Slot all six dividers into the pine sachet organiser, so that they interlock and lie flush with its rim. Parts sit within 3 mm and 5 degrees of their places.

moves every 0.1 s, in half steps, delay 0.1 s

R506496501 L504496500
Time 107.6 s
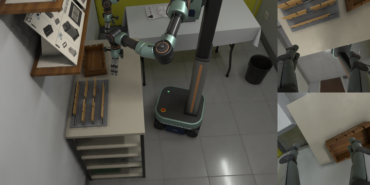C550 R432805661500600500471500404126t500425646i512574647m488574647e505715672 L455781539500600500529500596126t500575645i512426647m488426647e522718496

B500501503
B501504510
B502508520
B503512530
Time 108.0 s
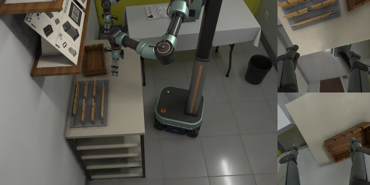C550 R431805657500600499473500404126t500425646i512574647m488574647e504716671 L456781536500600500527500596126t500575645i512426647m488426647e523718495

B503516539
B504520547
B505523556
R506496501 B505525562
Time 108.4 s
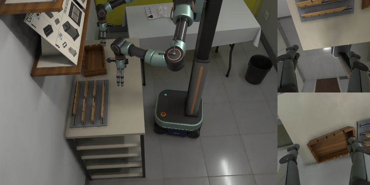C550 R424805630500600500486500401126t500425646i512574647m488574647e496716655 L464781513501600500514500599126t500575645i512426647m488426647e535718482

L506498501 B505527568
B505529572
B505531576
B505531577
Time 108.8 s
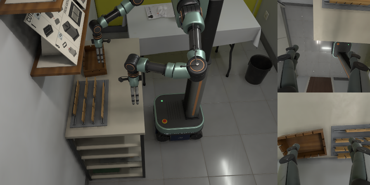C550 R420805584500600500507500400126t500425646i512574647m488574647e485716626 L485781479500600500492500600126t500575645i512426647m488426647e559718465

B505532578
B506532579
B506531578
B505530575
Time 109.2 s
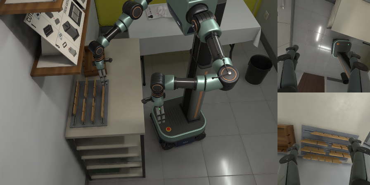C550 R428805533500600500531500405126t500425646i512574647m488574647e481716590 L516781447500600501469500595126t500575645i512426647m488426647e591718451

B505528569
B505526564
B504522556
B504520550
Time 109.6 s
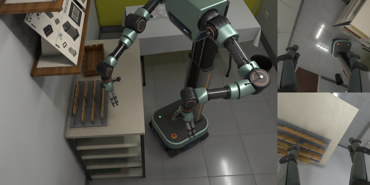C550 R444805492500600500550500413126t500425646i512574647m488574647e485716557 L548782425500600501450499587126t500575645i512426647m488426647e622718445

B503517542
B503513533
B502509523
B501505513
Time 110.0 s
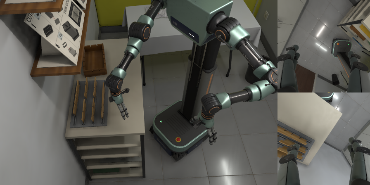C550 R457805470500600500560500420126t500425646i512574647m488574647e491716538 L569782417500600501440499580126t500575645i512426647m488426647e642718445

B501502507
B505503512
B510507527
B515511543
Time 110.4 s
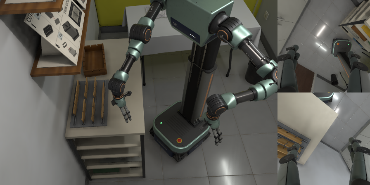C550 R461805464500600500563499422126t500425646i512574647m488574647e492716532 L574781415500600500437500577126t500575645i512426647m488426647e647719445

B519513555
B522516563
B522517566
B522517566
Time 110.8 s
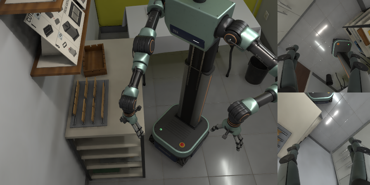C550 R478805434500600500576500435126t500425646i512574647m488574647e497717510 L599782405500600501424499565126t500575645i512426647m488426647e663719449

R501494512 B520515560
B517512551
B512509538
B507506524
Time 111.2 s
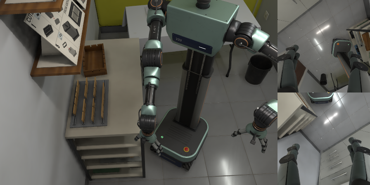C550 R500805408500600501586500449126t500425646i512574647m488574647e506716485 L624782401500600501414499551126t500575645i512426647m488426647e680718455

hold
hold
hold
hold
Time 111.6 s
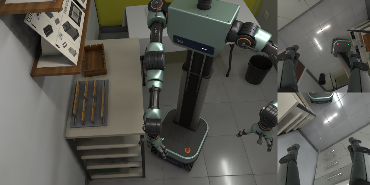C550 R504805405500600500587500451126t500425646i512574647m488574647e509716479 L628781401500600501413500549126t500575645i512426647m488426647e685718457

hold
hold
hold
hold
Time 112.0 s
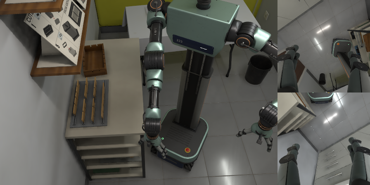C550 R504805406500600500587500451126t500425646i512574647m488574647e509716480 L628781401500600501413500549126t500575645i512426647m488426647e684719457

hold
hold
R498498508 L500498504
R501506507e502516501 L503508504e497518501
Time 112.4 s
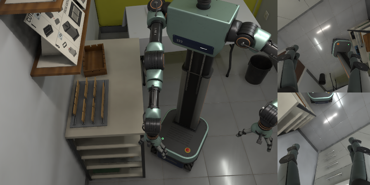C550 R504805405500600500587500451126t500425646i512574647m488574647e509716480 L627781401500600501413500549126t500575645i512426647m488426647e684719457

R501520507e502528501 L503520504e498528499
R502532505e501546503 L500532504e497542501
R500542504e504566506 L500542504e496556503
R500548504e504570509 L500548504e494562504
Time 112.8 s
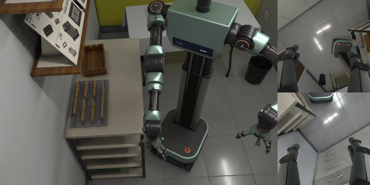C550 R504811406500600500587500451126t500425646i512574647m488574647e509722480 L628788401500600501413500549126t500575645i512426647m488426647e684724457

R499546506e502560505 L500546504e496558503
R499540506e500546500 L500540504e497552501
R499540506e500544500 L500540504e497550501
R499542506e501548503 L500542504e497552501
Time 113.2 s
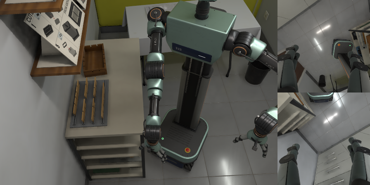C550 R504822405500600500587500451126t500425646i512574647m488574647e509735481 L627798401500600501413500549126t500575645i512426647m488426647e684735458

R499542506e500544500 L502542505e497550501
R499538506e500540500 L503538504e498548499
R499540506e502546501 L500540504e497552501
R499540506e502546501 L500540504e497552501
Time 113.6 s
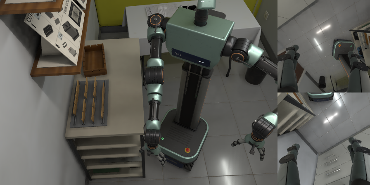C550 R504832406500600500587500451126t500425646i512574647m488574647e509744481 L628808401500600501413500549126t500575645i512426647m488426647e684745458

R499542506e500546500 L500542504e497552501
R499536506e499536497 L501538503e500544500
R499526506e496510491 L501526503e502530496
R500510504e496500494 L500510504
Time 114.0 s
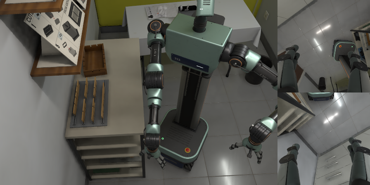C550 R504841406500600500587500451126t500425646i512574647m488574647e509754481 L628817401500600501413500549126t500575645i512426647m488426647e684754457

hold
L502498505
hold
hold
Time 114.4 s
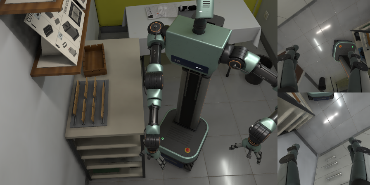C550 R504842405500600500587500451126t500425646i512574647m488574647e509753480 L627818401500600501413500549126t500575645i512426647m488426647e684756457

hold
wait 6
R495496506
R486496506
R474494507499500497500
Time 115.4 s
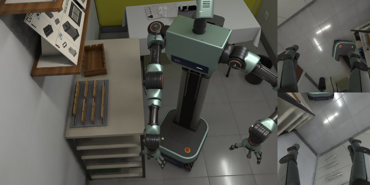C550 R504842405500600500587500451126t500425646i512574647m488574647e509753480 L628818401500600501413500549126t500575645i512426647m488426647e684756457

R465494507e484526510
R455492509499502497500e482538513
R448494514e478538516
R437490517499500497500
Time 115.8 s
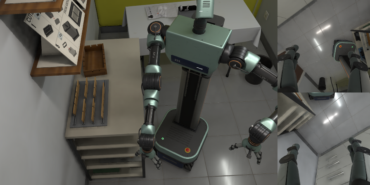C550 R496841406502600500587498450126t500425646i512574647m488574647e505758481 L628818401500600501413500549126t500575645i512426647m488426647e684756457

R432488524500498496500
R425488529
R422488534498498499500
R423486542498498499500
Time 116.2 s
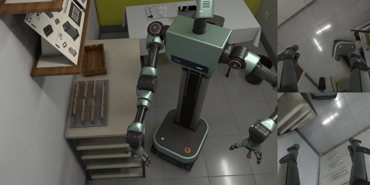C550 R481839410504600500587496451126t500425646i512574647m488574647e499766486 L627818401500600501413500549126t500575645i512426647m488426647e684756457

R421482550498496499500
R421480554
R428480558500494500500
R433480560501492503500
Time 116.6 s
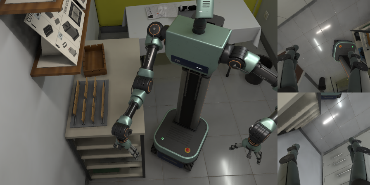C550 R466836418505600499588495453126t500425646i512574647m488574647e492777494 L627818401500600501413500549126t500575645i512426647m488426647e684755457

R442480560501492503500
R448478559501492503500
R457478554500492504500
R465480552501492503500
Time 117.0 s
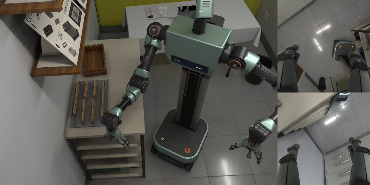C550 R451832432503600499591497459126t500425646i512574647m488574647e486784502 L628818401500600501413500549126t500575645i512426647m488426647e684755457

R472482546503492504500
R478484538503494504500
R485488530501496503500
R489494521
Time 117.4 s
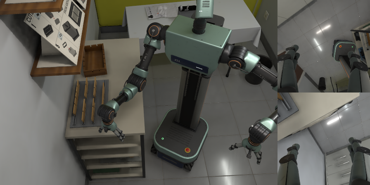C550 R444828441500600500593499464126t500425646i512574647m488574647e483788508 L628818401500600501413500549126t500575645i512426647m488426647e684756457

R495496511500498500500
hold
hold
hold
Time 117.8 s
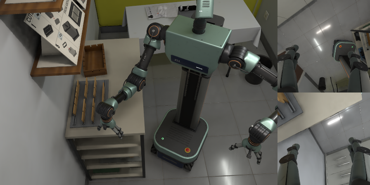C550 R443827444500600500594500465126t500425646i512574647m488574647e483790510 L628818401500600501413500549126t500575645i512426647m488426647e684756457

hold
R500496504
hold
hold
hold
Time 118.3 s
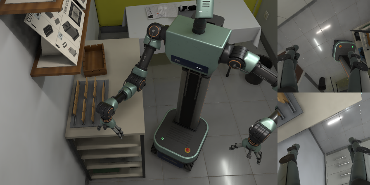C550 R443827444500600500594500465126t500425646i512574647m488574647e483790510 L627818401500600501413500549126t500575645i512426647m488426647e684756457

R494498508t500507500i500493500m500493500
R486498513t500512500i500488500m500488500
R467500530500498500500t500511500i500489500m500489500
R445500551500494500500t500509499i500490499m500490499
R419498575500492500500t500507500i500489500m500489500 L500496504
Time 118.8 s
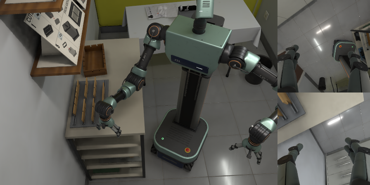C550 R440827447500600500594500466110t500436646i512563647m488563647e480790512 L628819401500600501413500549126t500575645i512426647m488426647e684756457

R402498591500490500500t500506500i500489500m500489500
R397498600500488500500t500506500i500488500m500488500
R400498604500488500500t500506500i500489500m500489500
R404498608500488500500t500507500i500489500m500489500
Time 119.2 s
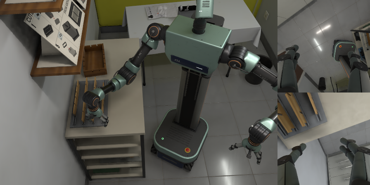C550 R420827465500600500596500473088t500444646i512549647m488549647e466789527 L627818401500600501413500549126t500575645i512426647m488426647e684756457

R414498607500488500500t500508500i500488500m500488500
R422498604500488500500t500509500i500488500m500488500
R425498608500488500500t500509500i500488500m500488500
R434498608500488500500t500509500i500488500m500488500
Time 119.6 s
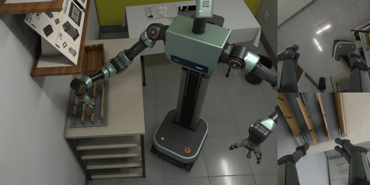C550 R400827489500600500598500483065t500453646i512535647m488535647e454784545 L627818401500600501413500549126t500575645i512426647m488426647e684756457

R441498607500488500500t500511500i500487500m500487500
R450498607500488500500t500512500i500488500m500488500
R458498604500488500500t500512500i500494500m500494500
R463498604499488502500t500513500i500496500m500496500
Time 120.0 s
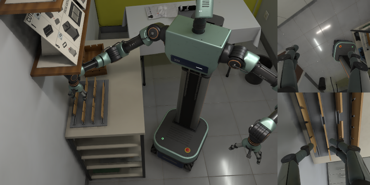C550 R387827512501600500600499492037t500466646i512521647m488521647e448776562 L627818401500600501413500549126t500575645i512426647m488426647e684756457

R472500596499490502500t500510500
R482506580500492500500t500507498i500493498m500493498
R489510557500494500500t500504500i500499500m500499500
R495508536t500506499i500497499m500497499
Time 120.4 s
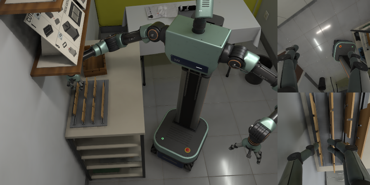C550 R380827533500600500600500500020t500479646i512516647m488516647e446768577 L627818402500600500413500549126t500575645i512426647m488426647e684756457

R501504516500498500500t500511497i500494498m500494498
R501502507t500501500i500502500m500502500
Rt500497501
hold
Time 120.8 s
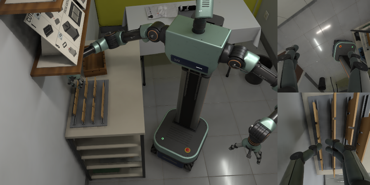C550 R379829537500600500600500502007t500487644i512512645m488512645e446766581 L627818401500600501413500549126t500575645i512426647m488426647e684756457

hold
hold
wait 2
R503496499
hold
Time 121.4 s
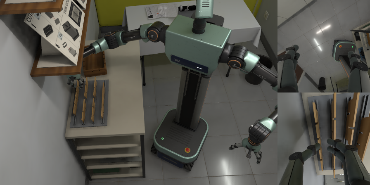C550 R379829538500600500600500502017t500483645i512516646m488516646e446766581 L627818401500600501413500549126t500575645i512426647m488426647e684756457

hold
R504498502
hold
hold
R491512491
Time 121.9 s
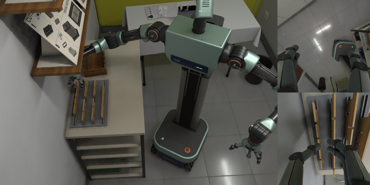C550 R380829537500600500600500502017t500483645i512516646m488516646e446766581 L627818401500600501413500549126t500575645i512426647m488426647e684756457

R483528480500498500500
R481534475
R480532477502498501500
R488532485
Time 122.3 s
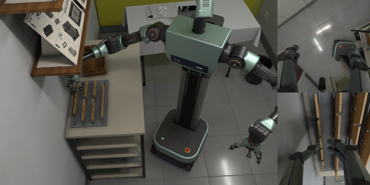C550 R376834534501600500600499502017t500483645i512516646m488516646e446771571 L627818401500600500413500549126t500575645i512426647m488426647e684756457

R496532491499498502500
R498528499499498502500
R499526502
R502520501
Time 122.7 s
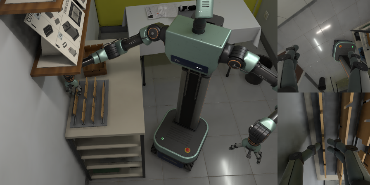C550 R374842531500600500600500504017t500483645i512516646m488516646e446774563 L627818401500600501413500549126t500575645i512426647m488426647e684756457

R502514501
hold
hold
hold
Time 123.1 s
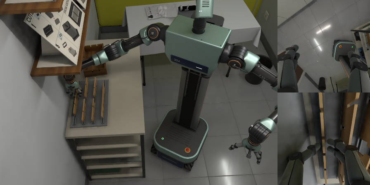C550 R374845531500600500600500504017t500483645i512516646m488516646e447775562 L627818401500600501413500549126t500575645i512426647m488426647e684756457

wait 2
R502500501t500505500i500496500m500496500
R502502501
Rt500505500i500496500m500496500
Rt500505500i500496500m500496500
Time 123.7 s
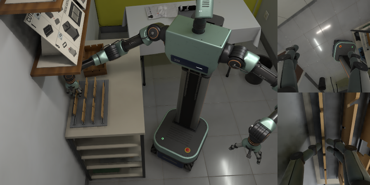C550 R374846531500600500600500504011t500486645i512514646m488514646e447775561 L627818401500600501413500549126t500575645i512426647m488426647e684756457

Rt500505500i500496500m500496500
R502496501t500505500i500496500m500496500
R502490501t500501500i500499500m500499500
R501480503t500510495i500493497m500493497
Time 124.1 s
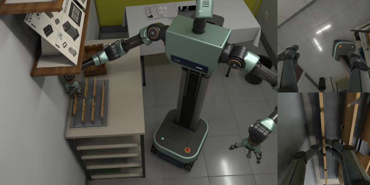C550 R374845531500600500600500504004t500490646i512511647m488511647e447775561 L627818401500600501413500549126t500575645i512426647m488426647e684756457

R501458503t500519489i500485493m500485493
R503438504t500526484i500480490m500480490
R504426502t500524485m500480490
R504424502500502500500i500480490m500479490
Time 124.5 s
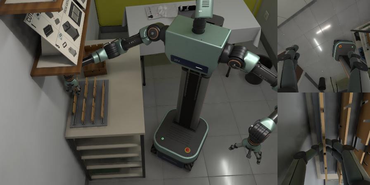C550 R374837531500600500600500504000t500493644i512510646m488510646e446773565 L627818401500600501413500549126t500575645i512426647m488426647e684756457

R509436500500508500500m500479489
R519452498498516499500t500523487i500479490
R530474498498530499500
R541488498500542500500
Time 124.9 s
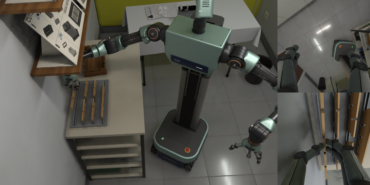C550 R376824531500600500600500498000t500493644i512510646m488510646e445768571 L627818401500600501413500549126t500575645i512426647m488426647e684756457

R551496497500548500500
R554498496499552497500
R545498496499546497500
R536498496498536499500
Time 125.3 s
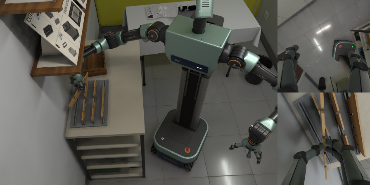C550 R386823529500600500593501464000t500493644i512510646m488510646e446765582 L627818402500600501413500549126t500575645i512426647m488426647e684756457

R523498498500524500500
R513496502500512500500
R505496503498504499500
R501498503
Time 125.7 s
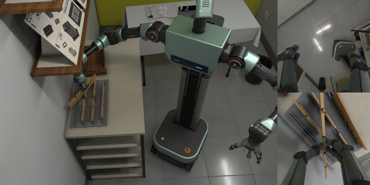C550 R391823529500600501584501446000t500493644i512510646m488510646e446761586 L627818401500600501413500549126t500575645i512426647m488426647e684756457

hold
hold
B499500499
B494497491
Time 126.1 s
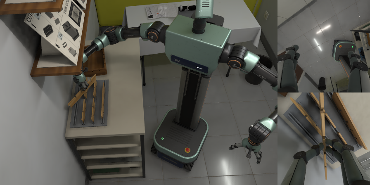C550 R391823529500600500584500446000t500493644i512510646m488510646e446761587 L627818401500600501413500549126t500575645i512426647m488426647e684756457

B483492475
Rt500522488i500479489 B472488459
B463484445
B458482439
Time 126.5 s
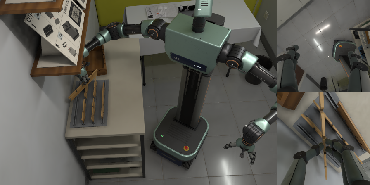C550 R391823548500600501580501440000t500493644i512510646m488510646e450760604 L618819404500600501417499555126t500575645i512426647m488426647e679755457

B456482436
B460484441
B468486451
B476490464
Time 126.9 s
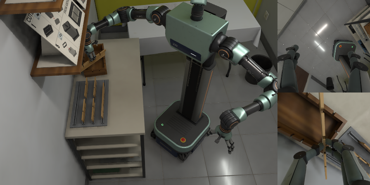C550 R399823605500600499568499426000t500493644i512510646m488510646e467760646 L594817421500600500428500570126t500575645i512426647m488426647e664756459

B488495481
hold
hold
hold
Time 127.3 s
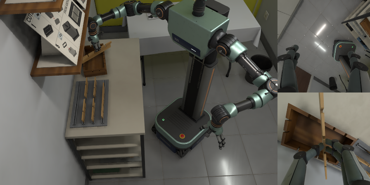C550 R405823624500600499562500422000t500493644i512510646m488510646e475761660 L587818427500600500433500575126t500575645i512426647m488426647e658757460

hold
hold
hold
hold
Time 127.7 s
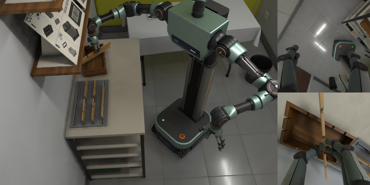C550 R404823622500600500562500422000t500493644i512510646m488510646e475760660 L586818426500600501433500574126t500575645i512426647m488426647e658756460

hold
hold
hold
hold
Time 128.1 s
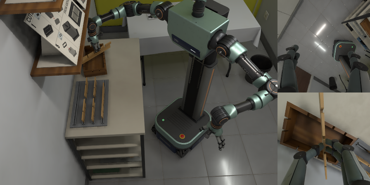C550 R404823622500600500562500422000t500493644i512510646m488510646e475761660 L587818426500600501433500574126t500575645i512426647m488426647e658756460

hold
Rt500521488i500478488m500478488
hold
R502498501500502500500
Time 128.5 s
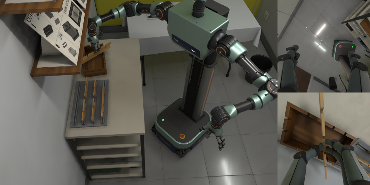C550 R404823623500600500562500422000t500493644i512510646m488510646e475761660 L587818426500600500433500574126t500575645i512426647m488426647e658756460

R502498501500504500500
R497496501500514500500
R492496503497528501500
R487498503497542501500
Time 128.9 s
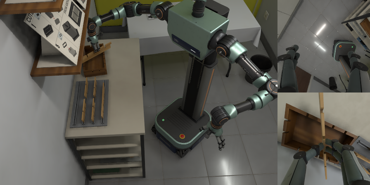C550 R403823623500600500556500417000t500493644i512509646m488510646e474761659 L587818426500600500433500574126t500575645i512426647m488426647e658756460

R483498503497558501500
R484498501497570501500
R487498503496576503500
R492498503496578503500
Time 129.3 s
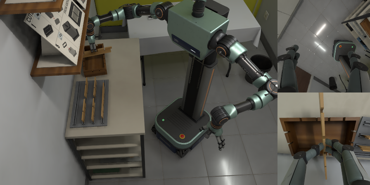C550 R400823623499600498513498401000t500493644i512509646m488510646e473764656 L586818426500600501433500574126t500575645i512426647m488426647e658756460

R496496503496578503500
R501498503495576504500
R507498504497578505500
R510496503498580504500
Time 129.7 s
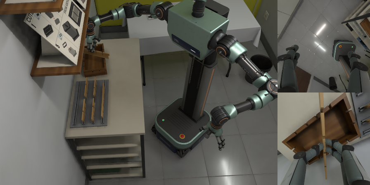C550 R398823623495600497455495411000t500493644i512509646m488510646e474762658 L587818426500600501433500574126t500575645i512426647m488426647e658756460

R514496503498578504500
R519498503497574505500
R523498503498572504500
R523500503499564502500
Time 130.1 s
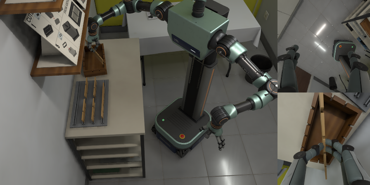C550 R401823624490600500414492450000t500493644i512509646m488510646e475755663 L587818426500600501433500574126t500575645i512426647m488426647e658756460

R519504503499552502500
R514506503499534502500
R509504500499518502500
R506500501500508500500
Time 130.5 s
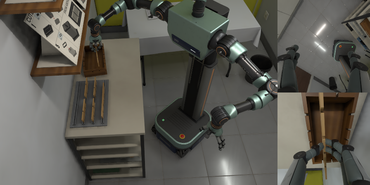C550 R405824624490599504402490482000t500493644i512509646m488510646e475748665 L587818426500600500433500574126t500575645i512426647m488426647e658756460

hold
hold
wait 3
R503498504
hold
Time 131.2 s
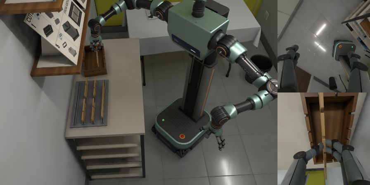C550 R405825624490599504402491484000t500493644i512509646m488510646e475748665 L587818426500600501433500574126t500575645i512426647m488426647e658756460

hold
hold
hold
Rt500520489i500478488m500478488
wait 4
R502502501
R501506503
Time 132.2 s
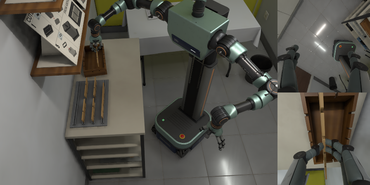C550 R405825624490599504402491484000t500493644i512509646m488510646e475748665 L587818426500600500433500574126t500575645i512426647m488426647e658756460

R503506504
R503506504
R503504504
R504504502498500499500
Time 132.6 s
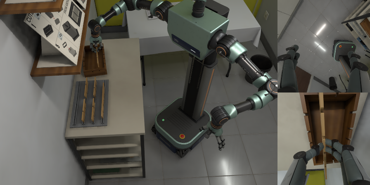C550 R405827624490599504402491484000t500493644i512509646m488510646e476751665 L587818426500600500433500574126t500575645i512426647m488426647e658756460

R502506501
R502506501
R504508502
R501508503
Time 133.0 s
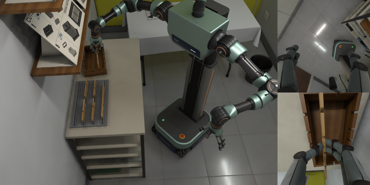C550 R405828624491600503402491484000t500493644i512509646m488510646e476753665 L587818426500600500433500574126t500575645i512426647m488426647e658756460

R502508501
R502506501
R504506502
R504506502497500501500
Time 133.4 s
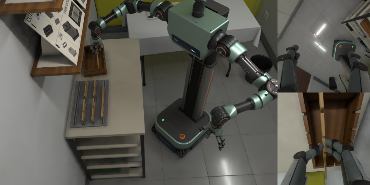C550 R405830624490599503402491484000t500493644i512509646m488510646e477757664 L587818426500600500433500574126t500575645i512426647m488426647e658756460

R503508499
R503506499
R502506501
R501504503
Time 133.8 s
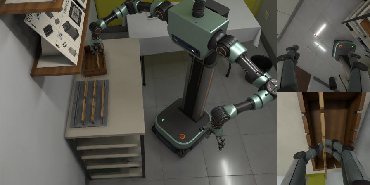C550 R405833624490600502402491484000t500493644i512509646m488510646e477758664 L587818426500600500433500574126t500575645i512426647m488426647e658756460

R503502504
R502500505
R503502504502500501500
R502504501504502500500
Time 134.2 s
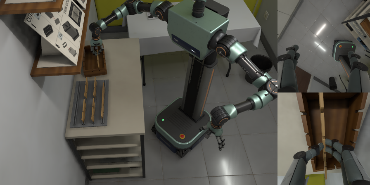C550 R405834625490599502402490484000t500493644i512509646m488509646e478759664 L587818426500600501433500574126t500575645i512426647m488426647e658756460

R502504501
R501502503502500501500
R502500501
hold
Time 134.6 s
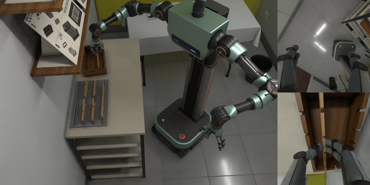C550 R405835624490599504402491485000t500493644i512509646m488509646e478762663 L587818426500600501433500574126t500575645i512426647m488426647e658756460

hold
hold
R502498501
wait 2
R502500501
R502502501
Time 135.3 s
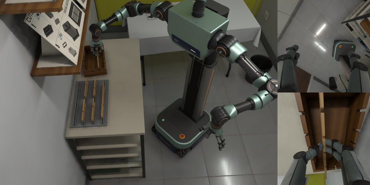C550 R405835624490599504402491485000t500493644i512509646m488509646e478762662 L587818426500600501433500574126t500575645i512426647m488426647e658756460

R502504501t500520490i500477487m500477487
R502506501501498498500
R504506502
R504506502
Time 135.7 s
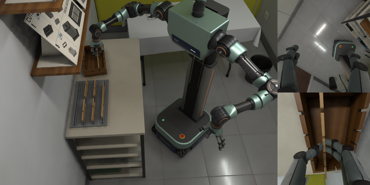C550 R405836624490599504402491484000t500492645i512509646m488509646e478764662 L587818426500600500433500574126t500575645i512426647m488426647e658756460

R502506501
R502506501
R502504501
R502502501
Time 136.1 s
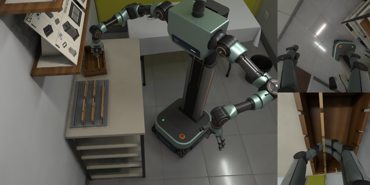C550 R405838624491599505402492484000t500492645i512509646m488509646e479766661 L587818426500600501433500574126t500575645i512426647m488426647e658756460

R502502501t500521489i500478488m500479489
R502504501
R502504501
R501506503
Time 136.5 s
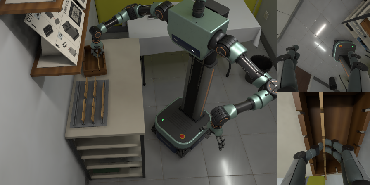C550 R405839624491599504402492484000t500492645i512509646m488509646e479767660 L587818426500600501433500574126t500575645i512426647m488426647e658756460

R501508503
R503510504
R503514504
R499496502
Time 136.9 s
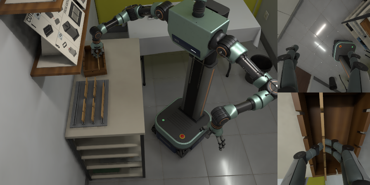C550 R405840624490599505402491484000t500492645i512509646m488509646e479769660 L587818426500600501433500574126t500575645i512426647m488426647e658756460

hold
hold
hold
hold
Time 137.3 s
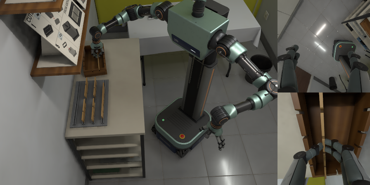C550 R405840624491599504402492484000t500492645i512508646m488508646e479769660 L587818426500600500433500574126t500575645i512426647m488426647e658756460

R502498501
R504498502
hold
hold
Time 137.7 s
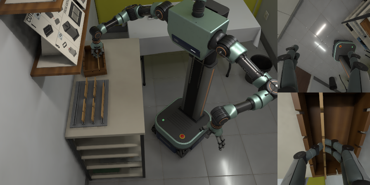C550 R405840624491599504402492484000t500492645i512508646m488508646e479768660 L587818426500600501433500574126t500575645i512426647m488426647e658756460

hold
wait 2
R500494500498500499500
R500494500499500497500t500522488i500479488
R500498500
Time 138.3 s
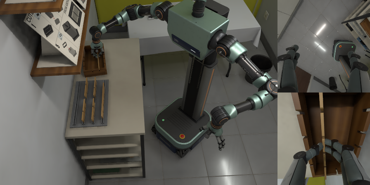C550 R405840624491600504402492484000t500491645i512508646m488508646e479768660 L587818426500600501433500574126t500575645i512426647m488426647e658756460

R500504500
R500506500
R502508501
R502510501
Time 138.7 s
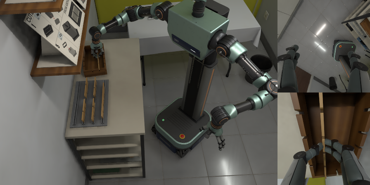C550 R405841624492600504402493484000t500491645i512508645m488508646e479770659 L587818426500600500433500575126t500575645i512426647m488426647e658756460

R502508501
R500506500
R502504501
R502502501
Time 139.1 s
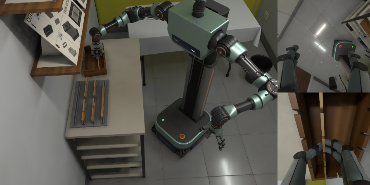C550 R405843624492600504402493484000t500492645i512508645m488508645e479772658 L587818426500600500433500574126t500575645i512426647m488426647e658756460

R502502501
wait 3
Rt500515492i500486493m500486493
Rt500504499i500497499m500497499
R501500503t500499500i500501500m500501500
R502498501t500498500i500502500m500502500
R502492501t500497500i500503500m500503500
R502480501t500494500i500505500m500505500
R502464501t500493499i500505500m500505500
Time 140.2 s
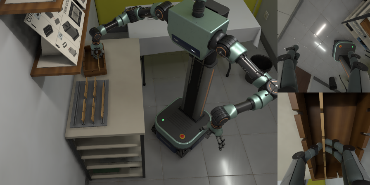C550 R405842624492600504402493484006t500488646i512511646m488511646e479771658 L587818426500600501433500574126t500575645i512426647m488426647e658756460

R502454496t500496500
R501460480498502499500i500502501m500502501
R501476462
R503490437497504501500
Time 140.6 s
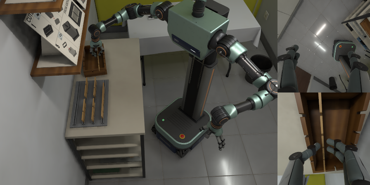C550 R405834622492600504402493484016t500482646i512516646m488516646e478766660 L587818426500600500433500574126t500575645i512426647m488426647e658756460

R503498414497504501500
R503498396497504501500
R503496392497506501500
R503496387497506501500
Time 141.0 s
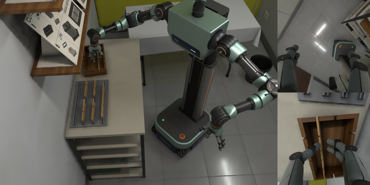C550 R405833604492600502401492487017t500483646i512516647m488516647e477780646 L587818426500600500433500574126t500575645i512426647m488426647e658756460

R503498387499506502500
R503498389499506502500
R504498390497506501500
R504500394497504501500
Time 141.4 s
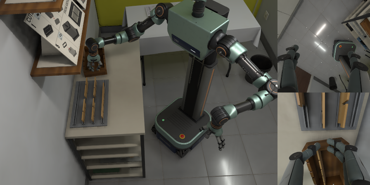C550 R405833579492600501401492492017t500483646i512516647m488516647e475790621 L587818426500600500433500574126t500575645i512426647m488426647e658756460

R503504401497504501500
R501510418497504501500
R502514438
R502512465499502502500
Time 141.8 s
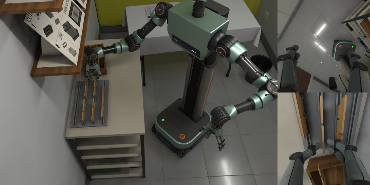C550 R405834557492600499400492496017t500483646i512516647m488516647e476791600 L587818426500600501433500574126t500575645i512426647m488426647e658756460

R502508487
R501502498
hold
hold
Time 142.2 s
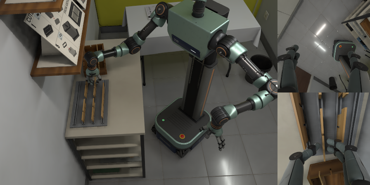C550 R406837552491600499400491496017t500483646i512516647m488516647e477791595 L587818426500600501433500574126t500575645i512426647m488426647e658756460

hold
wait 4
R499500502
hold
R501498503
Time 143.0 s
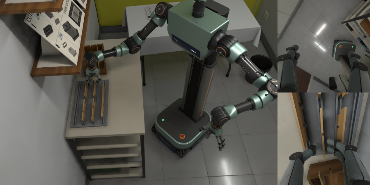C550 R405837552491600499400491496017t500483646i512516647m488516647e476791596 L587818426500600501433500574126t500575645i512426647m488426647e658756460

hold
R501500503
R501512503
R504526502
R504530502501498498500
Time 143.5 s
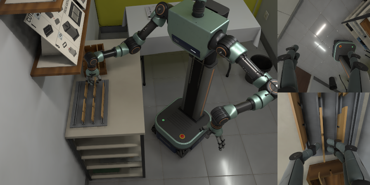C550 R405839552491600499400491496017t500483646i512516647m488516647e477791596 L587818426500600501433500574126t500575645i512426647m488426647e658756460

R501526503
R501520503
R503514504
hold
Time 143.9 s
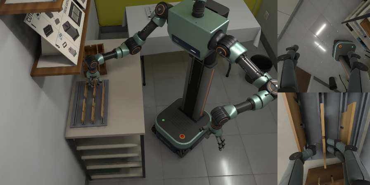C550 R405845552492600500400492496017t500483646i512516647m488516647e477791595 L587818426500600501433500574126t500575645i512426647m488426647e658756460

R502500501
hold
hold
R501500503t500505500i500495500m500495500
Rt500506500m500494500
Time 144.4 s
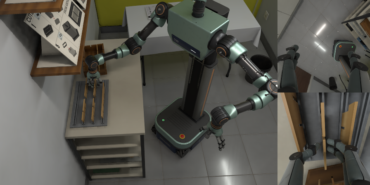C550 R406845552492600500400492496016t500483646i512516647m488516647e478792595 L587818426500600501433500574126t500575645i512426647m488426647e658756460

R501500503t500506500i500494500m500494500
Rt500506500i500494500m500494500
Rt500506500i500494500m500494500
Rt500502499i500499499m500498499
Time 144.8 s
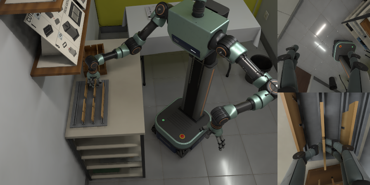C550 R406845552492600500400492496003t500489646i512510647m488510647e478792595 L587818426500600501433500574126t500575645i512426647m488426647e658756460

R501492503t500511495i500492496m500491496
R501482503t500520488i500484492m500484492
R501458503t500527483i500479489m500479488
R501438503t500526484m500479489
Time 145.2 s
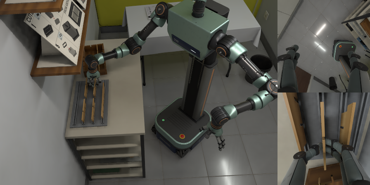C550 R406843552492600500400492495000t500491645i512509647m488509647e477792595 L587818426500600501433500574126t500575645i512426647m488426647e658756460

R500426504499502502500i500479489m500479489
R500428509500504500500t500525485
R497444523500510500500
R496468543500518500500
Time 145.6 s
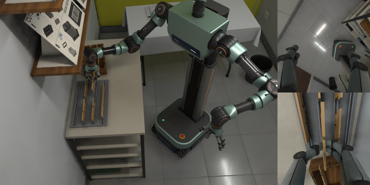C550 R405827553491600500400491498000t500492645i512509646m488508646e475790596 L587818426500600501433500574126t500575645i512426647m488426647e658756460

R492486572501532498500
R489494597499544497500
R488498613498550499500
R487500619500554500500
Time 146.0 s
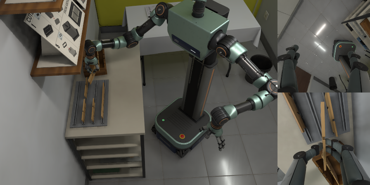C550 R403825570492600502403492524000t500492645i512509646m488508646e473789608 L587818426500600501433500574126t500575645i512426647m488426647e658756460

R486500625500556500500
R486498621500556500500
R485498622500556500500
R486500625500556500500
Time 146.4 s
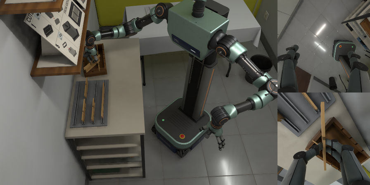C550 R400825597493600505422491562000t500492645i512509646m488508646e472783631 L587818426500600501433500574126t500575645i512426647m488426647e658756460

R488498622500556500500
R487498619500554500500
R487498619500554500500
R489500609500550500500
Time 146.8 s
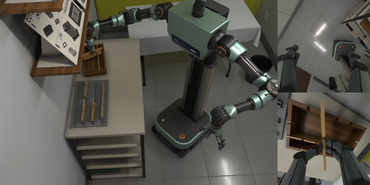C550 R397825624496600507455492589000t500492645i512509646m488508646e472771649 L587818426500600501433500574126t500575645i512426647m488426647e658756460

R490504589500542500500
R492508568500532500500
R497506541502518501500
R501504521502508501500
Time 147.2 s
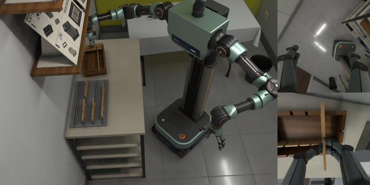C550 R395827640499600508481492598000t500492645i512509646m488508646e473764656 L587818426500600500433500574126t500575645i512426647m488426647e658756460

hold
hold
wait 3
R503498499
hold
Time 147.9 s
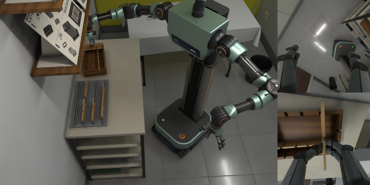C550 R395827643499600508484491598000t500492645i512509646m488508646e473763656 L587818426500600500433500574126t500575645i512426647m488426647e658756460

R503496499
hold
hold
hold
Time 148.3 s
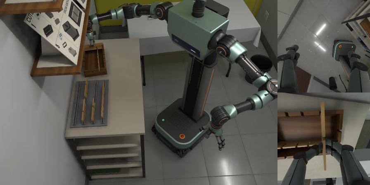C550 R395827643499600508484491598000t500492645i512509646m488508646e473763656 L587818426500600500433500574126t500575645i512426647m488426647e658756460

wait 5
R502502501
R503506499501498498500
R501506498
R500504500501498498500
R502506501501500498500
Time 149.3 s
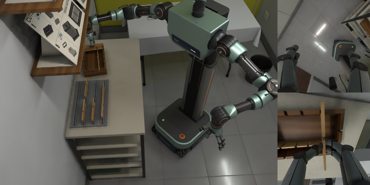C550 R395829642500600509483491598000t500492645i512509646m488508646e473765655 L587818426500600500433500574126t500575645i512426647m488426647e658756460

R503508499
R502506501500500500500
R501506503
R502508501501500498500
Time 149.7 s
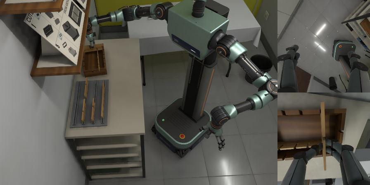C550 R395830642501600509483491598000t500492645i512509646m488508646e472767653 L587818426500600500433500574126t500575645i512426647m488426647e658756460

R503508499
R503508499
R502506501
R504506502
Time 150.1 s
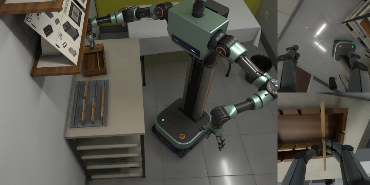C550 R395833642502600510483491598000t500492645i512509646m488508646e472768651 L587818426500600500433500574126t500575645i512426647m488426647e658756460

R504506502
R504506502499500497500
R502506501
R500504500500500500500
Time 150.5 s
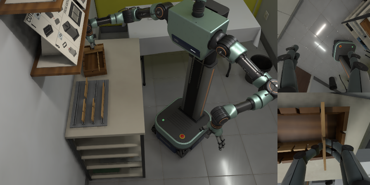C550 R395835643503600509483491598000t500492645i512509646m488508646e472769650 L587818426500600500433500574126t500575645i512426647m488426647e658756460

R498502499501500503500
R500500500500500504500t500524486i500478489m500478489
R502502501500500504500
R504502502498500504500
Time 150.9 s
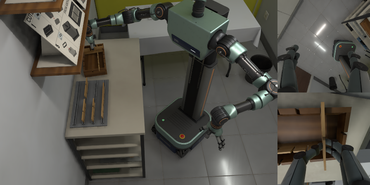C550 R394836642501600509483491598000t500492645i512509646m488508646e472770650 L586818426500600501433500574126t500575645i512426647m488426647e658756460

R504504502497500505500
R504502502
hold
hold
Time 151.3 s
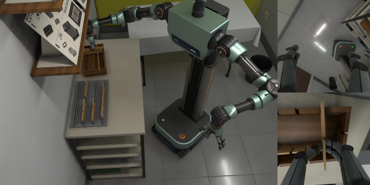C550 R395837643499600508483491598000t500492645i512509646m488508647e473769652 L587818426500600500433500574126t500575645i512426647m488426647e658756460

R504496502
hold
hold
R502498501
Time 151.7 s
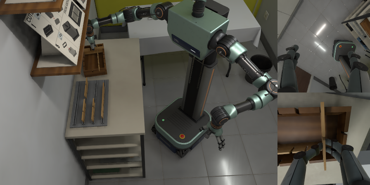C550 R395837643499600508483491598000t500492645i512509646m488508647e473769653 L587818426500600500433500574126t500575645i512426647m488426647e658756460

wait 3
R502500501502500501500
hold
R502500501
R502502501
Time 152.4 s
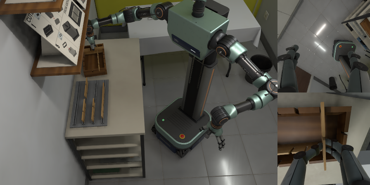C550 R395837643498600509483491598000t500492645i512509646m488508647e473769652 L587818426500600500433500574126t500575645i512426647m488426647e658756460

R502504501
R502504501
R502504501
R503506499
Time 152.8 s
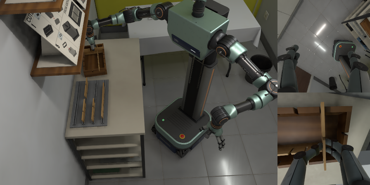C550 R395838643498600509483491598000t500492645i512509646m488508647e473770652 L587818426500600501433500574126t500575645i512426647m488426647e658756460

R503506499
R502504501
R501504503
R502504501
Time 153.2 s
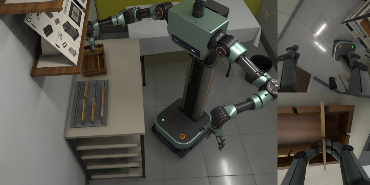C550 R395840642498600509483491598000t500492645i512509646m488508647e473771651 L587818426500600500433500574126t500575645i512426647m488426647e658756460

R502502501
R502502501
R502504501
R502506501
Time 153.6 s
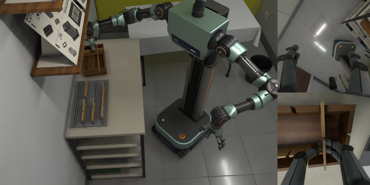C550 R395841643498600509483491598000t500492645i512509646m488508647e473771651 L587818426500600500433500574126t500575645i512426647m488426647e658756460

R502508501
R502508501
R502508501
R502508501
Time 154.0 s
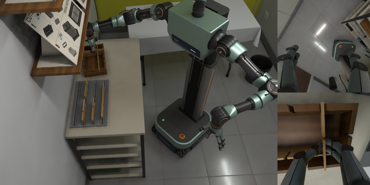C550 R395843643498600509483491598000t500492645i512509646m488508647e473772650 L587818426500600500433500574126t500575645i512426647m488426647e658756460

R502506501
R502504501
R502504501
hold
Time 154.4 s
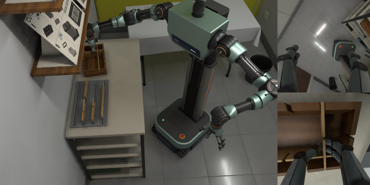C550 R395845643498600509483491598000t500492645i512509646m488508647e473773649 L587818426500600500433500574126t500575645i512426647m488426647e658756460

hold
R502502501
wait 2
Rt500514493i500487494m500487494
R502500501t500501500i500499500m500499500
Rt500499500i500501500m500501500
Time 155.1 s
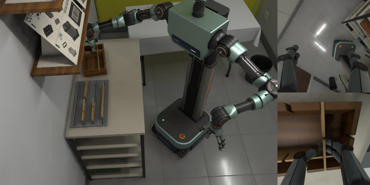C550 R395845643498600509483490598000t500492645i512509646m488508647e473773648 L587818426500600501433500574126t500575645i512426647m488426647e658756460

R502498501t500498500i500502500m500502500
R502492501t500497499i500503499m500503499
R502480501t500494500i500506500m500506500
R503460499500498500500t500494500m500506500
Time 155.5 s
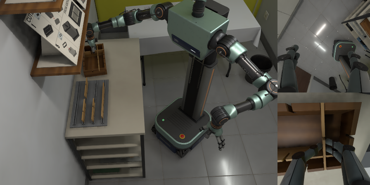C550 R395844642498600509483491598007t500488645i512512646m488512646e473773649 L586818426500600501433500574126t500575645i512426647m488426647e658756460

R503446495500496500500m500504500
R502452479500488500500
R502472461500476500500
R500484435500460500500
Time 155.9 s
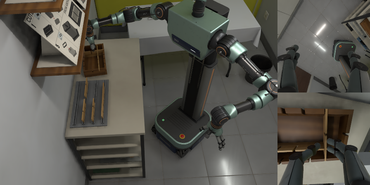C550 R395834639497600509476490597017t500483645i512517647m488516647e473769652 L587818426500600500433500574126t500575645i512426647m488426647e658756460

R498494411498448499500
R497498395498440499500
R498498385500432500500
R499498383500430500500
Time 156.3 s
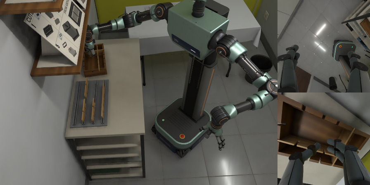C550 R394833619494600507439491579017t500483645i512517647m488517647e472775644 L587818426500600500433500574126t500575645i512426647m488426647e658756460

R499498387500434500500
R498498389500434500500
R497498395500438500500
R498500416500448500500
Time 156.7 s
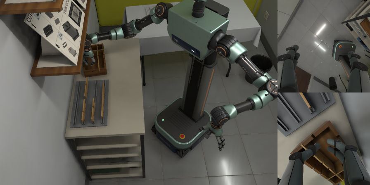C550 R393833593492600504408491539017t500483645i512517647m488517647e470783626 L587818426500600501433500574126t500575645i512426647m488426647e658756460

R500500439499462502500
R500500464499478502500
R500500487500490500500
R502500496
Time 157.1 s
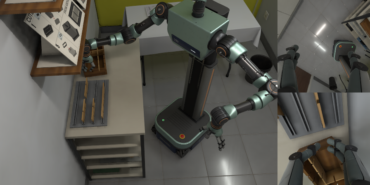C550 R392834581491600502402491515017t500483645i512517647m488517647e469785614 L587818426500600501433500574126t500575645i512426647m488426647e658756460

R502500501
hold
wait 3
R501498503
R500498504
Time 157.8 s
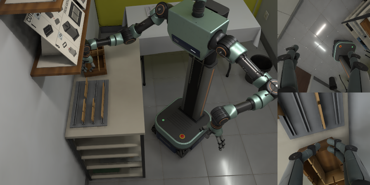C550 R392834581491600502401491514017t500483645i512517647m488517647e469784613 L587818426500600501433500574126t500575645i512426647m488426647e658756460

hold
hold
hold
B503502502
B511509509
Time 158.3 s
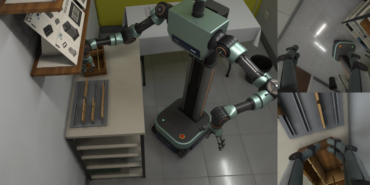C550 R392834581491600502401491514017t500483645i512517647m488517647e469784613 L587818426500600501433500574126t500575645i512426647m488426647e658756460

B522519517
B532528525
B540534530
B544538534
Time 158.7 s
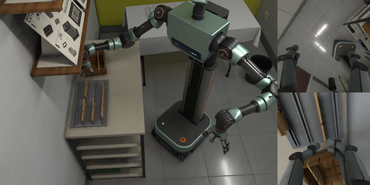C550 R390834562491600500401491510017t500483645i512517647m488517647e466784597 L592817416500600500430500571126t500575645i512426647m488426647e662756453

B543537533
B539533531
B532527526
B522520518
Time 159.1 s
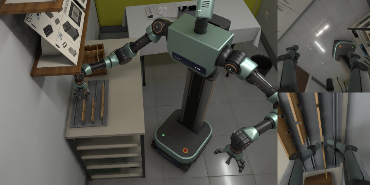C550 R390834520491600501400491501017t500483645i512517647m488517647e462784560 L604819393500600501424499565126t500575645i512426647m488426647e672756437

B511510509
hold
hold
hold
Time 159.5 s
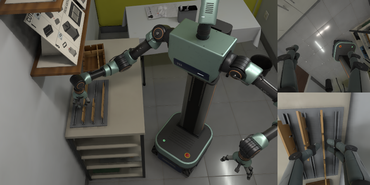C550 R392834501491600500401491496017t500483645i512517647m488517647e461784548 L611819384500600501421499561126t500575645i512426647m488426647e676755431

hold
hold
hold
hold
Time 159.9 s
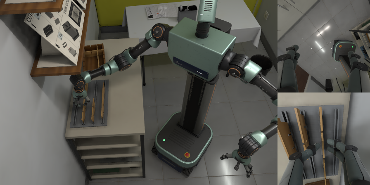C550 R391834502491600500400491496017t500483645i512517647m488517647e461784548 L611818385500600501421500561126t500575645i512426647m488426647e675756432

hold
hold
hold
hold
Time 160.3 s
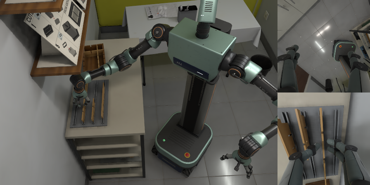C550 R391834502491600500400491496017t500483645i512517647m488517647e461784548 L611818385500600501421500561126t500575645i512426647m488426647e675756432

hold
hold
hold
hold
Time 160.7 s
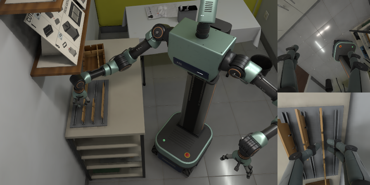C550 R391834502491600500400491496017t500483645i512517647m488517647e461784548 L611818385500600501421500561126t500575645i512426647m488426647e675756432

R502510501
R504524497
R504528497
R503528499
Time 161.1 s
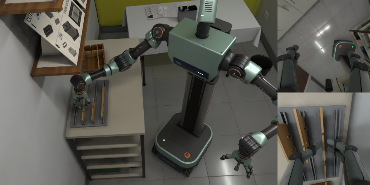C550 R392837501491600500400491496017t500483645i512517647m488517647e462785547 L611818385500600501421500561126t500575645i512426647m488426647e675756432

R502526501
R502526501
R502520501
R501512503
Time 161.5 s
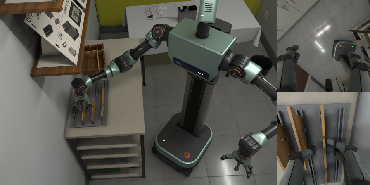C550 R392844501491600500400491496017t500483645i512517647m488517647e463786546 L611818385500600501421500561126t500575645i512426647m488426647e675756432

hold
R501500503
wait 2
R502500501t500505500i500494500m500495500
hold
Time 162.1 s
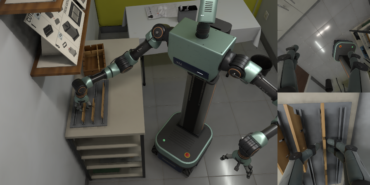C550 R392845501491600500400491496017t500483645i512516647m488516647e463786546 L611818385500600501421500561126t500575645i512426647m488426647e675756432

R501500503i500494500m500495500
Rt500505500i500494499m500495500
Ri500494499m500495500
Rt500505500i500494500m500495500
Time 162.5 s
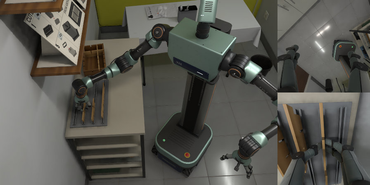C550 R392845501491600500400491496005t500488645i512510647m488511647e463786546 L611818385500600501421500561126t500575645i512426647m488426647e675756432

R501490503t500501500i500499500m500499500
R501480503t500511495i500492496m500492496
R502458501t500521488i500484491m500485492
R502438501t500527483i500479488m500480489
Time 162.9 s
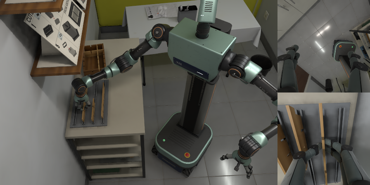C550 R392843501491600500400491496001t500490646i512508647m488508647e463786546 L611818385500600501421500561126t500575645i512426647m488426647e675756432

R501426503t500525484i500480489
R503426508500504500500t500525485i500479489m500480490
R502442523500516500500
R502462539498528499500
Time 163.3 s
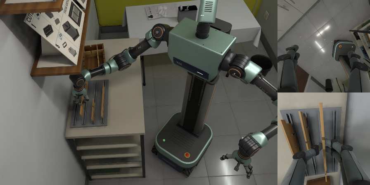C550 R392829502490600500400490497000t500491645i512508646m488508646e461784549 L611818385500600501421500561126t500575645i512426647m488426647e675756432

R501480564498546499500
R504492585500562500500
R506498599500572500500
R505500606498580499500
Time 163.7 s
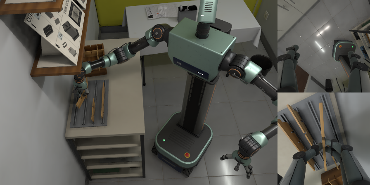C550 R393824517491600503408490537000t500491645i512508646m488508646e459782561 L611818385500600501421500561126t500575645i512426647m488426647e675756432

R505498601498578499500
R505498597501572498500
R504498581501560498500
R504498558500546500500
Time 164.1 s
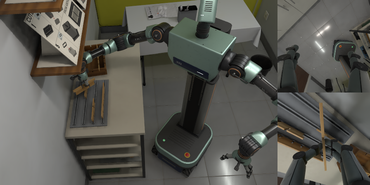C550 R393824539495600507442491581000t500491645i512508646m488508646e459773583 L611818385500600501421500561126t500575645i512426647m488426647e675756432

R502498535500530500500
R503498517500514500500
hold
hold
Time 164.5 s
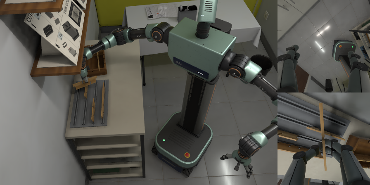C550 R394824546496600508458491590000t500491645i512508646m488508646e459767590 L611818385500600501421500561126t500575645i512426647m488426647e675756432

R501498503
hold
B500500499
B499498490
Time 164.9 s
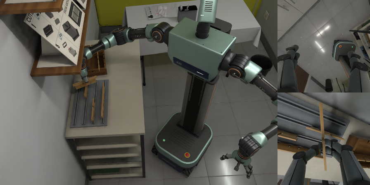C550 R394824546496600508458491590000t500491645i512508646m488508646e459766590 L611818385500600501421500561126t500575645i512426647m488426647e675756432

B498496474
B498493457
B497492446
R500500504498500499500 B496491441
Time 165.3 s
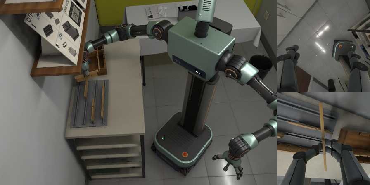C550 R395824565497600509467490594000t500491645i512508646m488508646e462766601 L596819384500600501427499568126t500575645i512426647m488426647e667756426

B496491442
B497492451
B498494463
B499497481
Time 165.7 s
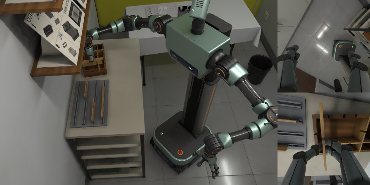C550 R401824599499600508482491598000t500491645i512508646m488508646e474766624 L569818388500600500439500579126t500575645i512426647m488426647e645756417

hold
R504496497
hold
hold
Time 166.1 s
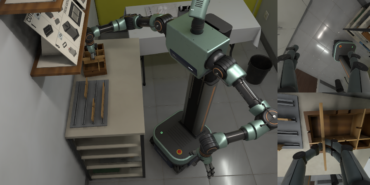C550 R402824603499600509484491598000t500491645i512508646m488508646e476766628 L566818388500600501441500581126t500575645i512426647m488426647e641756416

hold
hold
hold
hold
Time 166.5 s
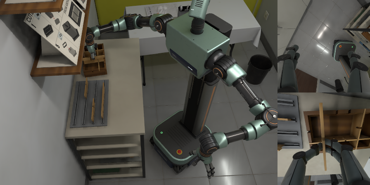C550 R402824603499600509484491598000t500491645i512508646m488508646e476766628 L566818388500600500441500580126t500575645i512426647m488426647e641756416

hold
hold
hold
R502502501
R501506503
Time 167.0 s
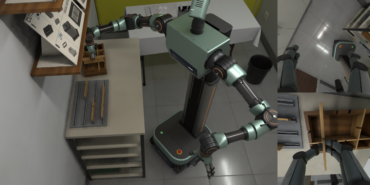C550 R402824603499600509484491598000t500491645i512508646m488508646e476766628 L566818388500600501441500580126t500575645i512426647m488426647e641756416

R499508502
R499508502500502500500
R501508503
R501508503
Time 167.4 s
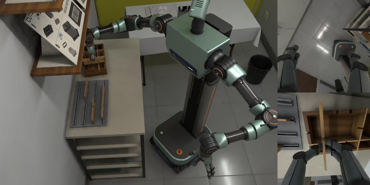C550 R401826603499600509485491598000t500491645i512508646m488508646e476768627 L566818388500600500441500580126t500575645i512426647m488426647e641756416

R501508503t500524486
R500508500
R500506500500500500500
R500504500499502497500
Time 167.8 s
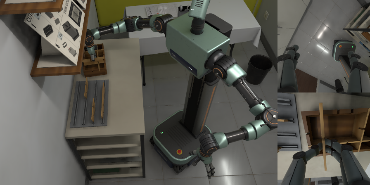C550 R401828603499600509485491598000t500491645i512508646m488508646e476769626 L566818388500600500441500580126t500575645i512426647m488426647e641756416

R502506501
R502508501
R501508503
R502506501501500498500
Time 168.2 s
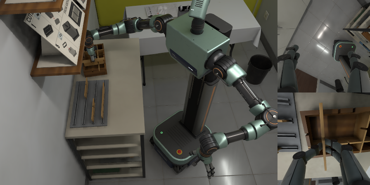C550 R401830603500600508486492599000t500491645i512508646m488508646e476771624 L566818388500600500441500580126t500575645i512426647m488426647e641756416

R502506501
R502508501
R502508501
R504508502
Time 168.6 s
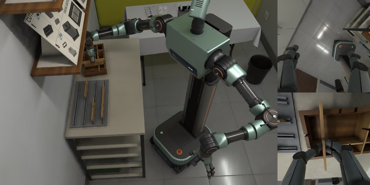C550 R401832603501600509486492599000t500491645i512508646m488508646e476773622 L566818388500600500441500580126t500575645i512426647m488426647e641756416

R504506502501500498500
R504506502
R503506499
R502506501
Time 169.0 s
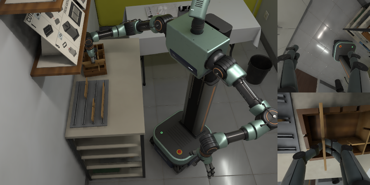C550 R401834603502600509486491599000t500491645i512508646m488508646e476774621 L566818388500600500441500580126t500575645i512426647m488426647e641756416

R500502500
R498500499499500502500
R500502500500500504500
R502504501499500506500
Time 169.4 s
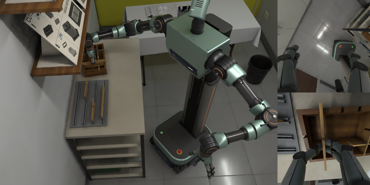C550 R401835603502600509486491599000t500491645i512508646m488508646e476775620 L566818388500600500441500580126t500575645i512426647m488426647e641756416

R502504501
R502504501498500504500
R504502502
hold
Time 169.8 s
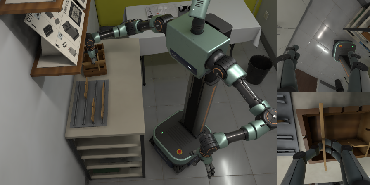C550 R401837603498600508486492599000t500491645i512508646m488508646e477774623 L567818388500600500441500580126t500575645i512426647m488426647e641756416

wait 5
Rt500523487i500478488m500479489
hold
R501500503502500501500
R501502503
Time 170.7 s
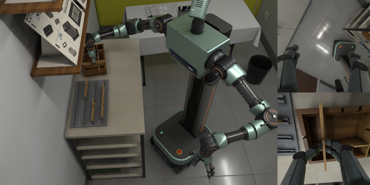C550 R401837603498600508486492599000t500491645i512508646m488508646e477774623 L566818388500600500441500580126t500575645i512426647m488426647e641756416

R502504501
R503504499
R503504499
R504506502
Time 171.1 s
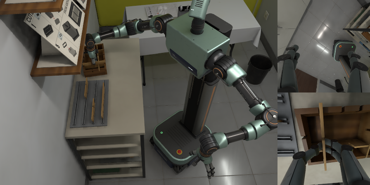C550 R401838603498600509486491599000t500491645i512508646m488508646e477775623 L566818388500600500441500580126t500575645i512426647m488426647e641756416

R504506502
R502504501
R502504501
R502504501
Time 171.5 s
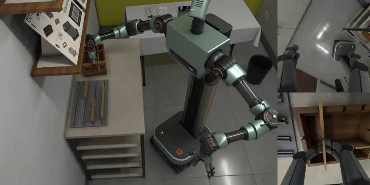C550 R401839603498600509486491599000t500491645i512508646m488508646e478775622 L566818388500600500441500580126t500575645i512426647m488426647e641756416

R502504501
R502504501
R502504501
R502504501
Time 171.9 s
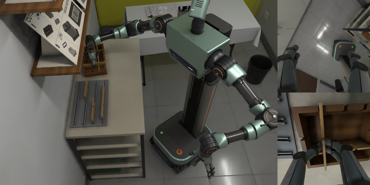C550 R401841603498600509486491599000t500491645i512508646m488508646e478776622 L566818388500600500441500580126t500575645i512426647m488426647e641756416

R502506501
R502508501
R502508501
R502508501
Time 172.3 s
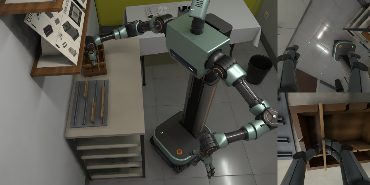C550 R401843603498600509486491599000t500491645i512508646m488508646e478777621 L566818388500600500441500580126t500575645i512426647m488426647e641756416

R502508501
R502506501
R502502501
R502500501
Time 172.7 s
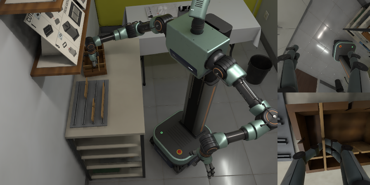C550 R401845603498600509486491599000t500491645i512508646m488508646e478778620 L566818388500600500441500580126t500575645i512426647m488426647e641756416

R502502501
hold
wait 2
R504500502t500513494i500487494m500488495
Rt500501500i500499500m500499500
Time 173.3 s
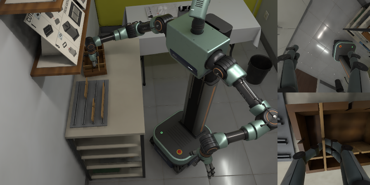C550 R401845603498600509486491599000t500491645i512508646m488508646e478778620 L567818388500600501441500580126t500575645i512426647m488426647e641756416

R502498501t500499500i500501500m500501500
R502496501t500498500i500503500m500503500
R502492501t500497499i500503499m500503499
R502480501t500494500i500507500m500506500
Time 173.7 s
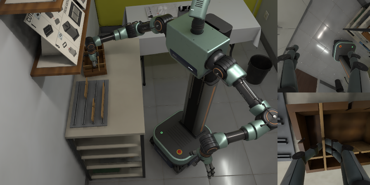C550 R401844603498600509486491599004t500489645i512510647m488510647e478778620 L567818388500600501441500580126t500575645i512426647m488426647e641756416

R502460501500498500500i500506500
R502446496500496500500
R505454478500490500500
R506470458500484500500
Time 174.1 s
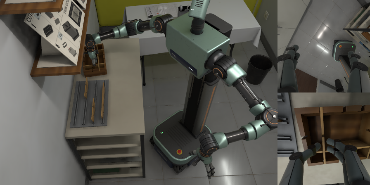C550 R401837603498600509484491598016t500483645i512516647m488516647e477774623 L566818388500600501441500580126t500575645i512426647m488426647e641756416

R508484432498472499500
R510496411498462499500
R511498391500456500500
R512498385500454500500
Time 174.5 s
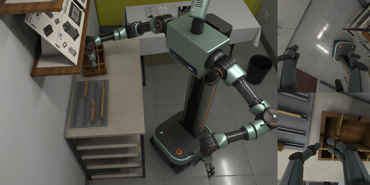C550 R402833588496600508464492593017t500483645i512517647m488516647e476779617 L567818388500600500441500580126t500575645i512426647m488426647e641756416

R512498380500450500500
R511498382500452500500
R511498378500450500500
R512498380500450500500
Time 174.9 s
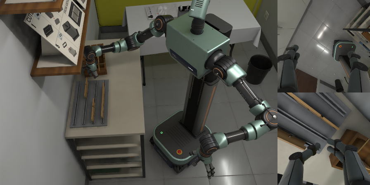C550 R404833562494600506434492574017t500483645i512517647m488516647e476791596 L566818388500600500441500580126t500575645i512426647m488426647e641756416

R512498383500452500500
R512498380500450500500
R510498379500450500500
R510498384499452502500
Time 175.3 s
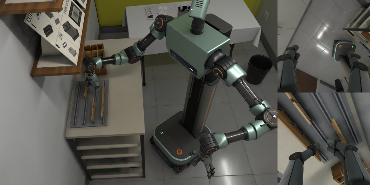C550 R406833535493600504410492544017t500483645i512517647m488516647e477795572 L566818388500600500441500580126t500575645i512426647m488426647e641756416

R511500386499452502500
R511504395500456500500
R508510414500464500500
R506514436499472502500
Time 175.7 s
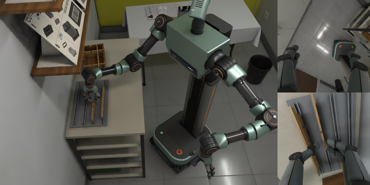C550 R408834510492600501401492510017t500483645i512517647m488516647e478791552 L567818388500600501441500580126t500575645i512426647m488426647e641756416

R504512466497484501500
R503506486498494499500
hold
hold
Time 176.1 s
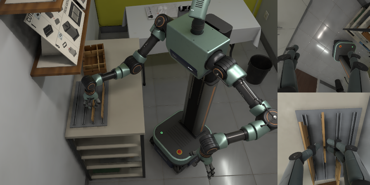C550 R408836499492600500400492496017t500483645i512517647m488516647e478788545 L566818388500600501441500580126t500575645i512426647m488426647e641756416

R501498503499500502500
hold
hold
hold
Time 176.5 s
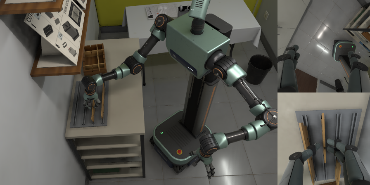C550 R409836499491600500400491495017t500483645i512517647m488516647e479788545 L567818388500600501441500580126t500575645i512426647m488426647e641756416

hold
hold
R500500504
hold
R500498504
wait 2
R498514504
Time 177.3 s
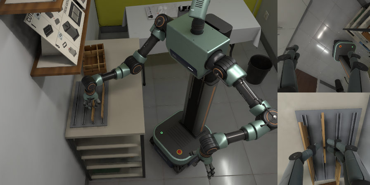C550 R408837500491600500400491496017t500483645i512517647m488516647e479788545 L566818388500600501441500580126t500575645i512426647m488426647e641756416

R497528505
R498530504
R499528502
R501520503
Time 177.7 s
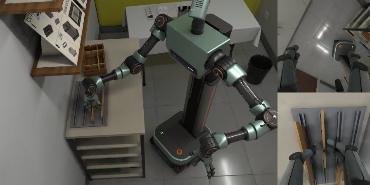C550 R408842500491600500400491496017t500483645i512517647m488516647e479788545 L566818388500600501441500580126t500575645i512426647m488426647e641756416

R501512503
hold
hold
hold
R501500503t500505500i500495500m500494500
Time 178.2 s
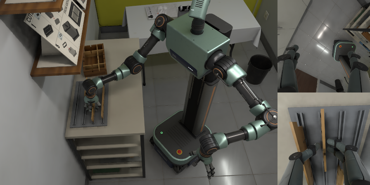C550 R408845500491600500400491496017t500483645i512517647m488516647e479788545 L567818388500600501441500580126t500575645i512426647m488426647e641756416

R501502503
Rt500505500i500495500m500494500
Rt500505500i500495500m500494500
Rt500505500i500495500m500494500
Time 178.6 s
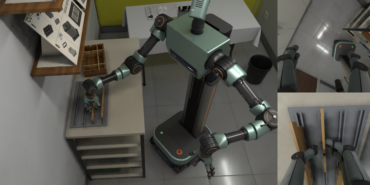C550 R408845500491600500400491496006t500488645i512512647m488510647e479788545 L567818388500600501441500580126t500575645i512426647m488426647e641756416

Rt500499500i500495500m500499499
R503492504t500502499i500499499m500497498
R503482504t500512494i500492496m500490495
R501458503t500522489i500486493m500483493
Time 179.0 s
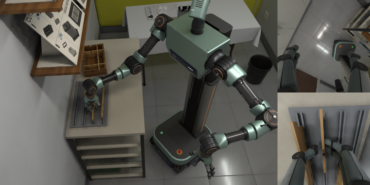C550 R408844500491600500400491495003t500488646i512509647m488508647e479788545 L567818388500600501441500580126t500575645i512426647m488426647e641756416

R499438502t500527484i500480490m500478489
R500428504
R500428509501498498500
R499446524501492498500t500525485
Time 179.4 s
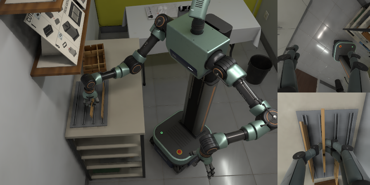C550 R408831500491600499401491495000t500491645i512508646m488507647e478788545 L567818388500600501441500580126t500575645i512426647m488426647e641756416

R497466546500484500500
R494484573500474500500
R491494597498466499500
R490498612499460497500
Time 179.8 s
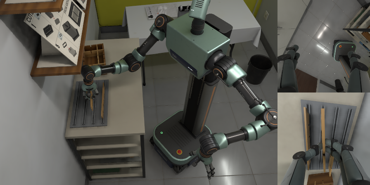C550 R407825511491600498402491480000t500491645i512508646m488507647e476789552 L566819388500600501441499580126t500575645i512426647m488426647e641756416

R490500621501456498500
R490500621500456500500
R491500623500454500500
R489498622500454500500
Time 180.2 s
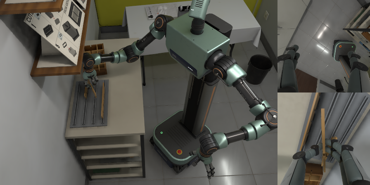C550 R405825537493600495414491449000t500491645i512508646m488507647e474792575 L566818388500600501441500580126t500575645i512426647m488426647e641756416

R490498621500456500500
R491498619500456500500
R490498621500456500500
R490498621501456498500
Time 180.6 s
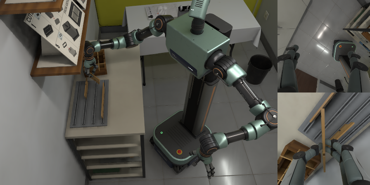C550 R402825564494600493437491423000t500491645i512508646m488507647e474786602 L566818388500600501441500580126t500575645i512426647m488426647e641756416

R491498619499456497500
R490500621498456499500
R492498617499456502500
R492498617500454500500
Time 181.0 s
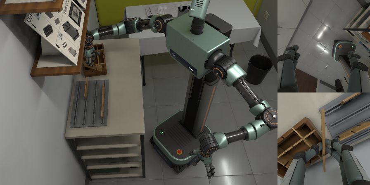C550 R400825590498600492466491406000t500491645i512508646m488507647e475771623 L566818388500600501441500580126t500575645i512426647m488426647e641756416

R491498619500454500500
R492498617502456501500
R493500606502460501500
R494504587500468500500
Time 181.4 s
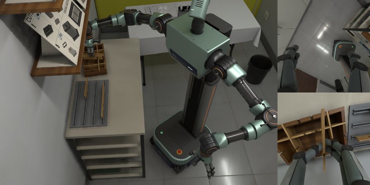C550 R398825616500600491499491400000t500491645i512508646m488507647e476759632 L566818388500600500441500580126t500575645i512426647m488426647e641756416

R496508565500474500500
R500508536502484501500
R503504517502492501500
R504500506
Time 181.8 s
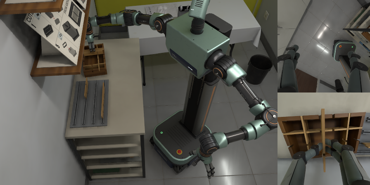C550 R397827628502600491515491402000t500491645i512508646m488507647e475759630 L566818388500600500441500580126t500575645i512426647m488426647e641756416

hold
hold
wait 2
R504496497
hold
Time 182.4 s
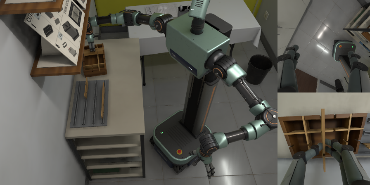C550 R397827629502600492516491402000t500491645i512508646m488507647e475759630 L566818388500600500441500580126t500575645i512426647m488426647e641756416

hold
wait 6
R502500501
R497504501499496502500
R497506501499494502500
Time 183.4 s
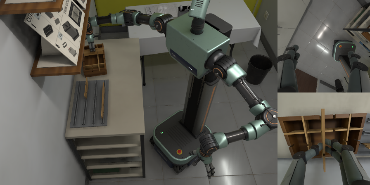C550 R397827628502600492516491402000t500491645i512508646m488507647e475759630 L566818388500600500441500580126t500575645i512426647m488426647e641756416

R498504499t500524486i500480489
R500504500501500498500
R502506501
R502508501
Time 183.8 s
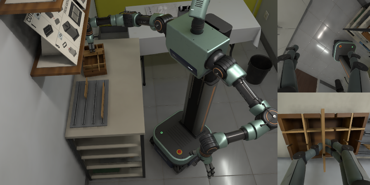C550 R396829628502600491518491402000t500491645i512508646m488507647e474761628 L566818388500600500441500580126t500575645i512426647m488426647e641756416

R502506501
R502506501501500498500
R503508499
R503508499
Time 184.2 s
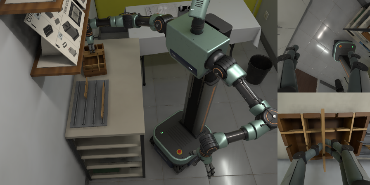C550 R396831629503600492518491402000t500491645i512508646m488507647e473763626 L566818388500600500441500580126t500575645i512426647m488426647e641756416

R504508502
R504506502501500498500
R504506500
R503506499
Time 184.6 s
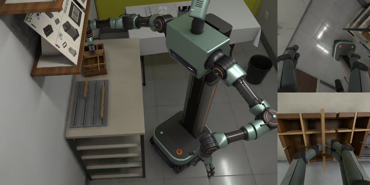C550 R396833628504600492518491402000t500491645i512508646m488507647e472765625 L566818388500600500441500580126t500575645i512426647m488426647e641756416

R502506501
R502504501
R500502500
R500502500499500502500
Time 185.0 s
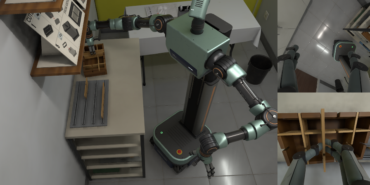C550 R396835628504600492518491402000t500491645i512508646m488507647e472765624 L566818388500600500441500580126t500575645i512426647m488426647e641756416

R500502500498500504500
R502502501499500506500
R504502502499500506500
R504502502
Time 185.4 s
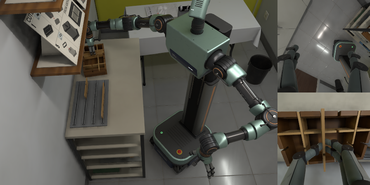C550 R396836628502600491518491402000t500491645i512508646m488507647e473766625 L566818388500600501441500580126t500575645i512426647m488426647e641756416

R504500500
hold
hold
hold
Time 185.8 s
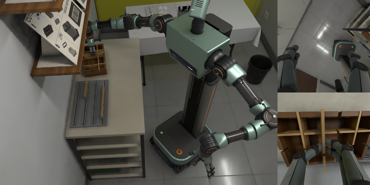C550 R396837628501600491518491402000t500491645i512508646m488507647e474765626 L566818388500600500441500580126t500575645i512426647m488426647e641756416

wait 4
R504500502
R504502502
R504502500
R503502499
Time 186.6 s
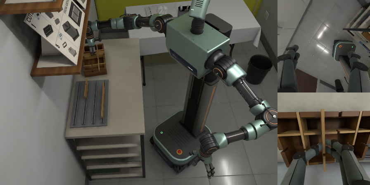C550 R396837629501600491518491402000t500491645i512508646m488507647e474765626 L566818388500600500441500580126t500575645i512426647m488426647e641756416

R502502501
R502504501
R502506501
R502506501
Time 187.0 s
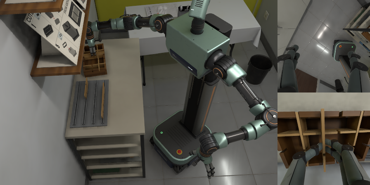C550 R396838628501600491518491402000t500491645i512508646m488507647e474766626 L566818388500600500441500580126t500575645i512426647m488426647e641756416

R504504502
R504504500
R503504499
R502504501
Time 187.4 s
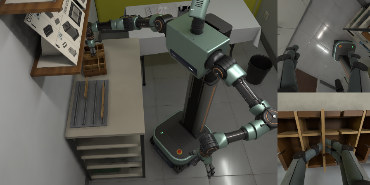C550 R397840628501600491518491402000t500491645i512508646m488507647e474767625 L566818388500600500441500580126t500575645i512426647m488426647e641756416

R502502501
R502504501
R502504501
R503506499
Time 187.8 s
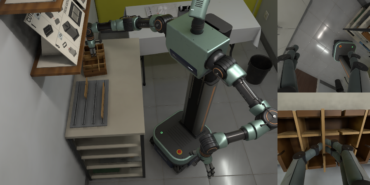C550 R396841629501600491518491402000t500491645i512508646m488507647e474768624 L566818388500600500441500580126t500575645i512426647m488426647e641756416

R503508499
R504508502
R504508502
R502506501
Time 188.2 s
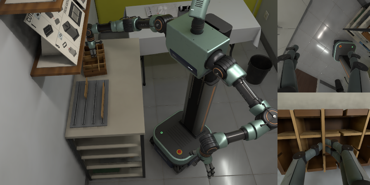C550 R397843629501600491518491402000t500491645i512508646m488507647e473768623 L566818388500600500441500580126t500575645i512426647m488426647e641756416

R503504499
R503504499
R502502501
R502502501
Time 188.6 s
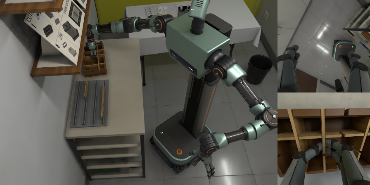C550 R397845628501600491518491402000t500491645i512508646m488507647e473769622 L566818388500600500441500580126t500575645i512426647m488426647e641756416

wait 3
Rt500514494i500488495m500488495
R502500501t500501500i500499500m500499500
Rt500499500i500501500m500501500
R502498501t500498500i500502500m500502500
R502492501t500497499i500503499m500503499
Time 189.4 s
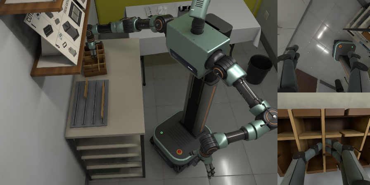C550 R397844628501600491518491402004t500489645i512510647m488509647e473769622 L567818388500600501441500580126t500575645i512426647m488426647e641756416

R502480501t500494500i500506500m500507500
R503460499499502502500t500494500
R503448495499504502500t500497500m500505500
R502454479500514500500t500499500
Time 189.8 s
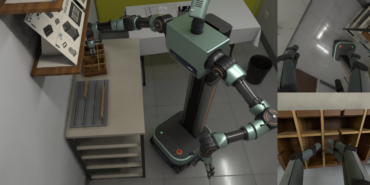C550 R396839628500600491517491402015t500483645i512515646m488515647e474767625 L566818388500600500441500580126t500575645i512426647m488426647e641756416

R502470456498526499500i500501500
R496484428498544499500
R493494404500560500500
R492498388500570500500
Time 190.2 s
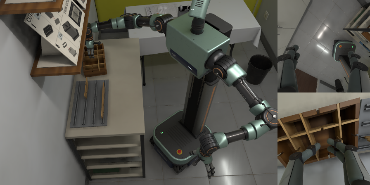C550 R395834616498600491492491401017t500483645i512516647m488517647e476765628 L567818388500600500441500580126t500575645i512426647m488426647e641756416

R493498377498576499500
R493496377498576499500
R494498376498580499500
R492498375498580499500
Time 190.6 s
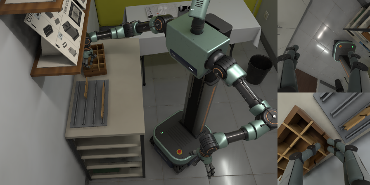C550 R393833589494600493440491421017t500483645i512516647m488517647e474775618 L566818388500600500441500580126t500575645i512426647m488426647e641756416

R491498377500578500500
R493500382499574502500
R494504389499570502500
R495508412500558500500
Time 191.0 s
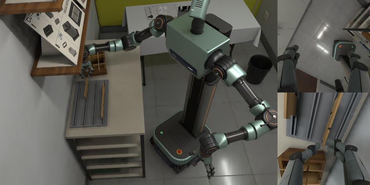C550 R391834565491600497408491462017t500483645i512516647m488517647e470785595 L566818388500600500441500580126t500575645i512426647m488426647e641756416

R498512434500542500500
R498512461499526502500
R499508484499512502500
hold
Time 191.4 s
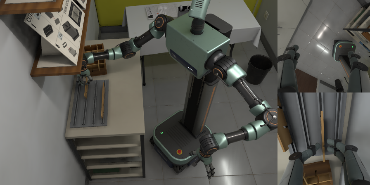C550 R390836549490600500401490495017t500483645i512516647m488517647e469787580 L566818388500600501441500580126t500575645i512426647m488426647e641756416

R502500501
hold
hold
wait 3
R500498504
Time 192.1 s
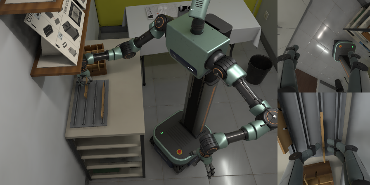C550 R390837549490600500401490496017t500483645i512516647m488517647e469787579 L566818388500600501441500580126t500575645i512426647m488426647e641756416

hold
R501498503
hold
hold
R502512501498500499500
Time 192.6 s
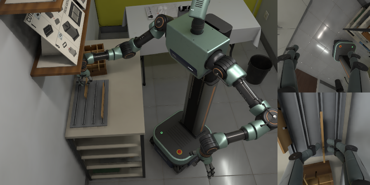C550 R389837549490600500401490496017t500483645i512516647m488517647e469787579 L566818388500600501441500580126t500575645i512426647m488426647e641756416

R503526499499500497500
R503530499
R502526501
R504520502
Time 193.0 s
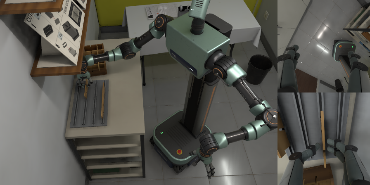C550 R390842549492600499400492496017t500483645i512516647m488517647e469787578 L566818388500600501441500580126t500575645i512426647m488426647e641756416

R504512502
R501506503
hold
hold
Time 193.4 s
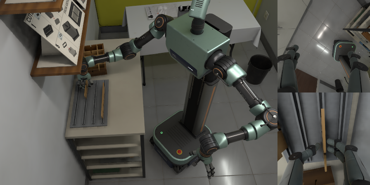C550 R390845549491600500400491496017t500483645i512516647m488517647e469788578 L566818388500600501441500580126t500575645i512426647m488426647e641756416

hold
R502500501t500504500i500495500m500495500
hold
R502500501t500504500i500495500m500495500
Rt500504500i500495500m500495500
Rt500504500i500495500m500495500
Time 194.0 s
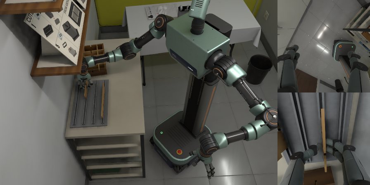C550 R390845549491600500400491496009t500486645i512512647m488512647e469788577 L566818388500600501441500580126t500575645i512426647m488426647e641756416

Rt500504500i500495500m500495500
R501490503t500499500i500499500m500497500
R501480503t500509496i500492497m500493497
R501460503t500520489i500485492m500486492
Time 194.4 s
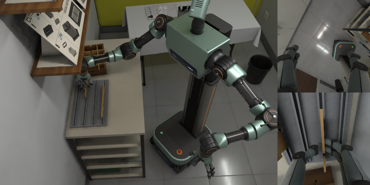C550 R390845549491600499400491496004t500488646i512509647m488509647e469788578 L566818388500600501441500580126t500575645i512426647m488426647e641756416

R501438503t500527484i500480489m500480489
R503428504t500525485
R503428508500496500500
R504446522500486500500t500524486
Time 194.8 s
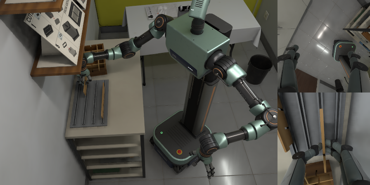C550 R390833549491600499400491496000t500491644i512507646m488507646e468786580 L566818388500600501441500580126t500575645i512426647m488426647e641756416

R505466538500474500500
R509484563498456499500
R510494586498442499500
R514500601500432500500
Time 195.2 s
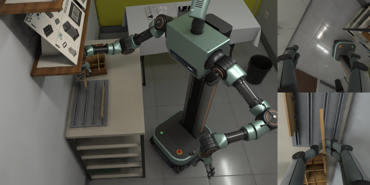C550 R391825557491600497404491475000t500491644i512507646m488507646e468784589 L566818388500600501441500580126t500575645i512426647m488426647e641756416

R514500608500426500500
R514498608500424500500
R514498610500422500500
R514498608498424499500
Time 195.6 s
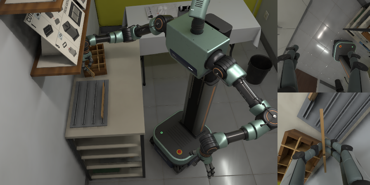C550 R394825580494600494430491429000t500491644i512507646m488507646e471778611 L566818388500600501441500580126t500575645i512426647m488426647e641756416

R515498607498424499500
R515498607500424500500
R513500598500430500500
R510504581500444500500
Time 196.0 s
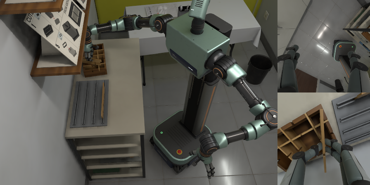C550 R397825603499600490480490402000t500491644i512507646m488507646e475765627 L566818388500600501441500580126t500575645i512426647m488426647e641756416

R509508558502458501500
R507508535502474501500
R505502516500488500500
R504500506500494500500
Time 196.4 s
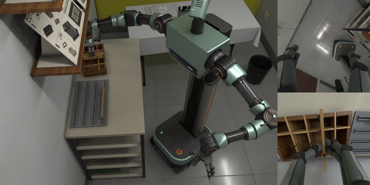C550 R398827617501600491513490401000t500491644i512507646m488507646e476760631 L566818388500600500441500580126t500575645i512426647m488426647e641756416

hold
hold
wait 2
R504498500
R505498498
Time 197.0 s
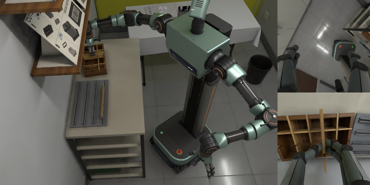C550 R398827617502600491516490402000t500491644i512507646m488507646e476760631 L566818388500600500441500580126t500575645i512426647m488426647e641756416

hold
hold
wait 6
R502498501
R500502500
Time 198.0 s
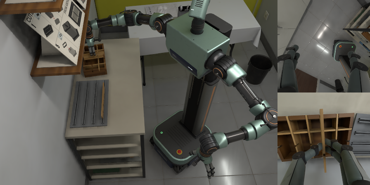C550 R399827617502600491516491402000t500491644i512507646m488507646e476760631 L566818388500600500441500580126t500575645i512426647m488426647e641756416

R500504500498502499500
R502504501499502497500
R502506501
R500508500
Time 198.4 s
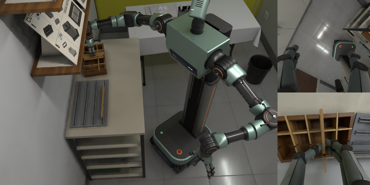C550 R398828617503599490515490402000t500491644i512507646m488507646e476762630 L566818388500600500441500580126t500575645i512426647m488426647e641756416

R502506501501500498500t500524487i500480489
R503506499
R503508499
R502508501
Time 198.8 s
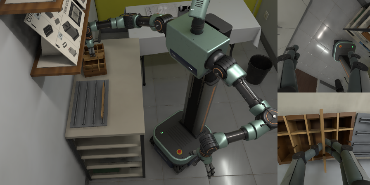C550 R398830617504599490515490402000t500491644i512507646m488507646e475764628 L566818388500600500441500580126t500575645i512426647m488426647e641756416

R502506501500500500500
R502506501
R504508502501500498500
R504508502
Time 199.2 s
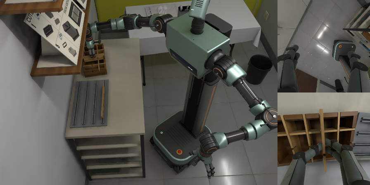C550 R398833617504599490515490402000t500491644i512507646m488508646e475766626 L566818388500600500441500580126t500575645i512426647m488426647e641756416

R502506501
R502504501
R503504499
R500504500
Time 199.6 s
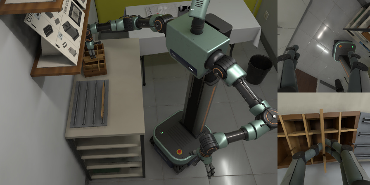C550 R398835617505599491515490402000t500491644i512507646m488508646e474767625 L566818388500600500441500580126t500575645i512426647m488426647e641756416

R498502499499500502500
R502502501498500504500
R504502502500500504500
R504502500500500504500
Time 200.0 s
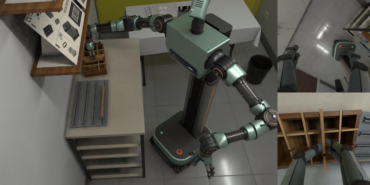C550 R398836617504599490515490402000t500491644i512507646m488508646e475767625 L566818388500600500441500580126t500575645i512426647m488426647e641756416

R504502500500500504500
R504500502
hold
hold
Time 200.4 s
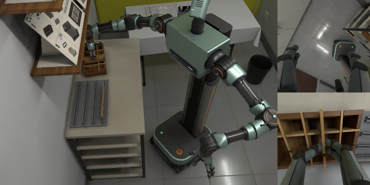C550 R398836617501600490515490402000t500491644i512507646m488508646e476767627 L567818388500600500441500580126t500575645i512426647m488426647e641756416

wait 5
R504500500
R504502500
R504502502
R502504501
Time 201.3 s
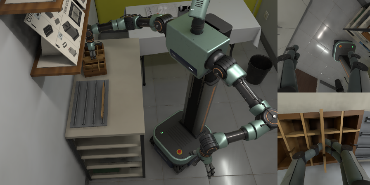C550 R398837617501600490515490402000t500491644i512507646m488508646e476767628 L566818388500600500441500580126t500575645i512426647m488426647e641756416

R502504501
R502504501
R502504501
R503504499
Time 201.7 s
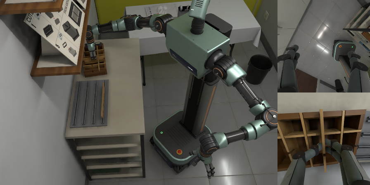C550 R398838617501600490515490402000t500491644i512507646m488508646e476767627 L566818388500600500441500580126t500575645i512426647m488426647e641756416

R503504499
R502504501
R502504501
R502504501
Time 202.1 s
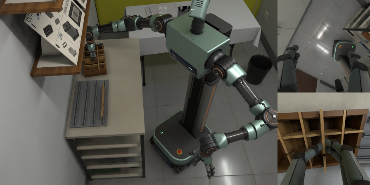C550 R398840617501600490515490402000t500491644i512507646m488508646e476768626 L566818388500600500441500580126t500575645i512426647m488426647e641756416

R502504501
R502504501
R503504499
R503504499
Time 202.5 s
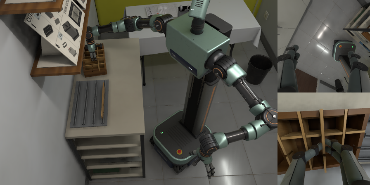C550 R398841617501600490515490402000t500491644i512507646m488508646e476769625 L566818388500600500441500580126t500575645i512426647m488426647e641756416

R502506501
R502508501
R502510501
R504508502
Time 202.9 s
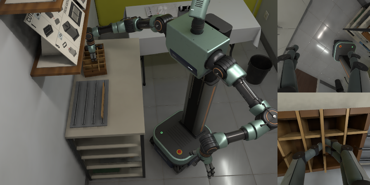C550 R398843617501600490515490402000t500491644i512507646m488508646e476770624 L566818388500600500441500580126t500575645i512426647m488426647e641756416

R504504502
R502502501
R503502499
hold
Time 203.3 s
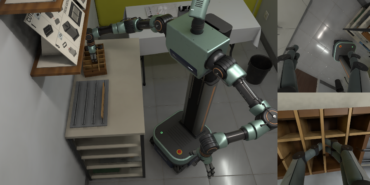C550 R398845617501600490515490402000t500491644i512507646m488508646e476771624 L566818388500600500441500580126t500575645i512426647m488426647e641756416

R502502501
hold
hold
Rt500513494i500488495m500489495
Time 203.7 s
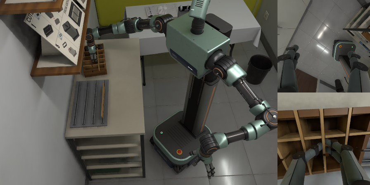C550 R398845617501600490515490402001t500490645i512508647m488508646e476771624 L567818388500600501441500580126t500575645i512426647m488426647e641756416

R502500501t500501500i500499500m500499500
Rt500499500i500501500m500501500
R502498501t500498500i500502500m500502500
R502492501t500497499i500503499m500503499
R502480501t500495500i500507500m500507500
R503460499t500494500
R505448494500498500500t500497501
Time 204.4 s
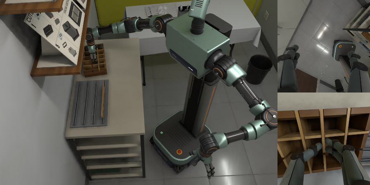C550 R398843617501600490515490402009t500486644i512512646m488512646e476770625 L566818388500600500441500580126t500575645i512426647m488426647e641756416

R506454479500492500500
R506470458498488499500
R508486432498480499500
R510494406500472500500
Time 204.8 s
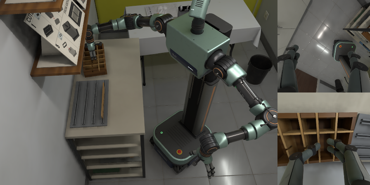C550 R399834612502600490520490403016t500483645i512516647m488516647e476766628 L567818388500600500441500580126t500575645i512426647m488426647e641756416

R511498389500466500500t500499500
R514498379500464500500
R514498379500464500500
R513496377500462500500
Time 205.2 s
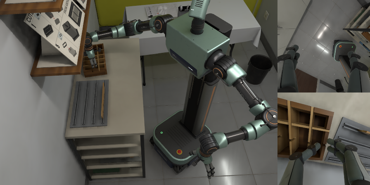C550 R401834589504600491543490410017t500482645i512516647m488516647e475776618 L566818388500600500441500580126t500575645i512426647m488426647e641756416

R513496381500464500500
R513498381500464500500
R513498381500464500500
R514498379498464499500
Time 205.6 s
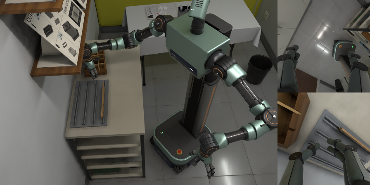C550 R404833562507600493567490426017t500482645i512516647m488517647e472787597 L566818388500600500441500580126t500575645i512426647m488426647e641756416

R515498378498464499500
R514498379499464502500
R512498378499464502500
R513498381500464500500
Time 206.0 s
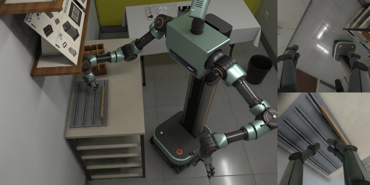C550 R406833534509599494584490447017t500482645i512516647m488517647e471790573 L566818388500600500441500580126t500575645i512426647m488426647e641756416

R513496386500466500500
R512496392499466502500
R510498415499474502500
R508500437499482502500
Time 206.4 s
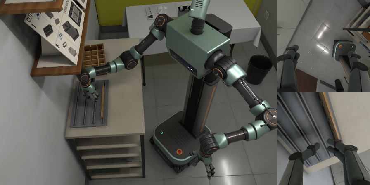C550 R409833508510599497595490472017t500482645i512516647m488517647e471783550 L566818388500600501441500580126t500575645i512426647m488426647e641756416

R505500464499488502500
R503500486500494500500
hold
hold
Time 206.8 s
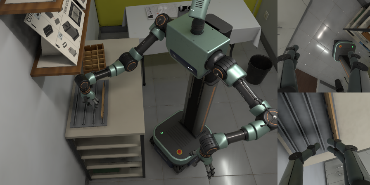C550 R410833498510599498598490482017t500482645i512516647m488517647e471778543 L566819388500600501441500580126t500575645i512426647m488426647e641756416

hold
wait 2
R500498504
hold
R500498504
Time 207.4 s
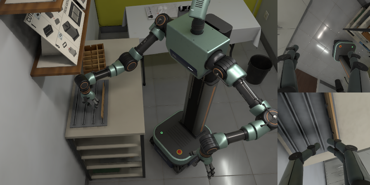C550 R410833498510599498598490482017t500482645i512516647m488517647e471778543 L567818388500600501441500580126t500575645i512426647m488426647e641756416

hold
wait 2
B496495503
B489487508
B480478513
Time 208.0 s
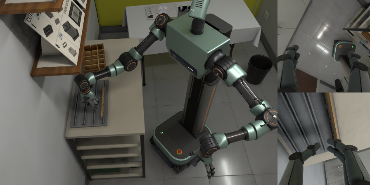C550 R409833498510599498598490482017t500482645i512516647m488517647e471778543 L567819388500600501440499580126t500575645i512426647m488426647e642756417

B473469518
B468462522
B463457526
B460453528
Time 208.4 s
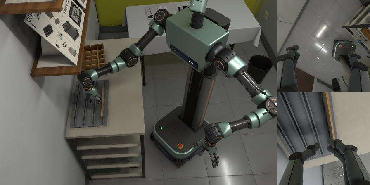C550 R413833507510599499599490487017t500482645i512516647m488517647e472779555 L576818405500600501436500577126t500575645i512426647m488426647e649755437

B460452529
B460453529
B461454528
B464457525
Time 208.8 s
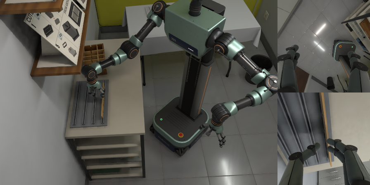C550 R417833519510599499599490495017t500482645i512516647m488517647e472778572 L588818430500600501430500572126t500575645i512426647m488426647e659756471

B469463522
B476471518
B482479513
B489488508
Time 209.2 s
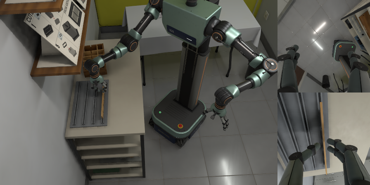C550 R421833532510599500599490503017t500482645i512516647m488517647e471778587 L598818457500600500425500566126t500575645i512426647m488426647e665756499

hold
hold
hold
hold
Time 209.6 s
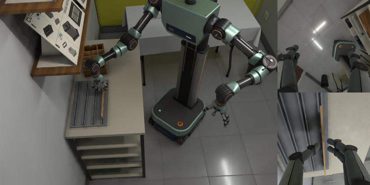C550 R421833532510599500599490504017t500482645i512516647m488517647e471778589 L599818460500600500424500565126t500575645i512426647m488426647e666756504

hold
hold
hold
hold
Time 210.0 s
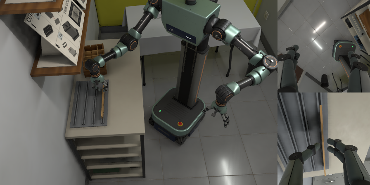C550 R421833533510599500599490504017t500482645i512516647m488517647e471778589 L599818460500600501424500565126t500575645i512426647m488426647e666755504

hold
hold
R502510501
R503524499
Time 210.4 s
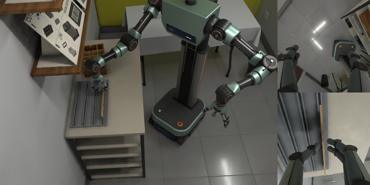C550 R421833532510599500599490504017t500482645i512516647m488517647e471778589 L599819460500600501424500565126t500575645i512426647m488426647e666756504

R501530498
R500530500
R499530502499500502500
R501526503
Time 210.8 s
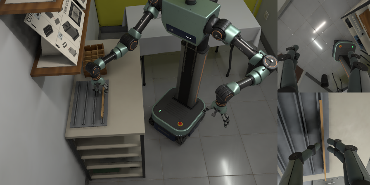C550 R422840532510599501599490504017t500482645i512516647m488517647e471777588 L599818460500600501424500565126t500575645i512426647m488426647e666756504

R501520503
R500512504
hold
hold
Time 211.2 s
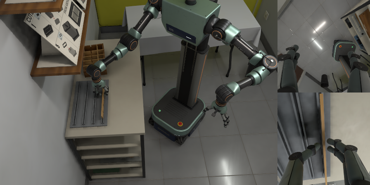C550 R421845531510600500599490504017t500482645i512516647m488517647e471777588 L599818460500600501424500565126t500575645i512426647m488426647e666756504

hold
R501500503t500504500i500495500m500496500
R501502503t500505500i500494500m500495500
Rt500505500i500494500m500495500
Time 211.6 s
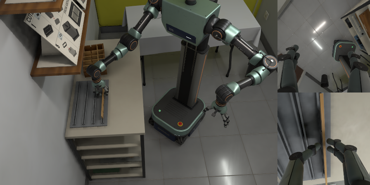C550 R421845531510600500599490504014t500484645i512514647m488515647e471777588 L599818460500600501424500565126t500575645i512426647m488426647e666756504

Rt500505500i500494500m500495500
Rt500505500i500494500m500495500
Rt500505500i500494500m500495500
R502490505t500499500i500499499m500494500
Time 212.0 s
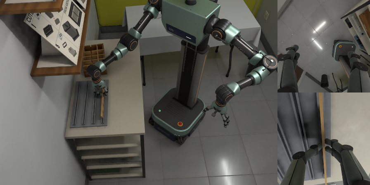C550 R421845531509600500599491504003t500489646i512509648m488509647e471777588 L599818460500600501424500565126t500575645i512426647m488426647e666756504

R502480505t500510495i500491495m500492496
R500460504t500521488i500484491m500486492
R501438503t500529483i500479489m500481489
R500426504t500527484
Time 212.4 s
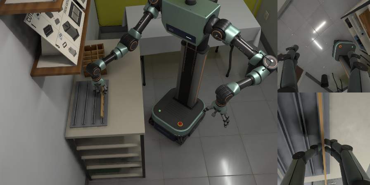C550 R421839532509600500599491504000t500490645i512507646m488507646e472778589 L599818460500600501424500565126t500575645i512426647m488426647e666756504

R497424510t500526485
R483436525
R468452545498498499500
R449472570
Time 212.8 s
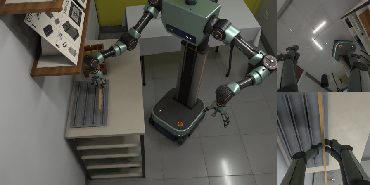C550 R419824535509600500599491504000t500490645i512507646m488507646e470778590 L599819460500600501424500565126t500575645i512426647m488426647e666756504

R435490593496496498500
R430498610496496498500
R431498618496496500500
R439500619496496500500
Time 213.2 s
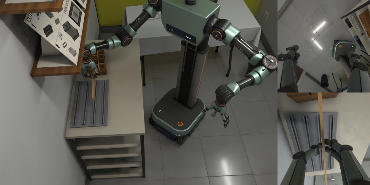C550 R405822556510599498599490507000t500490645i512507646m488507646e462779603 L599818460500600501424500565126t500575645i512426647m488426647e666756504

R445498622496496500500
R452498621496496498500
R458498622496496498500
R468498621496496500500
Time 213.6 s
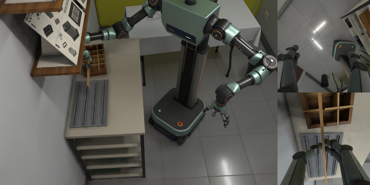C550 R393822582511599495599490511000t500490645i512507646m488507646e455779623 L599818460500600501424500565126t500575645i512426647m488426647e666756504

R476498622
R482498623497496501500
R490498621496496500500
R497500620496496500500
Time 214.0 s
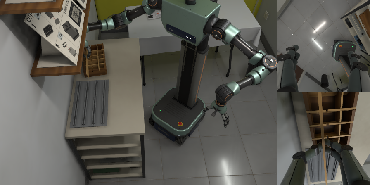C550 R388822608510599493599491514000t500490645i512507646m488507646e452776645 L599818460500600501424500565126t500575645i512426647m488426647e666756504

R504500612496496498500
R507502589496498498500
R508506564498498499500
R507506539
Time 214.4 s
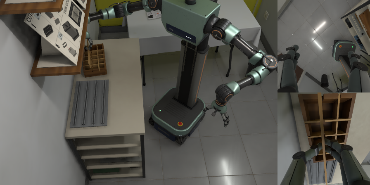C550 R388823630511599491598490516000t500490645i512507646m488507646e454768666 L599818461500600500424500565126t500575645i512426647m488426647e666756504

R504504518
R503500508
hold
R504498502
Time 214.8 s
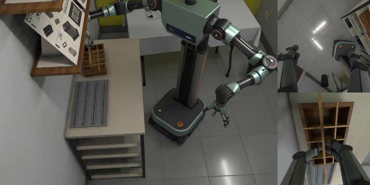C550 R389824634512599491598490517000t500490645i512507646m488507646e455765671 L599818460500600501424500565126t500575645i512426647m488426647e666756504

hold
Ri500480490m500480489
hold
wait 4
R504502500501500503500
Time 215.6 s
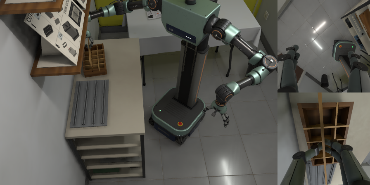C550 R389824634512599491598490517000t500490645i512507646m488507646e455765671 L599818460500600501424500565126t500575645i512426647m488426647e666756504

R504504500503500504500
R506506501505502503500
R507506499507502504500
R505508498507500504500
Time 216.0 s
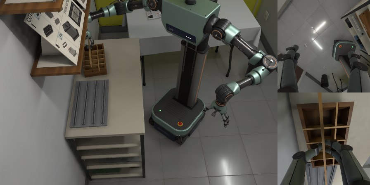C550 R389825634510599493598491516000t500490645i512507646m488507646e456765672 L599818460500600500424500565126t500575645i512426647m488426647e666756504

R505506498505500503500
R504506500
R504508502502500501500
R501508503
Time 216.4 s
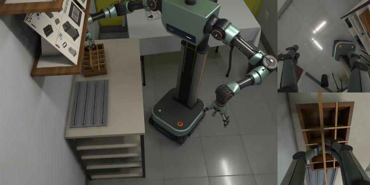C550 R390828634508600497599493515000t500490645i512507646m488507646e457767671 L599818460500600501424500565126t500575645i512426647m488426647e666756504

R501506503
R502506501
R502508501
R502508501
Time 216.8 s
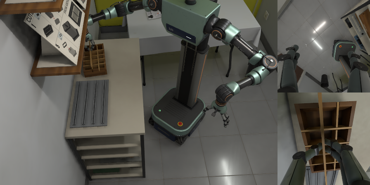C550 R390830634508600498599493515000t500490645i512507646m488507646e457768671 L599818460500600501424500565126t500575645i512426647m488426647e666756504

R502508501
R503508504
R503508504
R504508502
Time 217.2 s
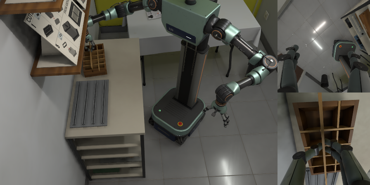C550 R390832634508600498599493515000t500490645i512507646m488507646e457770670 L599818460500600501424500565126t500575645i512426647m488426647e666756504

R502508501
R501506503
R502504501i500481491
R503504499
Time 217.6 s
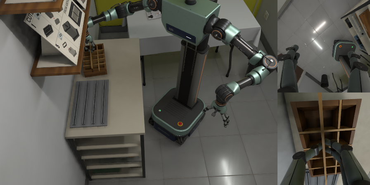C550 R390834634508600498599493515000t500490645i512507646m488507646e458771669 L599818460500600501424500565126t500575645i512426647m488426647e666756504

R502502496
R501502498
R503504499497500501500
R503504499
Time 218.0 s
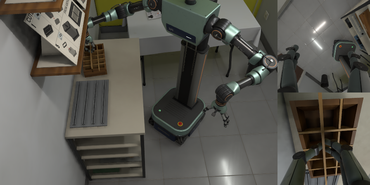C550 R390836634508600498599493515000t500491645i512507647m488507646e458772669 L599818461500600500424500565126t500575645i512426647m488426647e666756504

R503502499
R503500499498500499500
R502500501
hold
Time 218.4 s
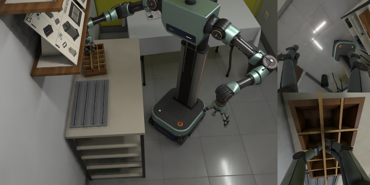C550 R390836634508600496599493515000t500491645i512507647m488507646e458772669 L599818461500600500424500565126t500575645i512426647m488426647e666756504

hold
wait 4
R504500497502500501500
R504502497504500500500
R504502497504500500500
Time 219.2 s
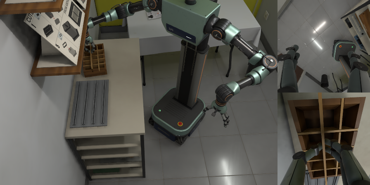C550 R390837634508600498599493515000t500490645i512507647m488507646e458772669 L599818461500600500424500565126t500575645i512426647m488426647e666756504

R504502497504500502500
R504504497504500502500
R504504497504500502500
R501504498
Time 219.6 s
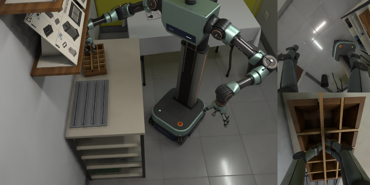C550 R390838634507600501599493515000t500490645i512507647m488507646e458773667 L599818461500600500424500565126t500575645i512426647m488426647e666756504

R502504501503500499500
R502504501
R502506501
R502504501
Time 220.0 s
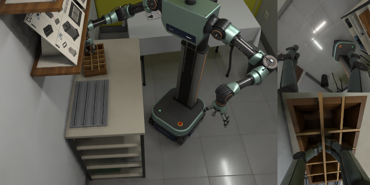C550 R390839634507600502599492515000t500490645i512507647m488507646e458775666 L599818461500600500424500565126t500575645i512426647m488426647e666756504

R502502501
R502502501
R502502501
hold
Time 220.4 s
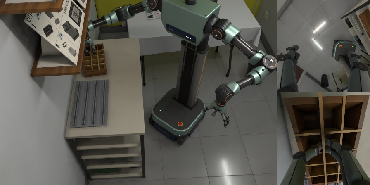C550 R390840634507600502599492515000t500490645i512507647m488507646e458775665 L599818461500600500424500565126t500575645i512426647m488426647e666756504

hold
hold
R504498502
hold
R502502501
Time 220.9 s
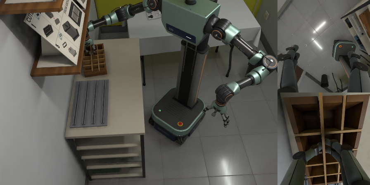C550 R390841634507600502599492515000t500490645i512507647m488507646e458775665 L599818460500600501424500565126t500575645i512426647m488426647e666756504

R501506503
R501510503
R501510503
R501508503
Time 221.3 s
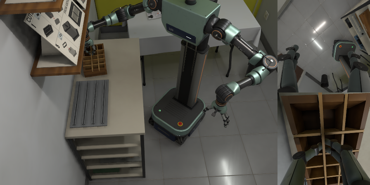C550 R390843634507600502599492515000t500490645i512507647m488507646e459776665 L599818460500600501424500565126t500575645i512426647m488426647e666756504

R501506503497500501500
R503506504
R503504504
R502504501498500499500
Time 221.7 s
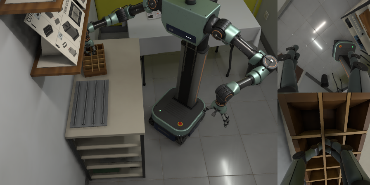C550 R390844634507600501599493515000t500490645i512507647m488507646e459776665 L599818460500600501424500565126t500575645i512426647m488426647e666756504

R502504501
hold
hold
hold
R502502501t500515493i500489495m500488494
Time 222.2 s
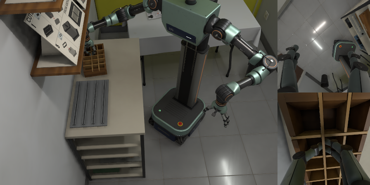C550 R390844634507600500599493515001t500490645i512508647m488508646e459777664 L599818460500600501424500565126t500575645i512426647m488426647e666756504

Rt500501500i500499500m500499500
R502500501t500499500i500501500m500501500
R502498501t500497500i500502500m500502500
R502494501t500497499i500503499m500503499
R502486501t500494500i500508500m500507500
R502470501i500507500
R504458502t500497500
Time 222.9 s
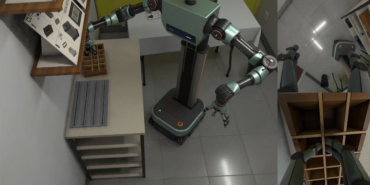C550 R390843634508600500599492515009t500485645i512512647m488512646e459776665 L599818460500600501424500565126t500575645i512426647m488426647e666756504

R503448504t500499500
R502440501
R502446501
R501458503
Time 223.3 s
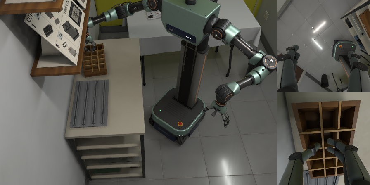C550 R390833634507600500599493515017t500482645i512517647m488516647e457770669 L599818460500600501424500565126t500575645i512426647m488426647e666756504

R502474501
R502486501
R502494501
hold
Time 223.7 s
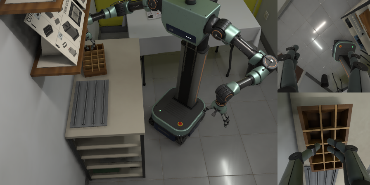C550 R390827634508600500599492515017t500482645i512517647m488516647e456767671 L599818460500600501424500565126t500575645i512426647m488426647e666756504

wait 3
R503498499
R504498497
hold
hold
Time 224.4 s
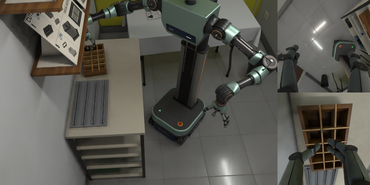C550 R390826634508600500599492515017t500482645i512517647m488516647e456767671 L599818460500600501424500565126t500575645i512426647m488426647e666756504

hold
Rt500491500i500508500m500509500
Rt500483500i500517500m500517500
Rt500477500i500524500m500524500
Rt500474500i500526500m500526500
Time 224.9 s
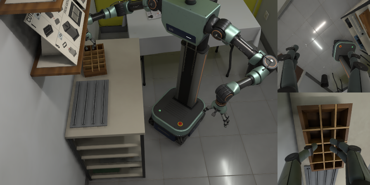C550 R390826634508600500599492515040t500471645i512528647m488527647e456767671 L599818460500600501424500565126t500575645i512426647m488426647e666756504

Rt500473500i500527500m500527500
Rt500476500i500527499m500525500
Rt500477500i500525499m500526499
Ri500517499
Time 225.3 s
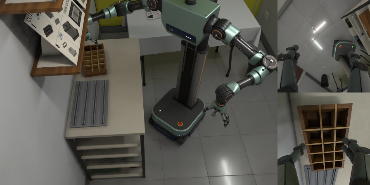C550 R390826634508600500599492515105t500439646i512561647m488560648e456767671 L599818460500600501424500565126t500575645i512426647m488426647e666756504

hold
Rt500495499
Rt500497499
hold
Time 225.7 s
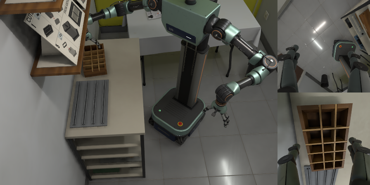C550 R390826634508600500599492515126t500425645i512574647m488574646e456767671 L599818460500600501424500565126t500575645i512426647m488426647e666756504

R502496501
R502494501
R501494503
R503492504
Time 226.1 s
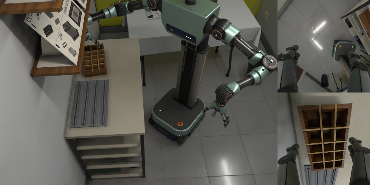C550 R390826634508600500599492515126t500424645i512574647m488574646e456767671 L599818460500600501424500565126t500575645i512426647m488426647e666756504

R504492502
R502492501
R502492501
R501492503
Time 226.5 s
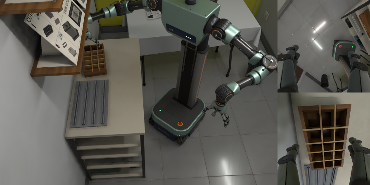C550 R390825634508600500599492515126t500424645i512574647m488574646e456766671 L599818460500600501424500565126t500575645i512426647m488426647e666756504

hold
R502496501
hold
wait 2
B498503500
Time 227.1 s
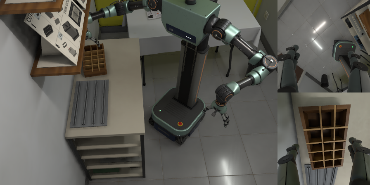C550 R390824634508600500599492515126t500424645i512574647m488574646e456766671 L599818460500600501424500565126t500575645i512426647m488426647e666756504

B491510500
B482520500
B473530500
B465538500
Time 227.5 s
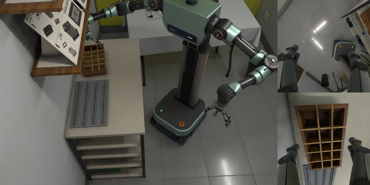C550 R394825634508600500598492515126t500424645i512574647m488574646e462766672 L603818461501600501424500565126t500575645i512426647m488426647e672756504

B460542501
B459543501
B462541500
B465538500
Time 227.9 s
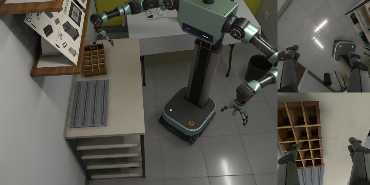C550 R421823635507600500599493515126t500424645i512574647m488574646e486766673 L630818462500600501424500565126t500575645i512426647m488426647e696755505

B472530500
B479523500
B489512500
hold
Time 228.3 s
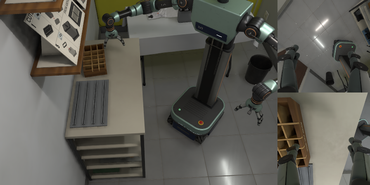C550 R440823635507600500599493515126t500424645i512574647m488574646e505766673 L649818462500600501424499565126t500575645i512426647m488426647e715757506

hold
hold
hold
hold
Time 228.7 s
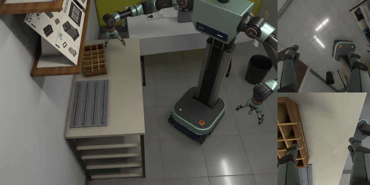C550 R440824635508600500599492515126t500424645i512574647m488574646e506766673 L649818462500600500424500565126t500575645i512426647m488426647e716757506

hold
hold
hold
hold
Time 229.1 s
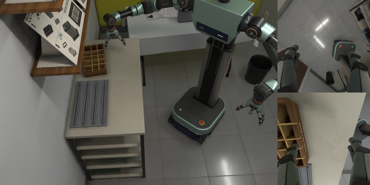C550 R441824635507600500599493515126t500424645i512574647m488574646e506766673 L650818462500600501424500565126t500575645i512426647m488426647e716756506

hold
hold
hold
hold
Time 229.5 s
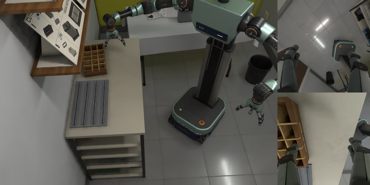C550 R440824635508600500599492515126t500424645i512574647m488574646e506766673 L649818462500600501424500565126t500575645i512426647m488426647e716756506

hold
hold
hold
hold
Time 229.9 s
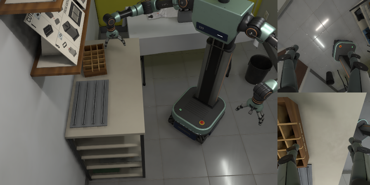C550 R440824635508600500599492515126t500424645i512574647m488574646e506766673 L649818462500600501424500565126t500575645i512426647m488426647e716756506

hold
hold
hold
hold
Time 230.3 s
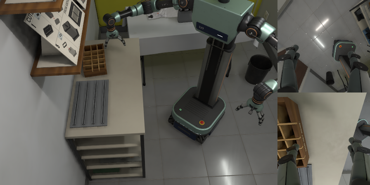C550 R440824635508600500599492515126t500424645i512574647m488574646e506766673 L649818462500600501424500565126t500575645i512426647m488426647e716756506

hold
hold
hold
hold
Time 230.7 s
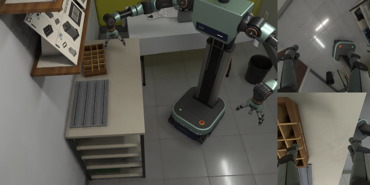C550 R440824635508600500599492515126t500424645i512574647m488574646e506766673 L649818462500600501424500565126t500575645i512426647m488426647e716756506

done
